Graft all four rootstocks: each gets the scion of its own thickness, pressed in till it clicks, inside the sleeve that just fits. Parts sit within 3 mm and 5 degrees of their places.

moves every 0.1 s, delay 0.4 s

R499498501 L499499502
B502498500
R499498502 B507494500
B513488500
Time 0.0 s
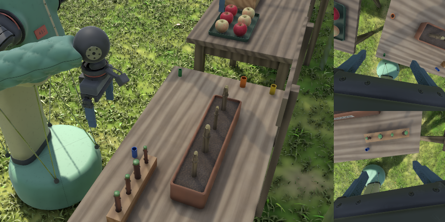C541 R455672448500600500474500404110e333640423 L556662600500600500474500404110e486624706

B519482500
L500500498 B525478500
B528475501
B530473501
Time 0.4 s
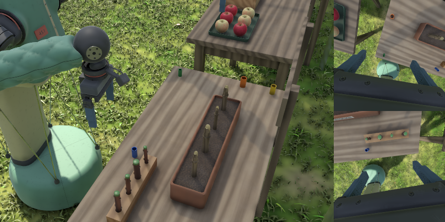C541 R456671446500600500474500404110e334640422 L557662599500600500474500404110e487624704

B530472500
B530473500
B526476500
B522480500
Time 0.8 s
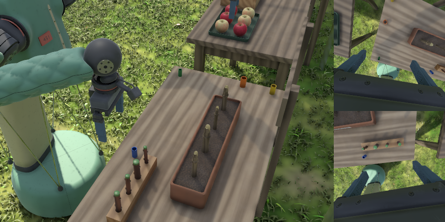C541 R465672433500600500474500404110e341640410 L566663585500600500474500403110e495625692

B516485500
B510491500
hold
hold
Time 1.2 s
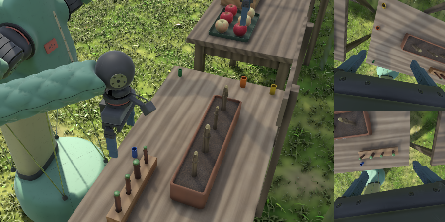C541 R474672419500600500474500404110e350640396 L574663572500600500474500403110e503624680

hold
hold
hold
hold
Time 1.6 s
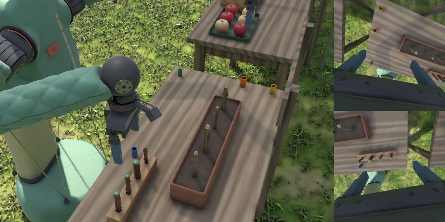C541 R476672416500600500474500403110e353640391 L576662568500600500474500403110e506624675

hold
hold
R493504496500501500460 L489505495500500500460
R488513488500502500460 L479514486500500500460
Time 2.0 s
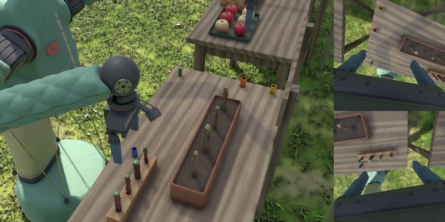C541 R476672416500600500474500404110e354640391 L576662568500600500474500403110e507624674

R482521480500503500460e489527494 L470521477500501500460
R478525475500504500465 L465523473500501500460
R476527474500505500500 L462526472500501500460
R477526476499506500500 L461527472e507507484
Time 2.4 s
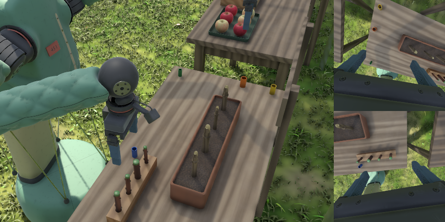C541 R474673414500600500473500404095e353641391 L574664567500600500474500403110e507625674

R482520482499504500500 L463525475e506505483
R486513487500502500500 L463525475499501501500e507507480
R492506493500501500500 L462526473499502501500e508509477
L463525472
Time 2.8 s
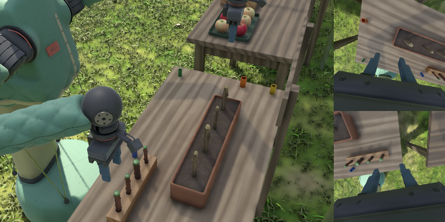C541 R466685403500600500467500406049e343655388 L559675554501600501472501404044e508627671

L463525473500501500500
L463525473
L462525473499502500500e507508470
L461525472e506507468
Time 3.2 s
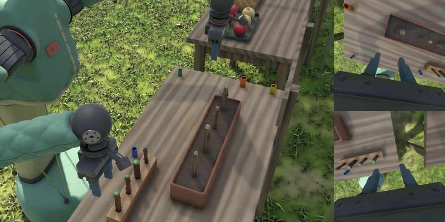C541 R461691398500600500464500407049e337662388 L543687542500600500471500404044e510628666

L462525473500501500500
L463526473500501500500
L463525473499502500500
L462526473
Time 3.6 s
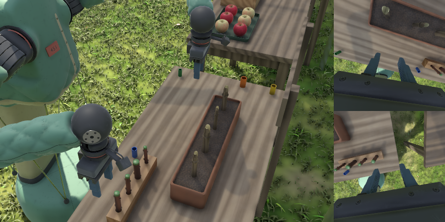C541 R461691398500600500464500407049e337662388 L527699529500600500469500405044e513631656

L462526472500501500500e503511459
L462525472500501500500e501510457
L462525473e501514458
L463525473499501501500e500515458
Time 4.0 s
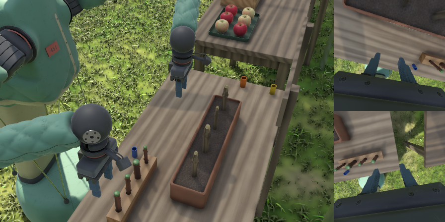C541 R461691398500600500464500407049e338662388 L511710516500600500467500406044e515634644

L462525472499502500500
L462525473
L462526473500501500500
L464525473
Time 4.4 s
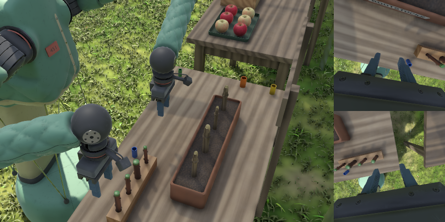C541 R461691397500600500464500407049e338662388 L495722504500600500466500406044e516637628

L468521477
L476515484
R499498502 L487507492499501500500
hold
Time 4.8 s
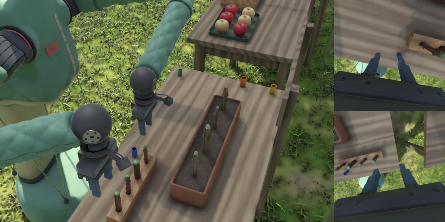C541 R461691398500600500464500407049e338661388 L480734491500600500464500407044e514642610

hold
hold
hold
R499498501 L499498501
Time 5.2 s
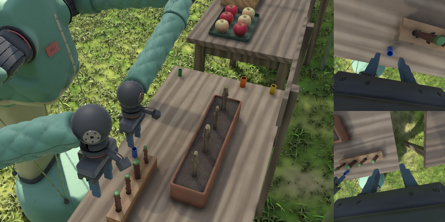C541 R461691398500600500464500407049e338661388 L472740484500600500463500407044e512647599

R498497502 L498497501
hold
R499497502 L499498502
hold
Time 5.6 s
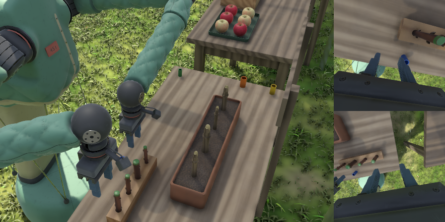C541 R461691398500600500464500407049e338661388 L472740485500600500463500407044e512647599

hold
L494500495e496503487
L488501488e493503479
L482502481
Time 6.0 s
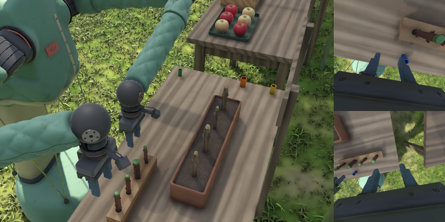C541 R461690398500600500464500407049e337661388 L471739485500600500463500407044e512646599

L479503477500499500500
L481503480
L487502487
L493500494
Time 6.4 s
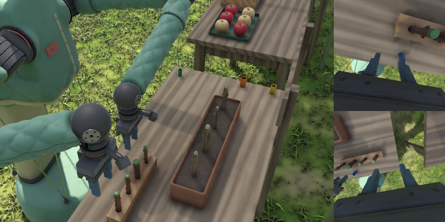C541 R461690398500600500464500407049e337662388 L468740481500600500463500407044e511646595

hold
hold
hold
L498511501
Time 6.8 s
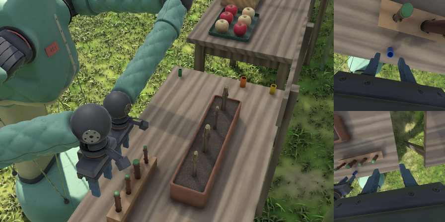C541 R461690398500600500464500407049e338661388 L462742473500600500464500407044e508648585

L498524501
L499528501
L500524501500501500472
L499514501
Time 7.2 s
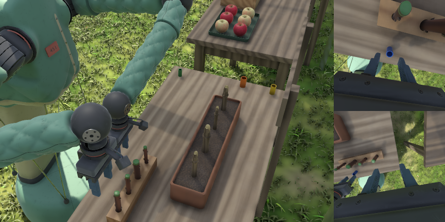C541 R461690398500600500464500407049e338661388 L461742473500600500464500407044e507648585

L499504501
hold
hold
hold
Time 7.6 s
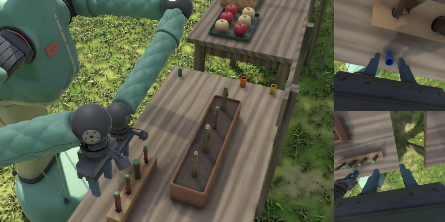C541 R461690398500600500464500407049e338661388 L461754473500600501463500407036e508655583

L500499501500500500495
hold
hold
L500485501
L501470500e497486499
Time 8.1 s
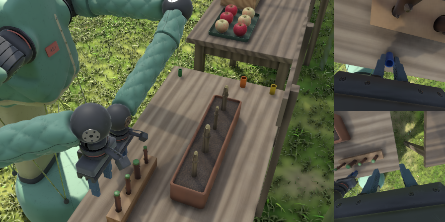C541 R461690398500600500464500407049e338661388 L461754473500600500463500407019e508656582

L505456498501500499500
L508449497503500499500
L515446493504500499500
L520450491504500499500
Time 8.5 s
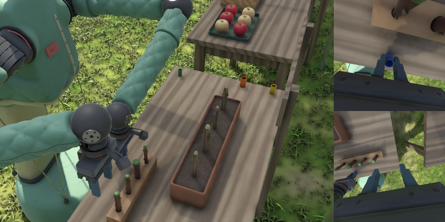C541 R461690398500600500464500407049e338661388 L461750473500600500463500407019e508655583

L526452488504500498500
L531455486504500498500
L536461484505500498500e488489484
L539467484505500497500e487492481
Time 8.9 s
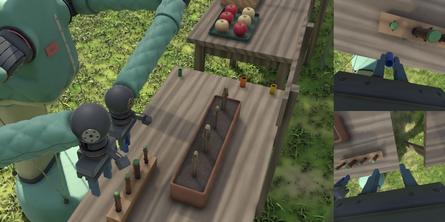C541 R461690398500600500464500407049e338661388 L466730470501600505463505407019e506643584

L542470482504500497500e486496477
L544475481504500497500
L547480480504500498500
L548484480504500498500
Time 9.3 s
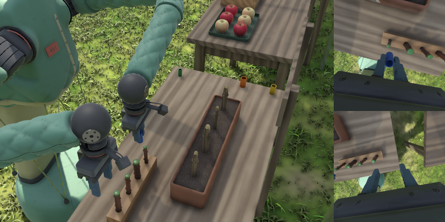C541 R461690398500600500464500407049e338661388 L481712464503599512464512408019e502636581

L549489480504500497500
L547493480503500497500
L540497483502500498500
L532499487
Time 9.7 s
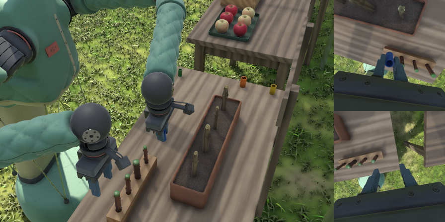C541 R461690398500600500464500407049e338662388 L501702455506598518464519409019e497634573

L517500494
hold
L500499502500500499500
L499499502
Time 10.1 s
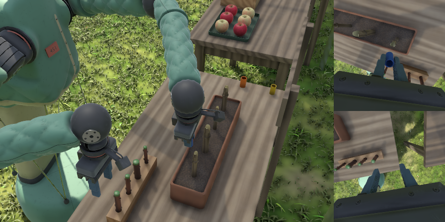C541 R461690398500600500464500407049e338662388 L520700447507597523465524410019e491639561

L499501501
L499508501
L499515502501500501500
L499516502
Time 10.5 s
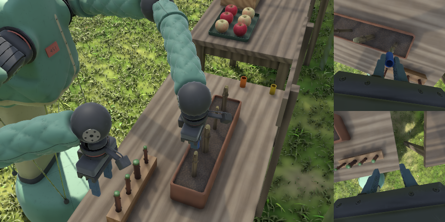C541 R461690398500600500464500407049e338662388 L523700446508597523465524410019e489641558

L499512502
L500505504
L501501506499500500500
L501500505495500502500e502505501
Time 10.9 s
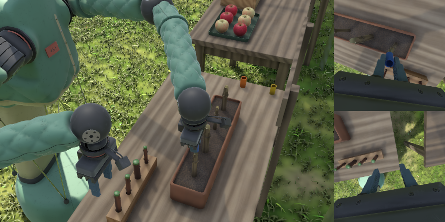C541 R461690398500600500464500407049e338662388 L523705445507597524465525410019e490643557

L500502505490500504500e511507510
L500503504487499505500
L500505504486499506500
L500510503490500505500
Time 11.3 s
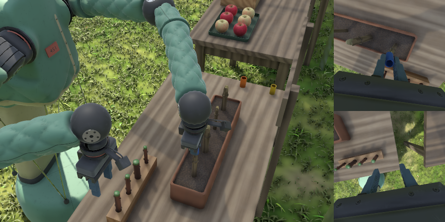C541 R461690398500600500464500407049e338662388 L523708446507597522464523409019e491645558

L499513501495500502500
L498514501498500500500
L498512501
hold
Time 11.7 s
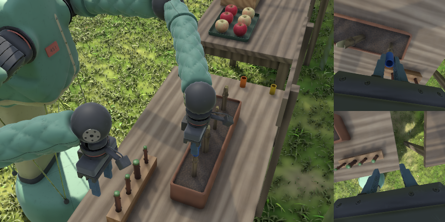C541 R461690398500600500464500407049e338661388 L524710447500600503464503407019e499645569

L500500502
hold
hold
L499498501500500500517
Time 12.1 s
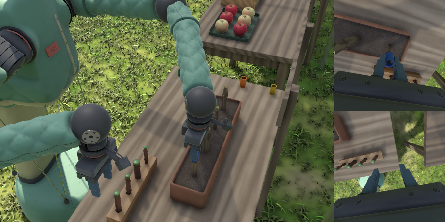C541 R461690398500600500464500407049e337662388 L523716447499600500464500407019e502649573

hold
hold
hold
L497497503
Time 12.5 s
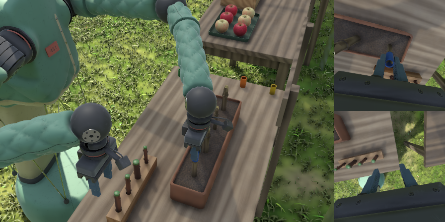C541 R461690398500600500464500407049e338661388 L524716447499600500464500407019e502650573

L487493508
L476488516
L471484529
L472482540500500500515
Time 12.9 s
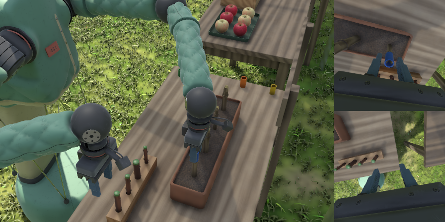C541 R461690398500600500464500407049e338661388 L524716447499600500464500407036e502650572

L482484548e513486536
L492488553e514489541
L503492555e515496545
L510496555e514500544
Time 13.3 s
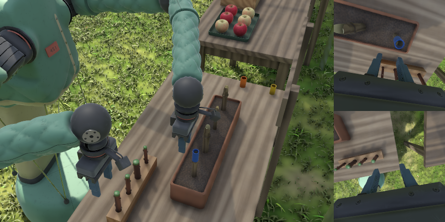C541 R461690398500600500464500407049e338661388 L514712456499600500464500407036e505645581

L517499554e512502543
L521500553
L523502551
L525504552
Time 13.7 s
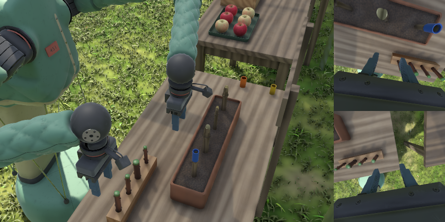C541 R461690398500600500464500407049e338661388 L511708478500600500464500407051e511638601

L526507550e506508539
L528508549
L529508547
L529509546
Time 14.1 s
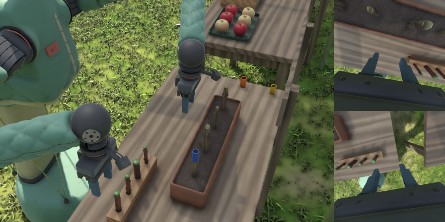C541 R461690398500600500464500407049e337662388 L520709500499600500464500407051e515637623

L530510546e501510533
L530510545
L531511545
L531513545
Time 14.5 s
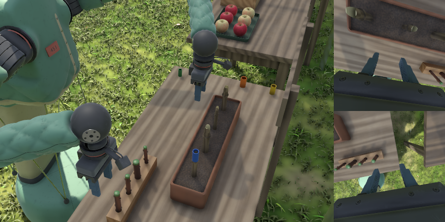C541 R461690398500600500464500407049e337662388 L533713520499600500464500407051e517640643

L531513544500500499500e498512527
L532514544e498513524
L532514543e498514522
L532515542e498515520
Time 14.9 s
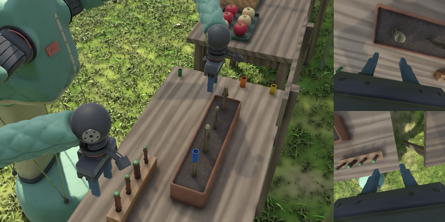C541 R461690398500600500464500407049e337662388 L546718539499600500464500407051e516644660

L532515542e498515518
L532516542e498515516
L532517542e498516515
R499498501 L532518541e498515513
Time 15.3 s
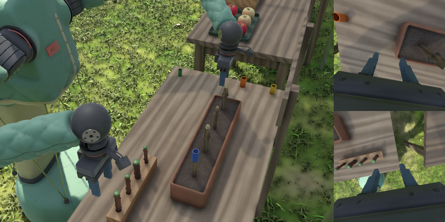C541 R461690398500600500464500407049e337662388 L559725558499600500464500407051e514649674

L531519540e499514509
L531518540
L526516534
L520513526
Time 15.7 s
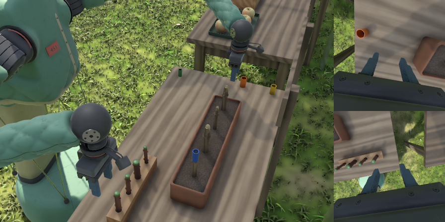C541 R461690398500600500464500407049e337662388 L573733576499600500464500407051e512654684

L511506514
hold
hold
L499499501
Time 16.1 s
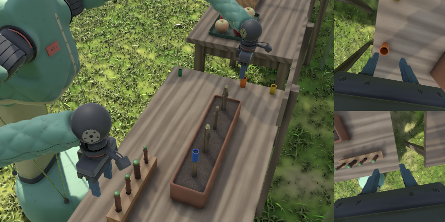C541 R461690398500600500464500407049e337662388 L586741592499600500464500407051e510660690

hold
hold
hold
L499499501
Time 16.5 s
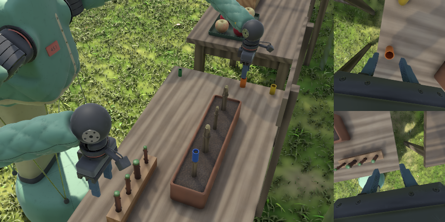C541 R461690398500600500464500407049e337662388 L588742594500600500464500407051e510661691

hold
L499499501
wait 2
L498511501
L498524501
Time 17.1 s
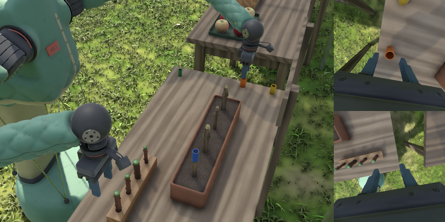C541 R461690398500600500464500407049e337662388 L588742594500600500464500407051e510661692

L498529501
L499524501
L499515501
hold
hold
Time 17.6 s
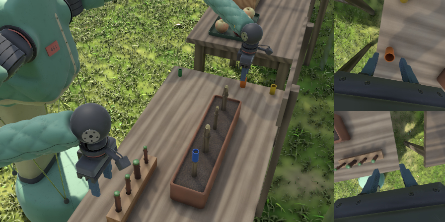C541 R461690398500600500464500407049e337662388 L587746594500600500464500407051e511664691

L499498501500500499471
hold
hold
L499500501
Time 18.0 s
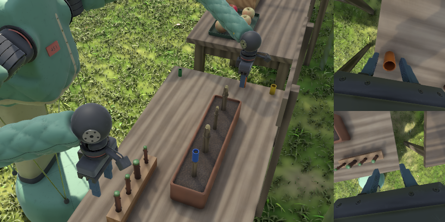C541 R461690398500600500464500407049e337662388 L587754594500600500464500407051e511667691

Le503500492
hold
L499500501500500500494
hold
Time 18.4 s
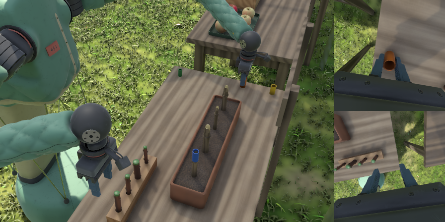C541 R461690398500600500464500407049e337662388 L587754594500600501464501407026e511667691

hold
L497489499
L492479496
L481472486
L470471476501500500500
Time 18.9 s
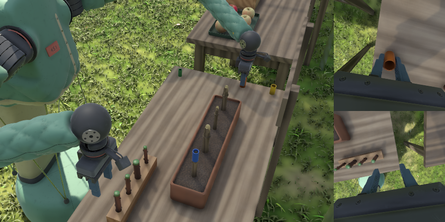C541 R461690398500600500464500407049e337662388 L587754594500600500464501407026e511666690

L466471469
L466473467502500500500e506485479
L467475465e507484475
L468475463502500499500
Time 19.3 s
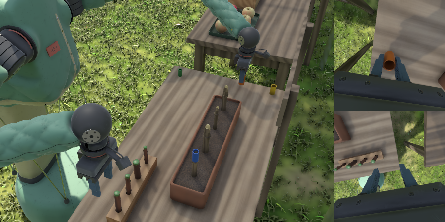C541 R461690398500600500464500407049e337662388 L583748591500600500464501407026e510663691

L469476463502500499500
L470476462502500500500
L472477462502500500500e507487464
L473476459502500499500e507486459
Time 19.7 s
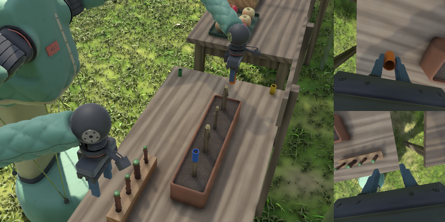C541 R461690398500600500464500407049e337662388 L571737578501600503464503407026e512655685

L475476458502500499500e506487457
L475477458502500499500e505487455
L477477458502500499500
L479478457502500499500
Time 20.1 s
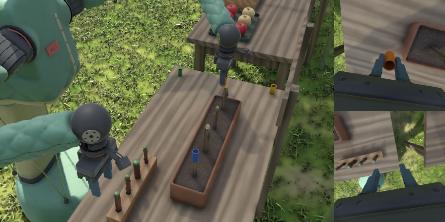C541 R461690398500600500464500407049e337662388 L557727559502600506464507407026e514648674

L480478456502500499500
L481478454502501499500e499490446
L484479454502500499500e497490445
L485479453502500499500e496494443
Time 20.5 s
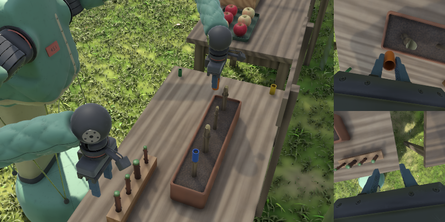C541 R461690398500600500464500407049e337662388 L547717540504599510464511407026e516641657

L486480453e494496443
L488481453501500499500
L490481451501500499500
L492483451501500499500
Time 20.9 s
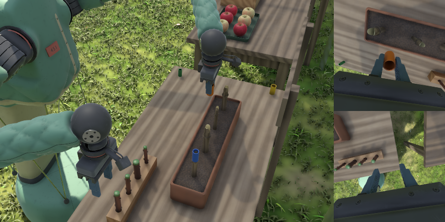C541 R461690398500600500464500407049e337662388 L540708520505599514464514408026e516635637

L494487450502500499500
L496491451
L498499461e485510448
L500506474500500499500
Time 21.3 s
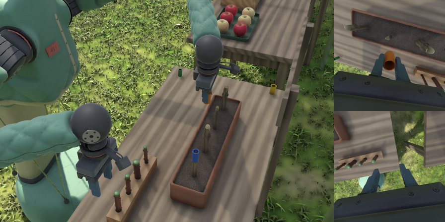C541 R461690398500600500464500407049e337662388 L535701501506599516465517408026e512632615

L501505489
hold
L500498502
hold
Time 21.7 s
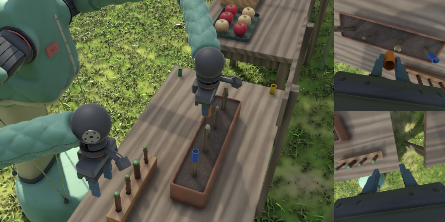C541 R461690397500600500464500407049e338662388 L533697479506598518465519408026e506634593

hold
hold
L499499501
hold
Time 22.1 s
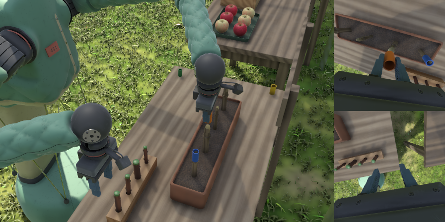C541 R461690398500600500464500407049e338662388 L534699474507598519465520408026e505635589

L499498501
hold
hold
hold
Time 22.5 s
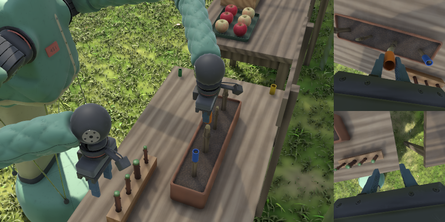C541 R461690398500600500464500407049e337662388 L534699474507598519465520409026e505635589

L500508502
L500517501
L500517501
L499510502
L499504504
L500501505
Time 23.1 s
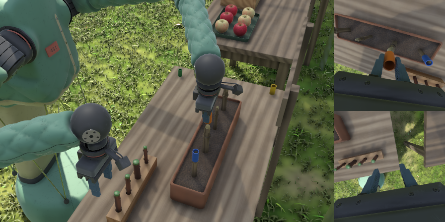C541 R461690398500600500464500407049e337662388 L534700474507598519465520408026e506635589

L500500505496500501500
L500502504492500503500
L501503504489500504500
L500506503489500505500
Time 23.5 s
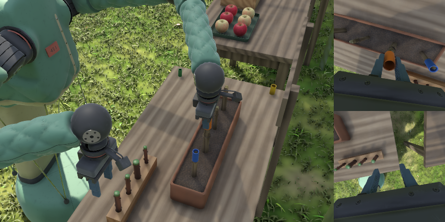C541 R461690398500600500464500407049e337662388 L534706474507598519465520408026e507638589

L500511502492500504500
L499516501496500502500
L499517500
L499514501
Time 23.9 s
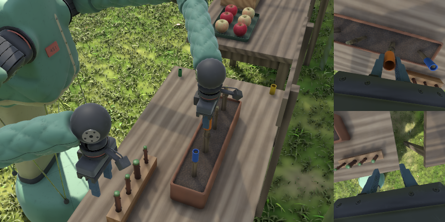C541 R461690398500600500464500407049e337662388 L534708475504600508464509407026e510641596

L499508501
L499502502
hold
hold
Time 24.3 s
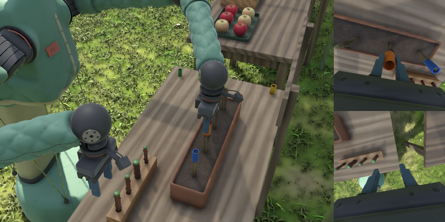C541 R461690398500600500464500407049e337662388 L535714475500600500464500407026e513647600

L499500501500500500516
hold
hold
hold
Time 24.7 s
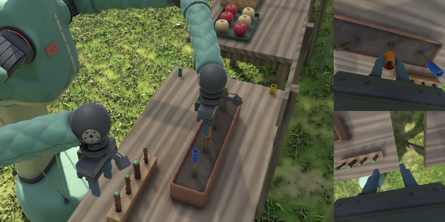C541 R461690398500600500464500407049e337662388 L535716475500600500464500407026e513648600

L497497503
L488494509
L477491516e501493509
L470491527
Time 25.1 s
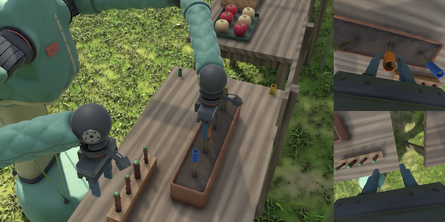C541 R461690398500600500464500407049e337662388 L535717475500600500464500407042e513648600

L466492537
L469496544
L473500548
L478503550
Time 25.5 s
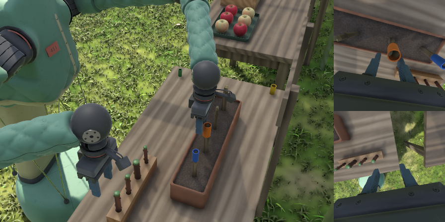C541 R461690398500600500464500407049e337662388 L528715479500600500464500407042e514645604

L481504550e504499539
L484505551e503500540
L486506553e502503542
L490508553e501506542
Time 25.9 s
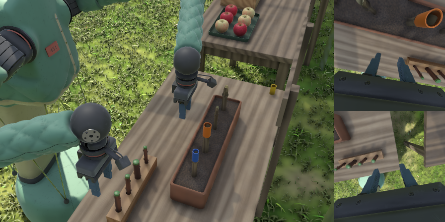C541 R461690398500600500464500407049e337662388 L515715497501600500464500407042e516641621

L492509552e500507542
L494510552e498506542
L495510552
L497511553
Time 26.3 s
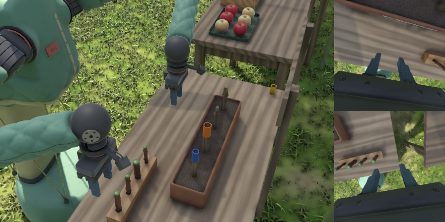C541 R461690398500600500464500407049e337662388 L509718519501600500464500407042e517639642

L498511554
L500511553e491510545
L501511551e489509544
L503512551e487512544
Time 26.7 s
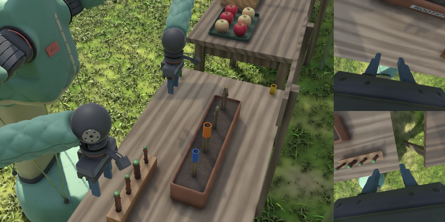C541 R461690398500600500464500407049e337662388 L506722541500600500464500407042e515641662

L504513551e485515544
L506513552e482514546
L507513552e480514544
L508513551e478513544
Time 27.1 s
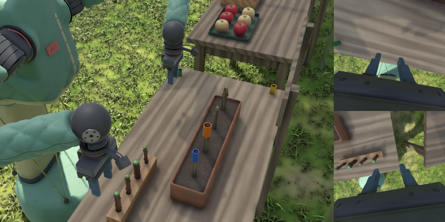C541 R461690398500600500464500407049e337662388 L506728564500600500464500407042e510645685

L509513550e477514542
L511513549e476515540
L512513549e475515537
L512512542e479512528
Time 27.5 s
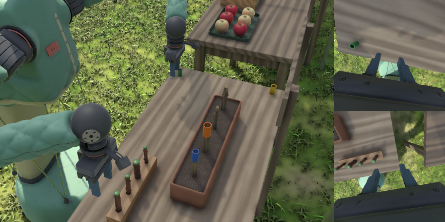C541 R461690398500600500464500407049e337662388 L509734586500600500464500407042e501651706

L510509531
L505504517
L501500506
hold
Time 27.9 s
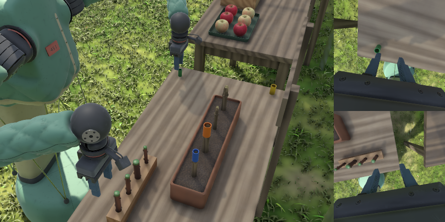C541 R461690398500600500464500407049e337662388 L513740606500600500464500407042e489657725

hold
L498511502
L498524504
L498529504
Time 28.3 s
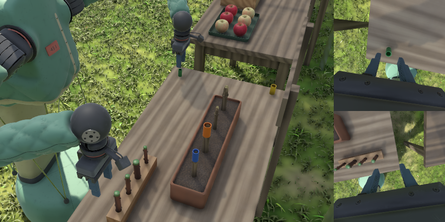C541 R461690398500600500464500407049e337662388 L516742612500600500464500407042e484659731

L499524502500500500472
L499515501
hold
hold
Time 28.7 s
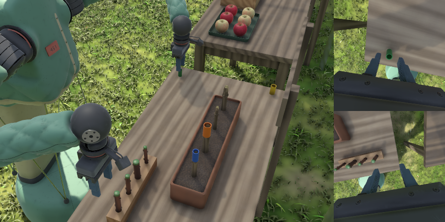C541 R461690398500600500464500407049e337662388 L515749613500600500464500407042e484661731

L500499501499500499495
L500499501
L499499501500500500500
hold
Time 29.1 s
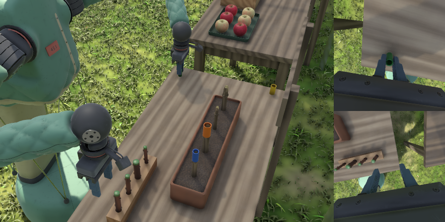C541 R461690398500600500464500407049e337662388 L515754613500600501464500407016e485664731

hold
L500488498e504493494
L502477492e507487490
L505472478501500499500
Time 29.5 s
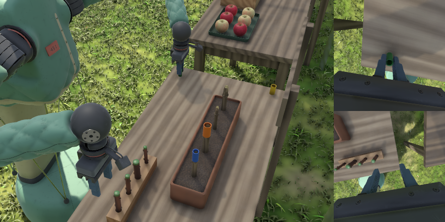C541 R461690398500600500464500407049e337662388 L515754613500600500464500407016e485665731

L509472464502500499500
L511474456503500499500
L511475454503500499500e532483449
L511476453502500499500e529480448
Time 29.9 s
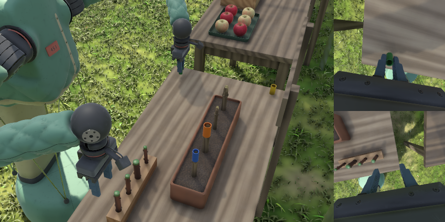C541 R461690398500600500464500407049e337662388 L516748610500600500464500407016e486662730

L511477454502500499500
L510478455503500498500
L511479454503500498500
L512479453503500498500e519486443
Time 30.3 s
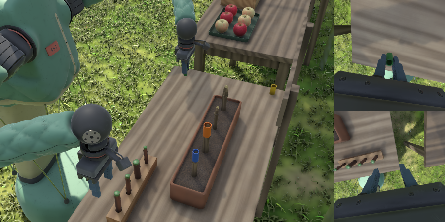C541 R461691397500600500464500407049e337662388 L521738591502600505464505407016e498654712

L511479453503500498500e516485442
L511478453504500498500e514487441
L511479454504500498500e512490441
L512479453503501498500e509491441
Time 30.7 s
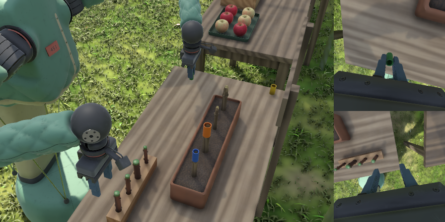C541 R461690398500600500464500407049e337662388 L526729570504599510464510407016e508647691

L512480453503500498500e506491442
L511480454503500498500
L511479452503500498500
L511479452503500498500
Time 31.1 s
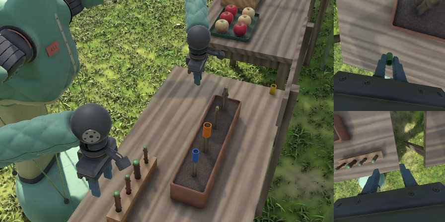C541 R461690398500600500464500407049e337662388 L532720549506599516465517408016e514640667

L512480452503500498500
L512480452502500499500e495498439
L511480454502501499500
L509482461
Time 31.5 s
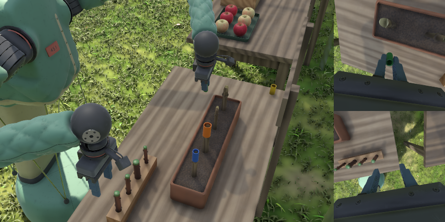C541 R461690398500600500464500407049e337662388 L538712528508598521465522409016e515636644

L507487470501500499500
L504492486
L501496497
hold
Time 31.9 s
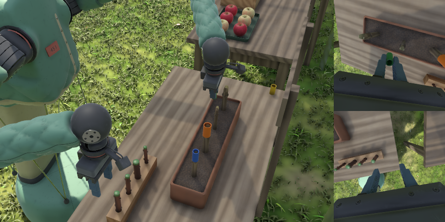C541 R461690398500600500464500407049e337662388 L543704508509597525465526410016e514633621

hold
L499508501
L499517500
L499518501
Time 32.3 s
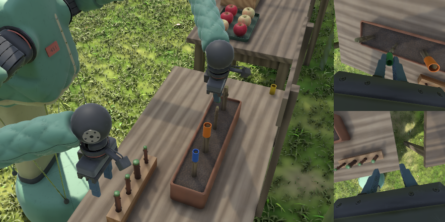C541 R461690398500600500464500407049e337662388 L545702502509596525465527410016e512633612

L500511502
L500505504
L500501505499500501500
L500500505495500503500
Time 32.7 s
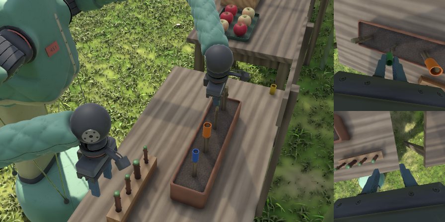C541 R461690398500600500464500407049e337662388 L545705501509596525465527410016e513635611

L501501505490500504500
L501503505486500506500
L500506504485500506500e509521522
L500509503489500505500e506518513
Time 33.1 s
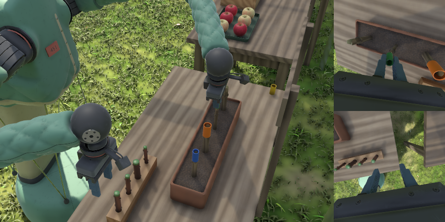C541 R461690398500600500464500407049e337662388 L545709502508597524465525410016e513637612

L499511502495500502500
L499513501498500501500
L499510501
L499505501
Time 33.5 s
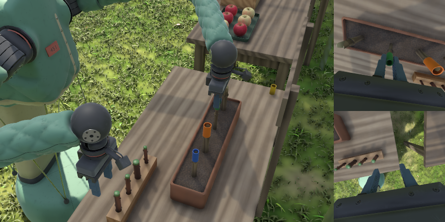C541 R461690398500600500464500407049e337662388 L545711503501600505464505407016e517643624

hold
hold
hold
L500499502500500500516
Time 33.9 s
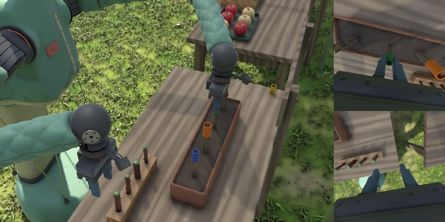C541 R461690397500600500464500407049e337662388 L545717503499600500463500407016e518647627

hold
hold
L499499501
L497498502
L487494507
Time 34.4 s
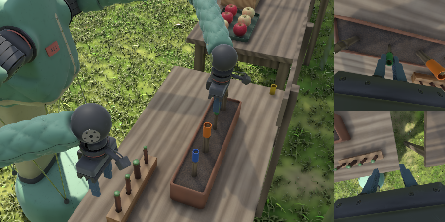C541 R461690398500600500464500407049e337662388 L545717503499600500463500407016e518647627

L476489514
L468486524
L467486534500500500515
L478492544e499494535
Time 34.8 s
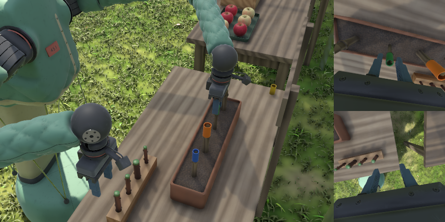C541 R461690398500600500464500407049e337662388 L545717503499600500463500407032e518647627

L492499550
L510505549
L522509547
L530512541e500513527
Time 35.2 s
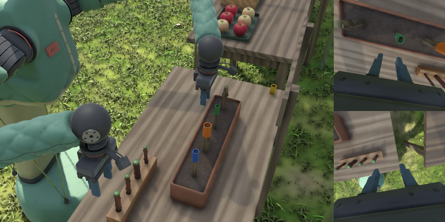C541 R461690398500600500464500407049e337662388 L533712512500600500463500407032e518643638

L535513538e499511523
L538513535
L539513532500500499500
L541513530
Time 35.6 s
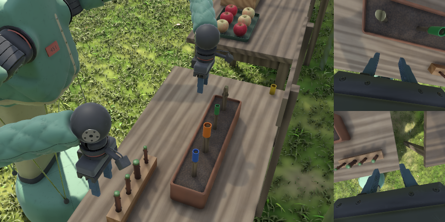C541 R461690398500600500464500407049e337662388 L535714533499600500463499407047e517644658

L542514529
L544514528e502514503
L543514526e503513498
L545513525e503513496
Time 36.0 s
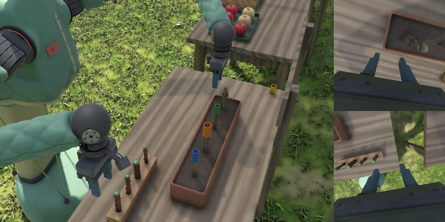C541 R461690398500600500464500407049e337662388 L552720548499600500463500407047e515648669

L545513524
L546513523
L546514523
L547514522
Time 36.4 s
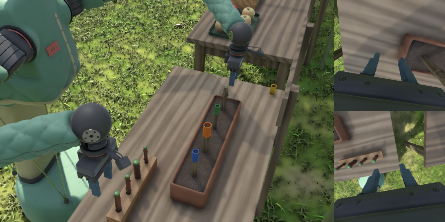C541 R461690398500600500464500407049e337662388 L570727560499600500463500407047e515654673

L546513520
L547512518
L546512518
L538510515
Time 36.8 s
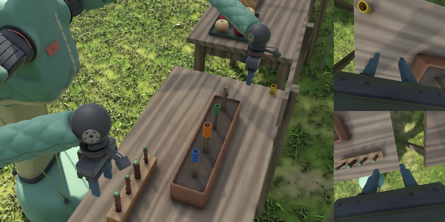C541 R461690398500600500464500407049e337662388 L590733570499600500463500407047e517659672

L530508511e505511469
L516503505e503508477
Le502505484
L499498501500499499500
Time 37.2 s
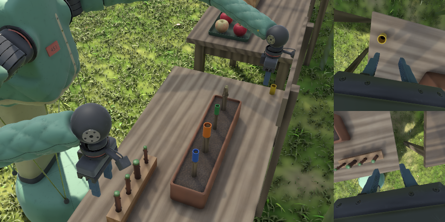C541 R461690398500600500464500407049e337662388 L611740578499600500463500407047e519666665

hold
hold
L498511501
L497523501
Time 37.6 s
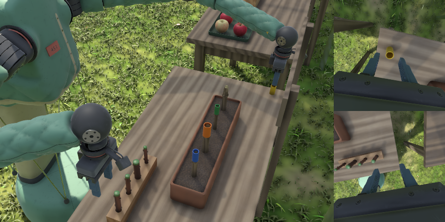C541 R461690398500600500464500407049e337662388 L619742581499600500463500407047e520667659

L498528501
L499524501500500500472
L498515501
L498504501
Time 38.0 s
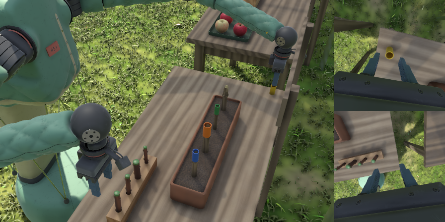C541 R461690398500600500464500407049e337662388 L619744581500600500464500407047e520668659

hold
hold
hold
hold
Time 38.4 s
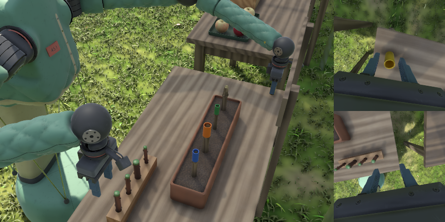C541 R461690398500600500464500407049e337662388 L619754581500600500464500407047e520674659

L500499501500500500494
hold
hold
L497487499
L494474497500500499500
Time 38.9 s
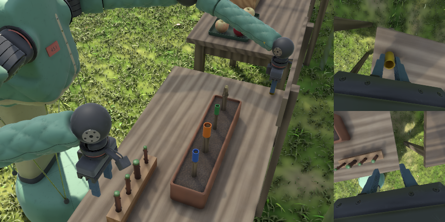C541 R461690398500600500464500407049e337662388 L618754581500600500464500407023e520674659

L486464491501501499500
L477460485502500499500
L472461480502500499500
L471462478503500499500
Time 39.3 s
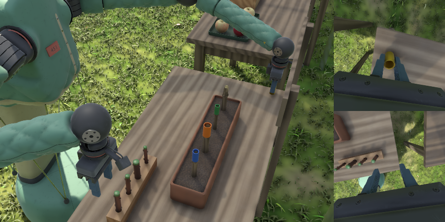C541 R461690398500600500464500407049e337662388 L618754581500600500464500407023e520673659

L469464477503500500500
L468466476503500500500e499478485
L468468476504500499500e499479483
L466468475504500498500
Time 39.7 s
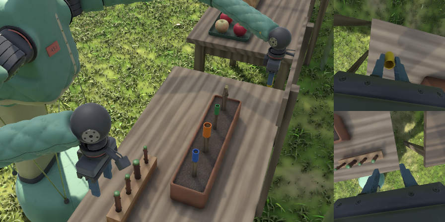C541 R461690398500600500464500407049e337662388 L610737574502600503464503407023e519663662

L465471475504500499500
L464471474504500499500
L465474473503500499500
L465476473503500499500
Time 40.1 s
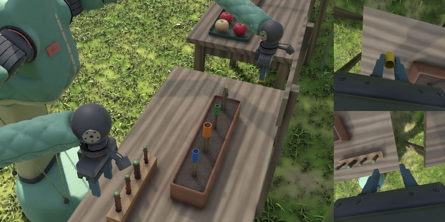C541 R461690398500600500464500407049e337662388 L597723563504600508464509407023e518652660

L463478473503500499500e498484473
L462479473503500499500
L462481472503500499500
L462485471503500499500
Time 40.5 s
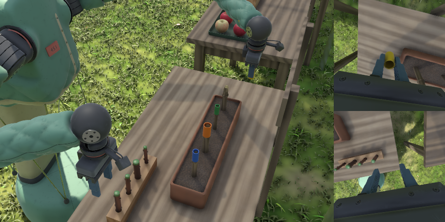C541 R461690398500600500464500407049e337662388 L582711551506599514464515408023e517644655

L468489476
L476492482501500500500
L486495491
hold
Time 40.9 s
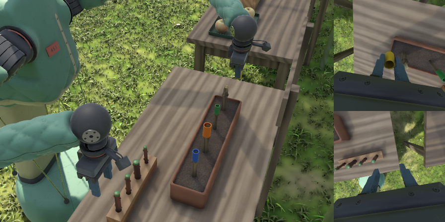C541 R461690398500600500464500407049e337662388 L566703538508598519464520409023e516636646

L499499502
hold
L499500501
L499508501
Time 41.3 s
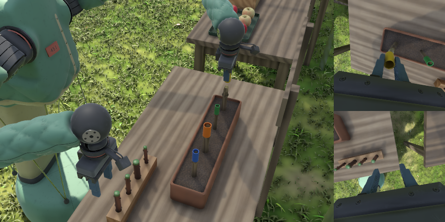C541 R461690398500600500464500407049e337662388 L556700529508597521464523409023e515633640

L499517501500499500500
L500517502
L500511502
L500505503
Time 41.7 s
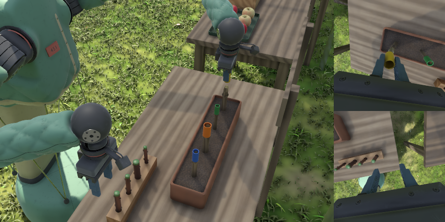C541 R461690398500600500464500407049e337662388 L556700530508597521464522409023e515634640

L500502505499500501500
L500501505495500502500e502506503
L501502505492500503500e503511509
L501503504489500505500e505519513
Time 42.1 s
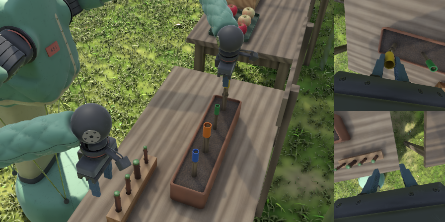C541 R461690398500600500464500407049e337662388 L556707530508597521465522409023e516637640

L500506504488500505500e505521515
L500511502491500504500
L499514502496500502500
L499515501499500500500
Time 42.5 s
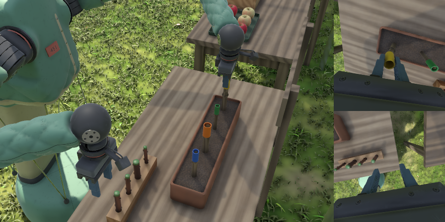C541 R461690398500600500464500407049e337662388 L556708530505599514464515408023e516639645

L499513501
L499508501
hold
hold
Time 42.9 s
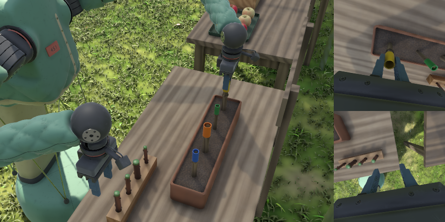C541 R461690398500600500464500407049e337662388 L556713531499600501464500407023e518645651

hold
L499499501
hold
hold
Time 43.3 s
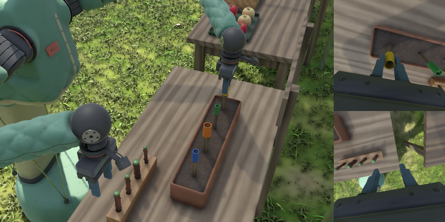C541 R461690398500600500464500407049e337662388 L556717531500600501464500407023e518647652

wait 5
R499500503500500500492 L499498501500500500516
R501510509
R502523516 L498498502
R503532522 L489495507
R504537526 L479491513499500500500
R505540529 L471485523
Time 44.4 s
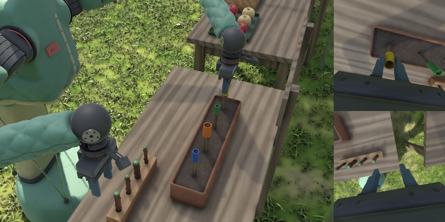C541 R461691398500600500464500407049e337662388 L556717531500600501464501407023e518647651

R505542530 L467481532500500500511
R504539527 L470479541e491489536
R503531521e513503498 L477479546
R501519514e513503499 L484479552
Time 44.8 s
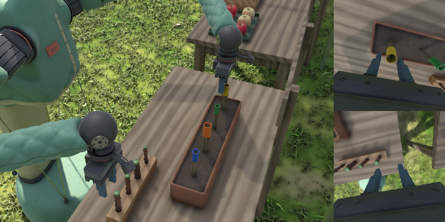C541 R463704406500600500464500407041e338664388 L552715533500600500464500407039e517646655

R500507506 L490481554
L496482555
L500483555500500500500e483501544
L504484555e482501542
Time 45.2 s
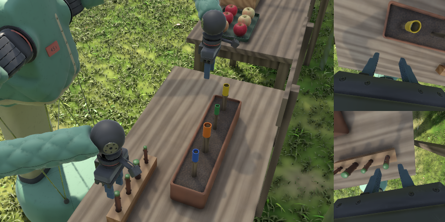C541 R464721417500600500464500407041e341665387 L540707549500600500464500407050e513641673

L506485554e481504541
L507486554e481506537
L509486554e480507536
L509488548e482506530
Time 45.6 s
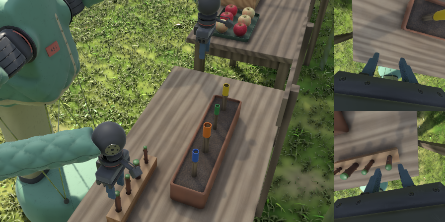C541 R465723418500600500464500407041e342666387 L537700572500600500464500407050e504640695

L507490538e487506521
L505493525e492502512
Le500502501
L500499502
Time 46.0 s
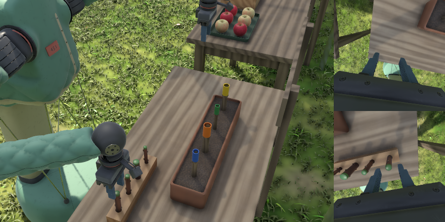C541 R465723418500600500464500407041e342666387 L540694595500600500464500407050e494642713

hold
hold
hold
hold
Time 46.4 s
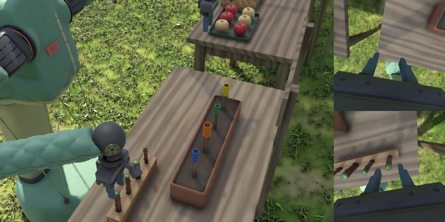C541 R465723418500600500464500407041e342666387 L542691606500600500464500407050e489643721

R500497502 L499499503
R500498502
hold
hold
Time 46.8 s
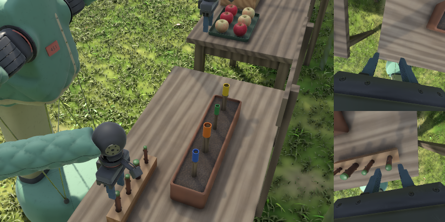C541 R465723418500600500464500407041e342666387 L542692606500600500464500407050e489644721

R498510501
R498524501
R498536501
R498542501
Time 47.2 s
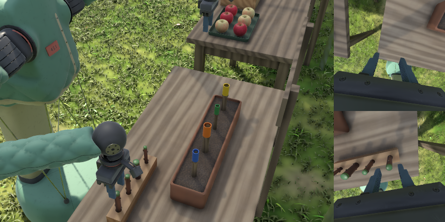C541 R465723418500600500464500407041e342666387 L542692606500600500464500407050e489644721

R498538501
R499528501499500500471
R499513501
R499504501
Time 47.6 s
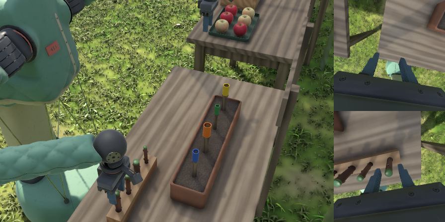C541 R465732418500600500464500407041e342667387 L542692606500600500464500407050e489644721

hold
R499499501500500500492
hold
hold
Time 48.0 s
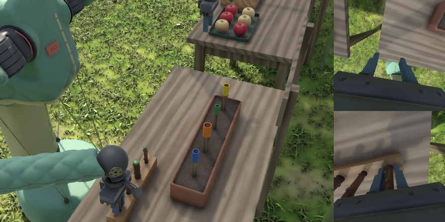C541 R464746418500600499464499407017e343669387 L542692606500600500464500407050e489644721

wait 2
R499487501
R499474501
R500464501 L499498501
R500460502
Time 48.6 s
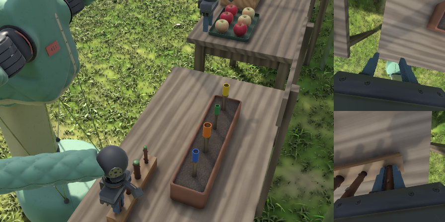C541 R464746418500600500464500407017e343669387 L542692606500600500464500407050e489644721

R502453505
R506448509500500499500
R511446516499499498500
R516449522
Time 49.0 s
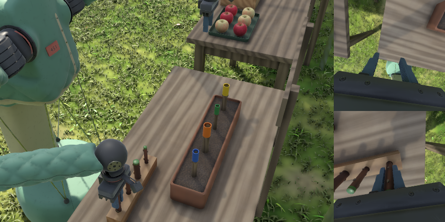C541 R464737418500600500464500407017e342669387 L542692606500600500464500407050e489644721

R521455528499500499500
R526461533499500498500e538470502
R529467537499500497500e543467505
R530473538
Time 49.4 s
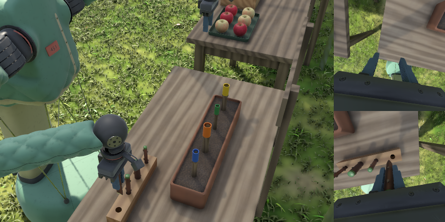C541 R467716422502600499464500407017e345665387 L542691606500600500464500407050e489644721

R531478541500500498500
R533482542499500497500
R533486543499500497500e550474513
R535487545499500497500e552473516
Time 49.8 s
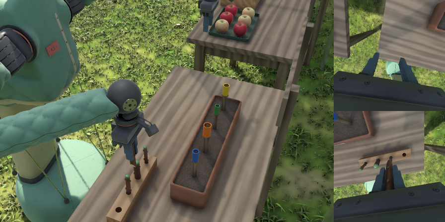C541 R478700435504600497464499407017e359653388 L543692606500600500464500407050e489644721

R534490545499500497500e552477518
R534492544499500497500e552481520
R535494544499500497500e553482522
R535495544500500497500e552484524
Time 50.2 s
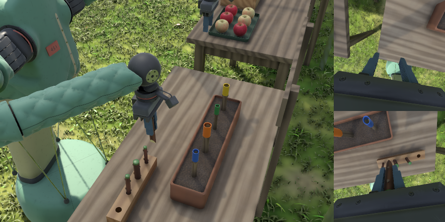C541 R492692453507600496464499407017e378642392 L543692606500600500464500407050e489643721

R535497545500500497500e552487526
R533498544499500497500e550489528
R533498543499500497500e550491530
R534499543499500497500e549492532
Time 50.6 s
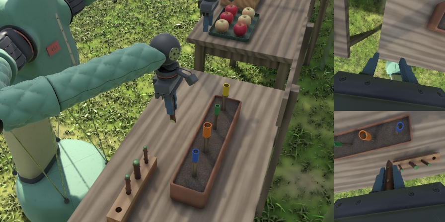C541 R507689472511599495464499407017e398633401 L543692606500600500464500407050e489643721

R534501543499500497500e549495534
R534501543e547497535
R534501543500500497500e546499537
R533501542e544500538
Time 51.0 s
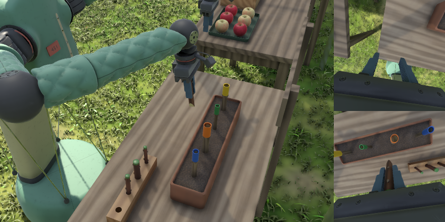C541 R522689491514599494464499407017e418626413 L543692606500600500464500407050e489643721

R533502542500499498500e543502539
R532502541499499498500
R528503536499500498500
R521502526
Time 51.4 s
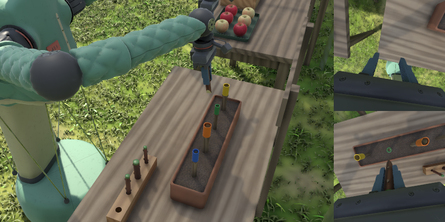C541 R538690511517598492464499407017e436623428 L543692607500600500464500407050e489644721

R511499513
R502498503
hold
hold
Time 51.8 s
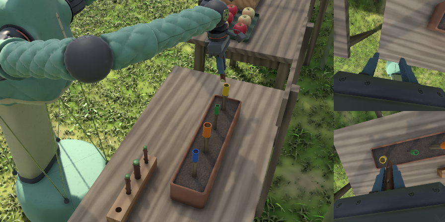C541 R552691529519598491464499407017e452622444 L543692607500600500464500407050e489643721

hold
hold
R499499499
R498500497
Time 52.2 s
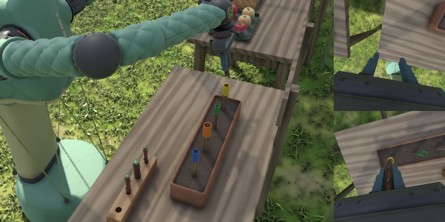C541 R555692532520598492464499407017e455623447 L542692606500600500464500407050e489643721

hold
hold
hold
hold
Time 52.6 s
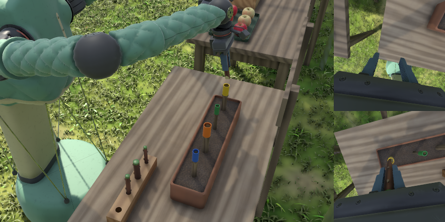C541 R555692533520598491464499407017e455623447 L543692607500600500464500407050e489643721

R499506499500500499500
R500513499
R500514499
R499509499
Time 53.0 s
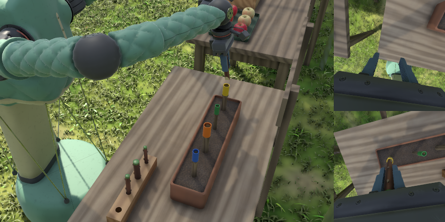C541 R555692532520598491464499407017e454623447 L543692607500600500464500407050e489643721

R496505500e505505504
R495501500501500501500
R497500500502500505500
R501500498504500509500
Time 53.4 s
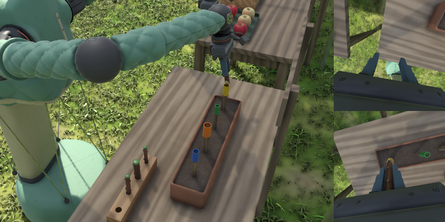C541 R555697532521597491464499407017e455626446 L543692607500600500464500407050e489643721

R504503497505500512500
R506505497506500513500
R504507498504500510500
R501510498502500505500
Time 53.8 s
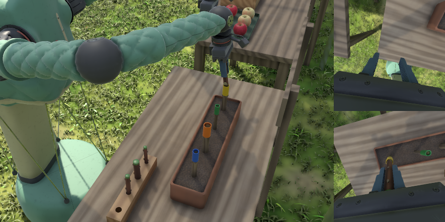C541 R554698532516598493464499407017e456626446 L542691607500600500464500407050e489643721

R499509499
R499509499
R499509500
R499509500
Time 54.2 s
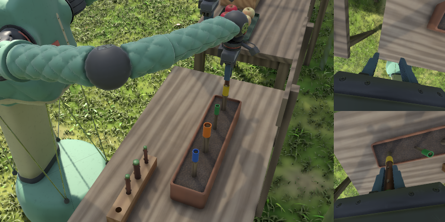C541 R557702531499600499464499407017e460633449 L543692607500600500464500407050e489643721

hold
hold
R499501500
R499498500e504500506
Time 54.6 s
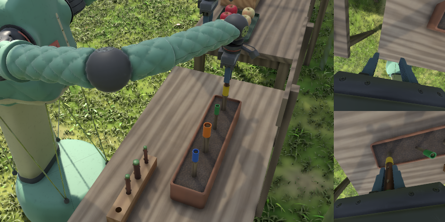C541 R557704531499600500464500407017e461635449 L542691607500600500464500407050e489643721

R499497500e505501506
hold
hold
hold
R498498499500500500500
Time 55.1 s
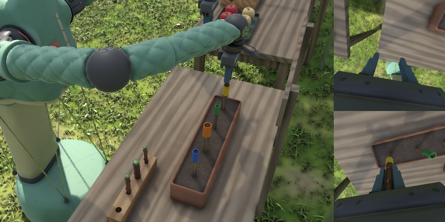C541 R557704531499600500464500407017e461634449 L543692607500600500464500407050e489644721

hold
hold
hold
R498498500500500500523
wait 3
R495497501
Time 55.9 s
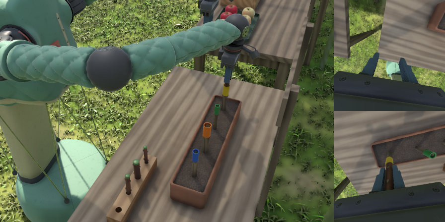C541 R557704531499600500464500407017e461634449 L543692607500600500464500407050e489643721

R484493505500500499500
R471489507
R458486507
R451487504500500500496e484491485
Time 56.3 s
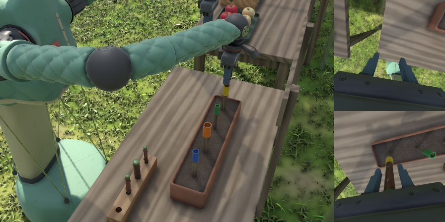C541 R557704531499600500464500407040e461634449 L543692607500600500464500407050e489643721

R448490497e480493480
R449494490e477496476
R451500482e474501472
R454504474e472505470
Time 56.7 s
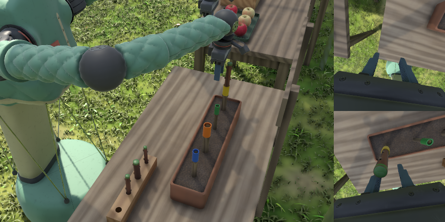C541 R546700534500600500464500407040e456631444 L543692607500600500464500407050e489643721

R458508468e470509469
R461510465e469512468
R464512462e467515468
R468512461e467516470
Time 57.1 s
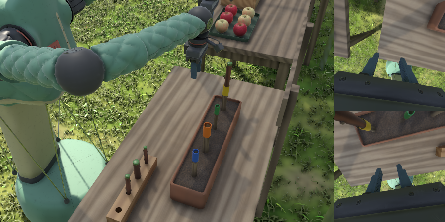C541 R527698531500600500464500407036e444626433 L542692607500600500464500407050e489643721

R471514459e466518471
R473516457e465518473
R474517456e464520474
R476517456e463522475
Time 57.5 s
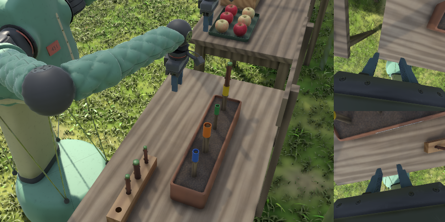C541 R510702517500600500464500407036e428630418 L543691607500600500464500407050e489643721

R477517456e463521478
R478518455e462519480
R479518457
R481516460
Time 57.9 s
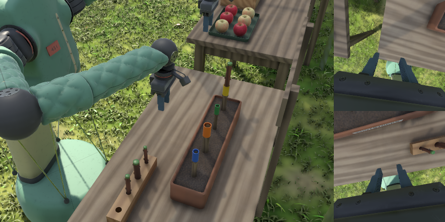C541 R497710497500600500464500407036e411637405 L543692607500600500464500407050e489643721

R485514466
R489510476
R494504489
hold
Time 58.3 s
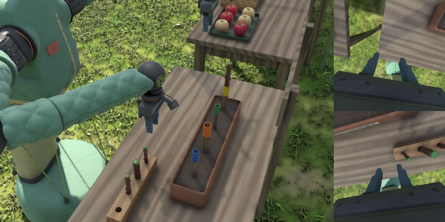C541 R488718477500600500464500407036e393646395 L542691606500600500464500407050e489643721

hold
R500498501
hold
R499499501
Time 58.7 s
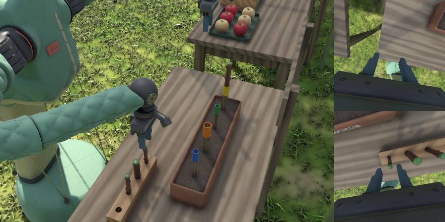C541 R483723466500600500464500407036e383652391 L542691606500600500464500407050e489643721

R499508501500500499500e507499502
R499521501
R499534501
R499543501
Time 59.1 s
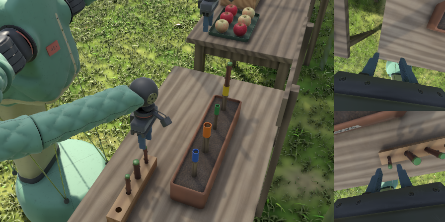C541 R483723466499600500464500407036e383652391 L543692606500600500464500407050e489643721

R499539500
R499530500500500500472e513509502
R499516501e509503501
R499505501e508502502
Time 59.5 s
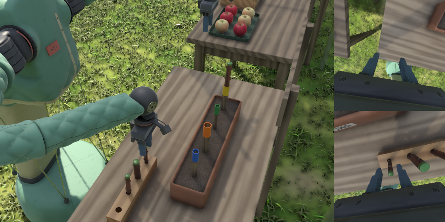C541 R483734467500600500464500407036e384654391 L542691606500600500464500407050e489643721

Re505499501
R499500501500501500495
hold
R499500501500500500500
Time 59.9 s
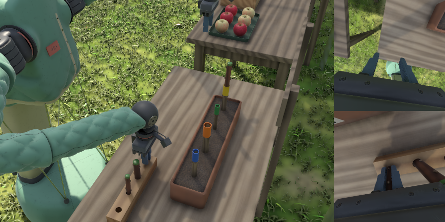C541 R483745467500600500464500407011e387658391 L543692606500600500464500407050e489643721

R499499501
R499490501
R499478501
R499467501
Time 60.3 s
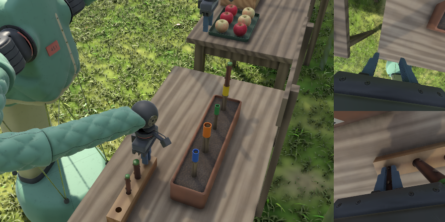C541 R483745467500600500463500407011e387657391 L542692606500600500464500407050e489644721

R501463501
R511459507499500498500e511483505
R522458514499500497500e525479510
R532460521498500496500e536478514
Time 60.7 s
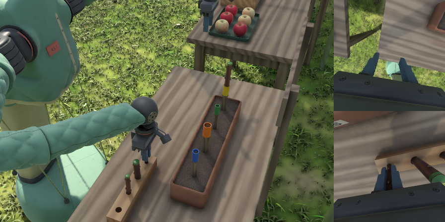C541 R483740467500600500464500407011e386656391 L543692606500600500464500407050e489644721

R539465524498500495500e541477517
R541470525498500495500
R541472526498500494500
R543473527497500493500
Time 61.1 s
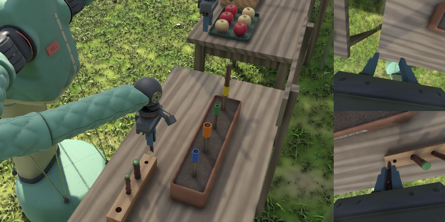C541 R490723471503600499464500407011e388650393 L542691606500600500464500407050e489643721

R543475527497500493500
R544476528498500494500e544485527
R544477527498500494500e542485529
R544478527498500494500e542486531
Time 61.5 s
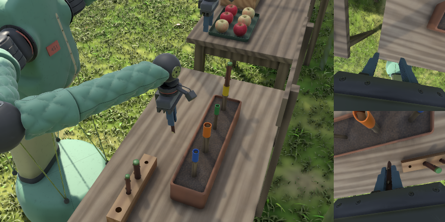C541 R508711482511599496464500407011e405641401 L543692606500600500464500407050e489643721

R544479527498500494500
R538481524
R529485518499500497500
R517490510
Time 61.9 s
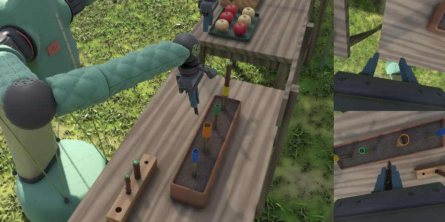C541 R527701494519598492464500407011e421633412 L543692606500600500464500407050e489643721

R505496503
hold
hold
hold
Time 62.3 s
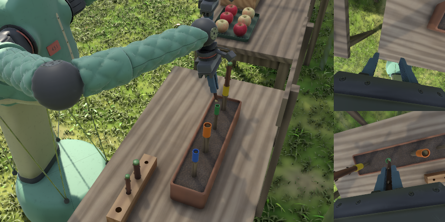C541 R543694504524597490463500407011e435628423 L543692607500600500464500407050e489643721

hold
R499506500
R500513499
R499514498
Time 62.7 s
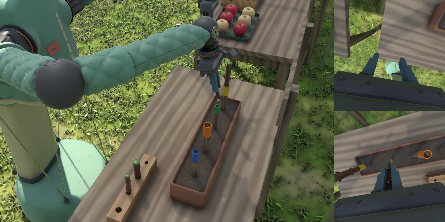C541 R543694504525596490463500407011e436628424 L542691606500600500464500407050e489643721

R498510499
R496505500
R495501501
R498500500502499505500e508504505
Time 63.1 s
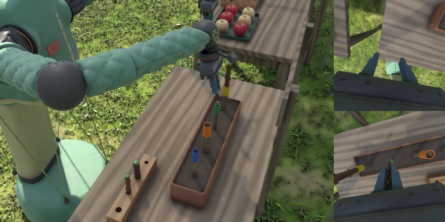C541 R544698504525596490464500407011e437629424 L543692607500600500464500407050e489643721

R502500498505499511500
R506502497506500515500
R507504496507500516500
R505504497505500511500
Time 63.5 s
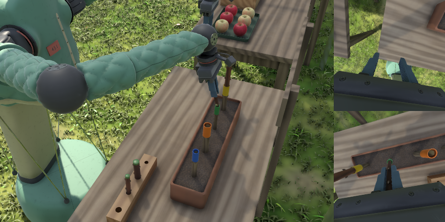C541 R543700504524597490464500407011e437631424 L543692607500600500464500407050e489643721

R502504499502500505500
R500506500
R499508500
R499509500501500500500
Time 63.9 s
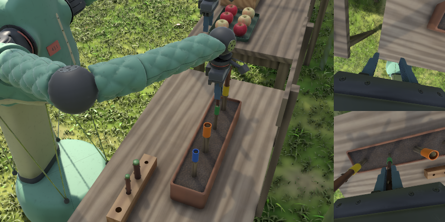C541 R546702503502600499464500407011e442634427 L543692607500600500464500407050e489643721

R499509499
hold
R499505500
hold
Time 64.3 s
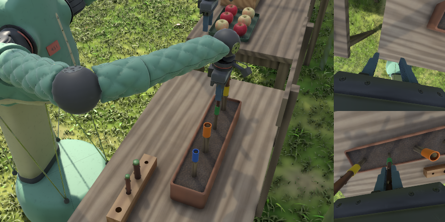C541 R546703503500600499464499407011e444636428 L542691607500600500464500407050e489643721

hold
R499501500
R499498500
R499497500
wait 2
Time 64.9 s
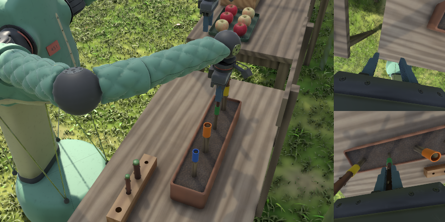C541 R546704503499600500464499407011e445637428 L542692607500600500464500407050e489643721

R498498500500500500500
hold
hold
hold
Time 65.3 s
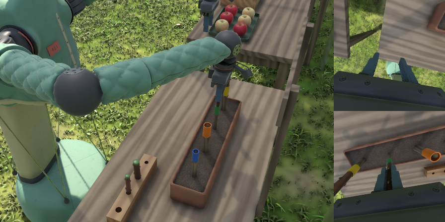C541 R546704503498600500464499407011e445637428 L543692607500600500464500407050e489644721

R498498500500500500523
hold
hold
hold
hold
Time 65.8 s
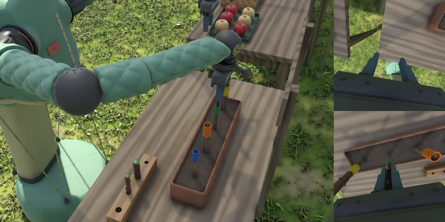C541 R546704503498600500464499407011e445636428 L543692607500600500464500407050e489643721

hold
R494497500501500499500
R484492505501500498500
R471488508
R458486509e485494490
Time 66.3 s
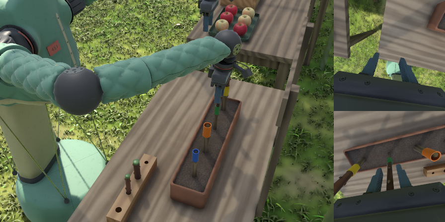C541 R546704503498600500464499407034e445636429 L543692607500600500464500407050e489643721

R451488505500501500511e480494486
R447491500e475497482
R447496492500500500500e471501478
R450501483e468506476
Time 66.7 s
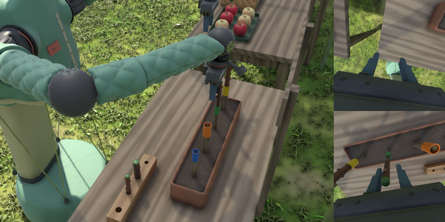C541 R540701505500600500464500407034e441635425 L543692606500600500464500407050e489643721

R453505476e466510475
R456510470e463515474
R462512466e463517476
R465515462e461520476
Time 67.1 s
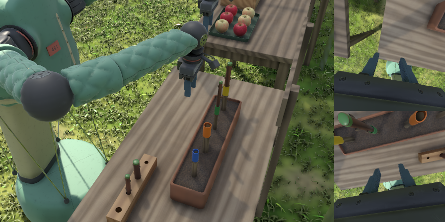C541 R518698505501600500464500407045e428632416 L542692607500600500464500407050e489644721

R468517460e461520478
R471519459
R474519459
R476520457
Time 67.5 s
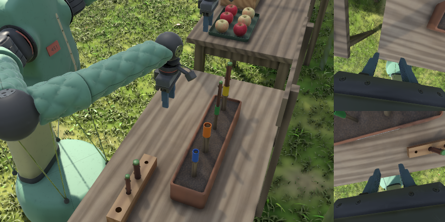C541 R500702493500600500464500407045e410637404 L543692607500600500464500407050e489644721

R477521457e462519487
R478521458
R481518461
R485515468
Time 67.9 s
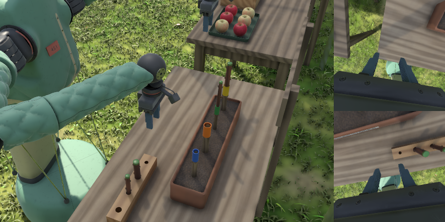C541 R490709477500600500464500407045e391646395 L542691606500600500464500407050e489644721

R490511477
R495504490
hold
hold
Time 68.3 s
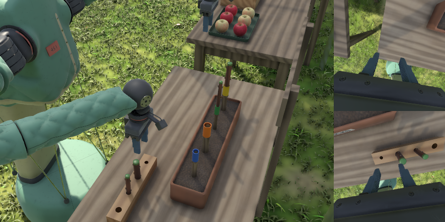C541 R480719459500600501464501407045e373655389 L542691606500600500464500407050e489644721

hold
hold
hold
R500498502
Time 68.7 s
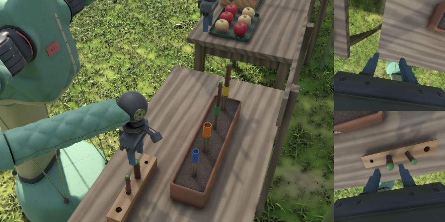C541 R477723450500600500464500407045e367659388 L542691606500600500464500407050e489644721

hold
hold
R499498501
hold
R499502501
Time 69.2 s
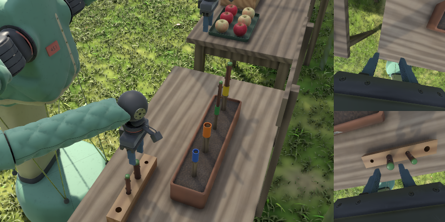C541 R477723451500600500464500407045e367659388 L542691606500600500464500407050e489644721

R499514501
R499528501e509505500
R499540501e511508500
R499541500e511509500
R498535500e512508501
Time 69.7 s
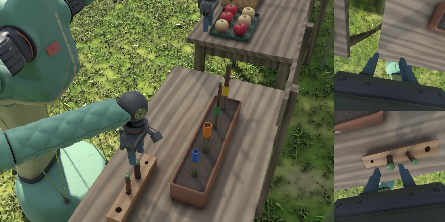C541 R477724451500600500464500407045e367659388 L542691606500600500464500407050e489644721

R499524501500500499470
R499510501
R499501501
R499499501
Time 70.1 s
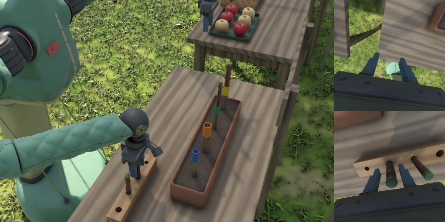C541 R477741450500600500464500407045e369662388 L543692606500600500464500407050e489644721

hold
hold
hold
R499499501499500500492
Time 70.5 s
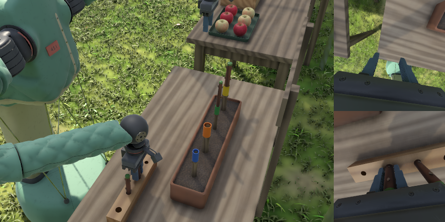C541 R477745451501600500464501407020e370664388 L542691606500600500464500407050e489643721

hold
hold
R499488501
R499476501
R500468501
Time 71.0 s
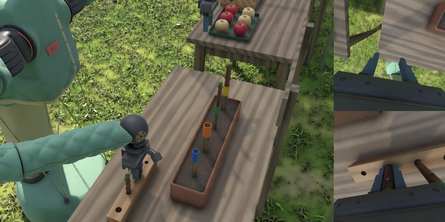C541 R477745451501600500464500407020e370664388 L542692606500600500464500407050e489643721

R503464502
R511460506500500499500e515484504
R521456510499500498500e525478506
R529455513498500497500e533477508
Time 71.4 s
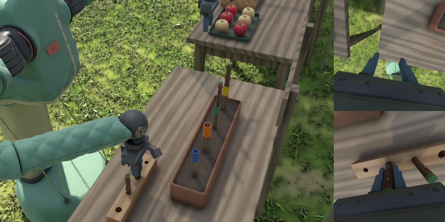C541 R477739451501600500464500407020e369663388 L543692606500600500464500407050e489643721

R533458516498500496500e536479509
R535461517499500496500e538478511
R536463517498500495500
R539465518498500495500
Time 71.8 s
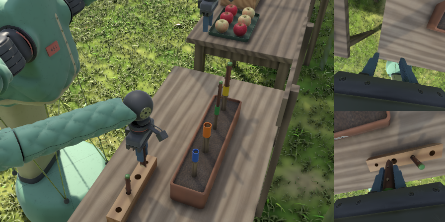C541 R482725453502600499464500407020e372657389 L542691606500600500464500407050e489644721

R540467519498500495500
R541472519498500495500
R543474519498500495500e543482520
R544478520499500496500e545482523
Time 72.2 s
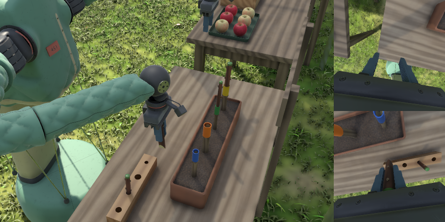C541 R499706460509600496464500407020e386647393 L543692606500600500464500407050e489644721

R545481521499500496500
R537488517499500497500
R529493513499500498500
R515496507
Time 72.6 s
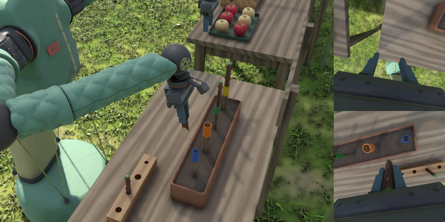C541 R518695469515599494464500407020e402639400 L543692606500600500464500407050e489644721

hold
R498498499500500499500
hold
R499500500
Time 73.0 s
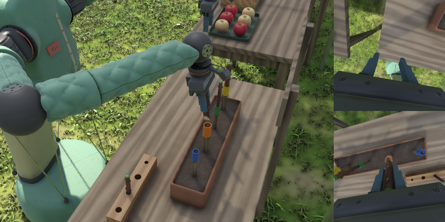C541 R533691476518598493464500407020e416635408 L543692606500600500464500407050e489644721

R500507500
R500514499
R499514499
R498510500e505504501
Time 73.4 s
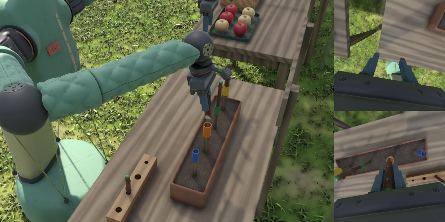C541 R533690476519598493464500407020e417634409 L542691606500600500464500407050e489644721

R496504501
R495500502
R497501501502500504500
R501502499504500508500
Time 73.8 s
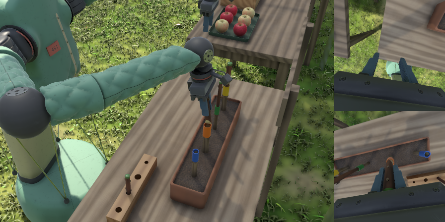C541 R533696476518598492464500407020e418637409 L543692606500600500464500407050e489644721

R505503498505500511500
R506504497505500512500
R504508498503500509500
R501513499501500504500
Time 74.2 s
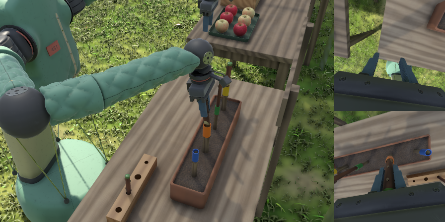C541 R533697476515599494464500407020e418636409 L542691607500600500464500407050e489643721

R499512499
R498509499
R498506500
R499507500
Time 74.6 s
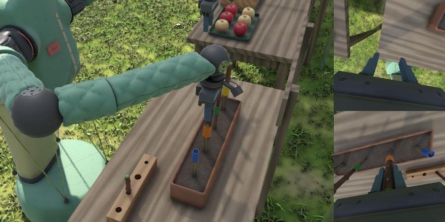C541 R535701475500600500464500407020e424639412 L543692606500600500464500407050e489643721

R499506500501500501500
hold
hold
hold
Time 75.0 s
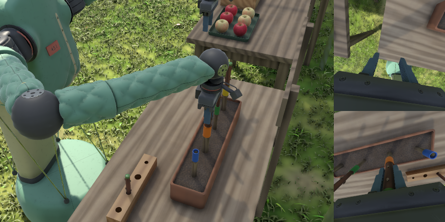C541 R535704475501600499464500407020e425640411 L542691607500600500464500407050e489643721

R499501501e506500504
R499497501
hold
R499496501
hold
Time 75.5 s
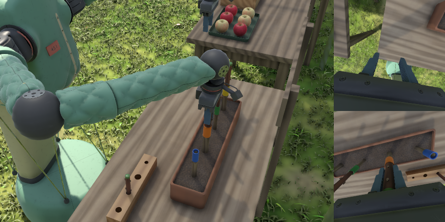C541 R535704475500600500464500407020e425641411 L542692606500600500464500407050e489644721

hold
R498498500500500500500
hold
hold
hold
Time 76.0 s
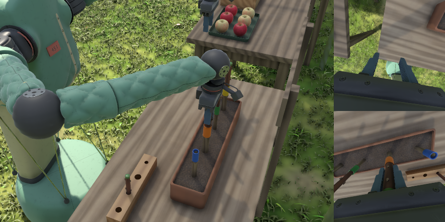C541 R535704475500600500464500407020e425640412 L543692606500600500464500407050e489644721

hold
R499498500500500500500
hold
hold
R499499500500500500523
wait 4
R491495502
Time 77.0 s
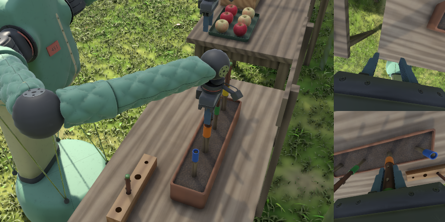C541 R535704475500600500464500407020e425640412 L543692606500600500464500407050e489644721

R479490507
R465486510
R455485511500500500496e478496489
R448488506e472498486
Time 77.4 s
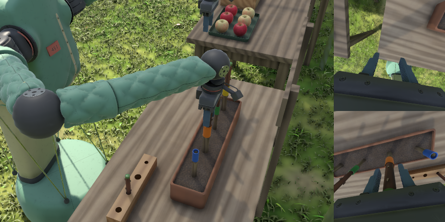C541 R535704475500600500464500407043e425640412 L543692606500600500464500407050e489644721

R447492501e468501484
R449498493e465507482
R450504484e462513481
R453510476e458518480
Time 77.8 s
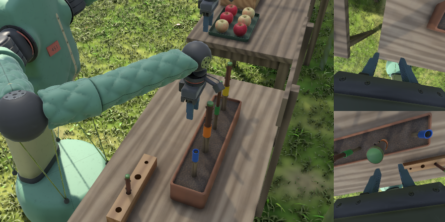C541 R519699479500600500464500407041e417638407 L542692606500600500464500407050e489644721

R458514471e458520482
R463518466500500500500e458522484
R468520463e460524486
R471522461e461525488
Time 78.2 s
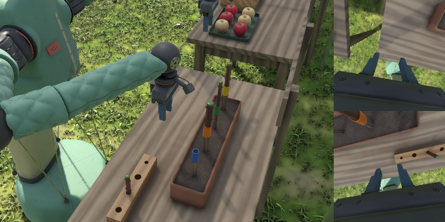C541 R497699474500600500464500407039e399640399 L543692606500600500464500407050e489644721

R474523461e464523491
R477524460e465521493
R479524459e467520495
R482522463e474518497
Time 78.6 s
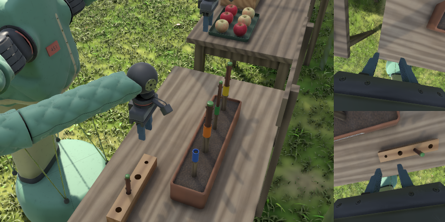C541 R483707459501600500464500407039e378650391 L542691606500600500464500407050e489644721

R486517471e481513498
R491510481
R496503494
R499499500
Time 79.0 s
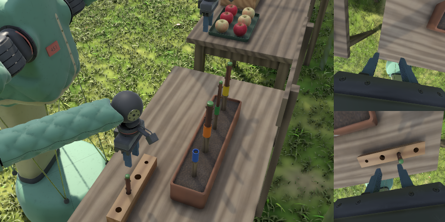C541 R473719441500600500464500407039e360660387 L542692606500600500464500407050e489644721

hold
hold
R499506501
R499518501
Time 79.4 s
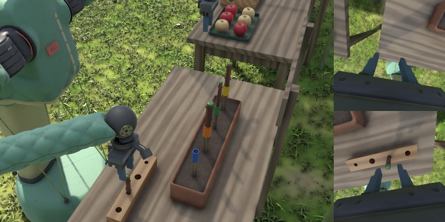C541 R471723434500600500464500407039e353664387 L542691606500600500464500407050e489644721

R499531501
R499541502
R499540501
R499532501500500500470e511501500
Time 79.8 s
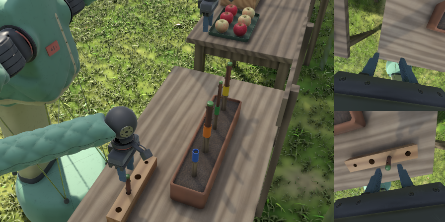C541 R471725434500600500464500407039e353664387 L542691606500600500464500407050e489644721

R499519501
R500507502
hold
hold
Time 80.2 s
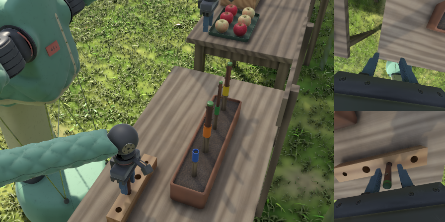C541 R470742434500600500463500407039e354668386 L543692606500600500464500407050e489644721

hold
R499498501500500500494
hold
hold
R500487501
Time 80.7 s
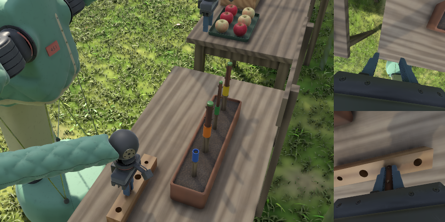C541 R471746434500600500463500407014e356668386 L542691606500600500464500407050e489644721

R500474501
R500466501
R502463502500500499500
R512458504499500498500
R522454506498500497500e525481502
R531454509498500495500e531478503
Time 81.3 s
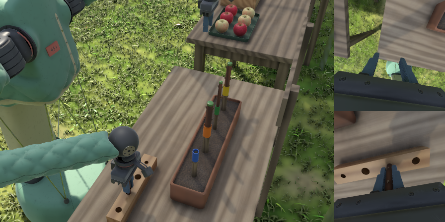C541 R471741434500600500464500407014e355667386 L542691606500600500464500407050e489644721

R535456510498500494500e533478504
R537459510497500494500e535479505
R540460511497499493500e538477507
R542464512497500493500
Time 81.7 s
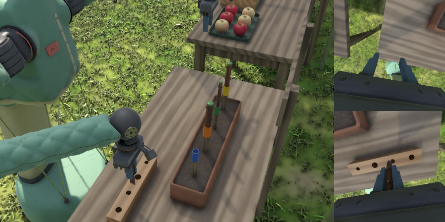C541 R474726435502600499464500407014e358662387 L542691606500600500464500407050e489644721

R544468513497500493500
R547473514497500494500
R548477513498500494500e546482514
R543485512e542485514
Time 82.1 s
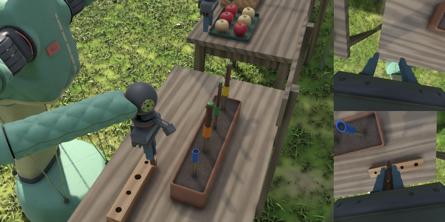C541 R492706440512599495464500407014e371653389 L543692606500600500464500407050e489644721

R531492509499500497500
R517496506
hold
hold
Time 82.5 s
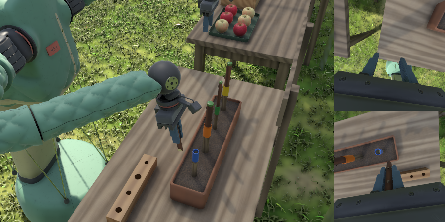C541 R513695445520598492464500407014e388645394 L543692606500600500464500407050e489644721

R498499500
hold
hold
R500499500
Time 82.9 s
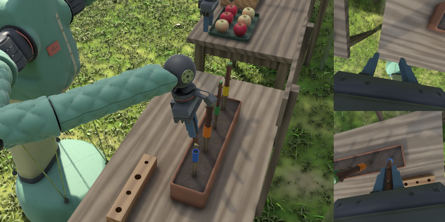C541 R522693448523597491464500407014e395642397 L543692606500600500464500407050e489644721

hold
R499499500
hold
hold
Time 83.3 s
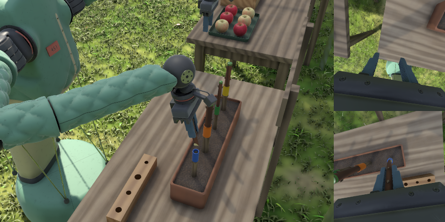C541 R522693448523597491464500407014e395642397 L543692606500600500464500407050e489644721

hold
R500506501
R500513501499500499500
R500514501
R499509501
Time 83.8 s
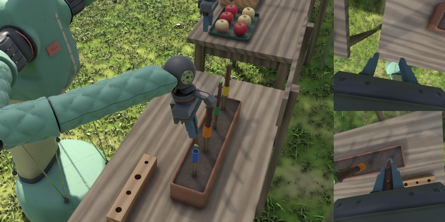C541 R522693448523597491464500407014e395643397 L542691606500600500464500407050e489644721

R497505501
R496501501501500501500
R498500501502500505500
R502500499504500510500
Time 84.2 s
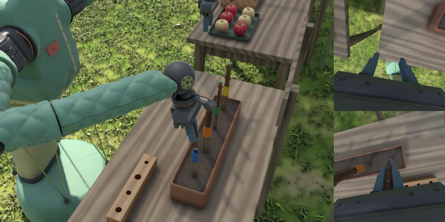C541 R522698448524597490464500407014e395644396 L543692606500600500464500407050e489644721

R506502498505500514500e529496511
R507503498506500515500e532496513
R505505499504500511500
R502506500502500505500
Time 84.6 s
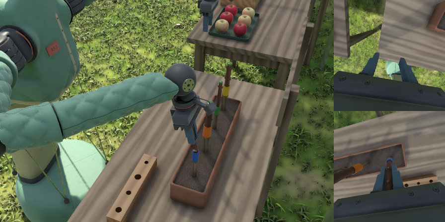C541 R521700448519598493464500407014e396645396 L542691606500600500464500407050e489644721

R499508500
R499509500
R499509500500500500500
R500509500
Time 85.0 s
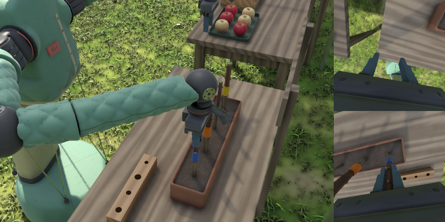C541 R524702447500600499464499407014e405643400 L543692606500600500464500407050e489644721

hold
R499505501
hold
hold
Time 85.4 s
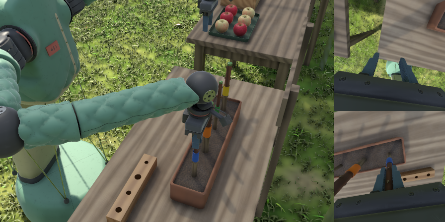C541 R524704447500600499464499407014e406644400 L542691606500600500464500407050e489644721

R499501501
R499498501
hold
hold
hold
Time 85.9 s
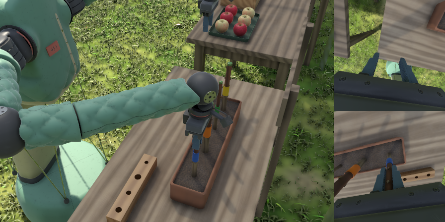C541 R524704447500600499464499407014e406645401 L542692606500600500464500407050e489644721

R498497501500500499523
hold
hold
R499498501
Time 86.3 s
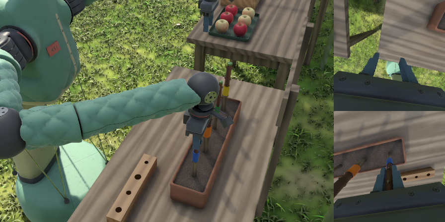C541 R524704447499600500464499407014e406645401 L543692606500600500464500407050e489644721

R493495503
R482488507
R471479512e486494496
R462473516e481492495
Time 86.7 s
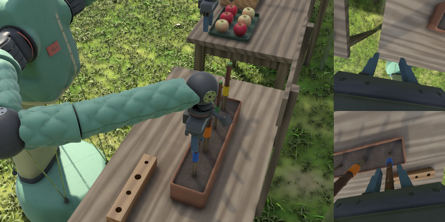C541 R524704447500600500464500407037e406645400 L543692606500600500464500407050e489644721

R456470518e477493494
R455470518e477495494
R461473516e482496496
R468478513e486497497
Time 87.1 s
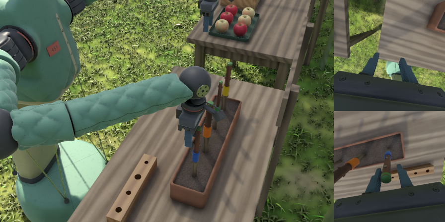C541 R518700450500600500464500407037e401643399 L543692606500600500464500407050e489644721

R479485509
R490493505
hold
R499499501
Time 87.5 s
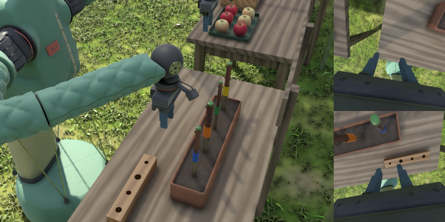C541 R499687457501600499464500407037e389640395 L542691606500600500464500407050e489644721

hold
hold
hold
R498497501
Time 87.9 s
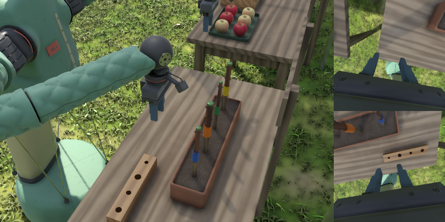C541 R494684459500600500464500407037e385640395 L542691606500600500464500407050e489644721

hold
hold
hold
hold
hold
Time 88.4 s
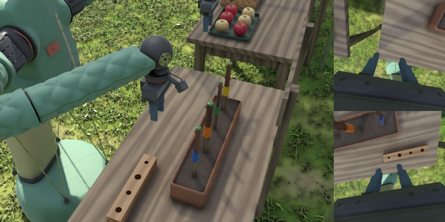C541 R494684459500600500464500407037e385640395 L542691606500600500464500407050e489644721

hold
hold
hold
hold
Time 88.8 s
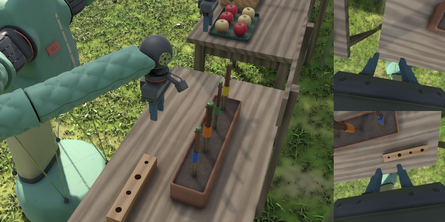C541 R494683459500600500464500407037e385640395 L543692606500600500464500407050e489644721

hold
hold
hold
hold
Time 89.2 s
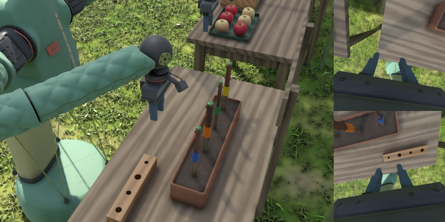C541 R494683459500600500464500407037e385640395 L542692606500600500464500407050e489644721

done
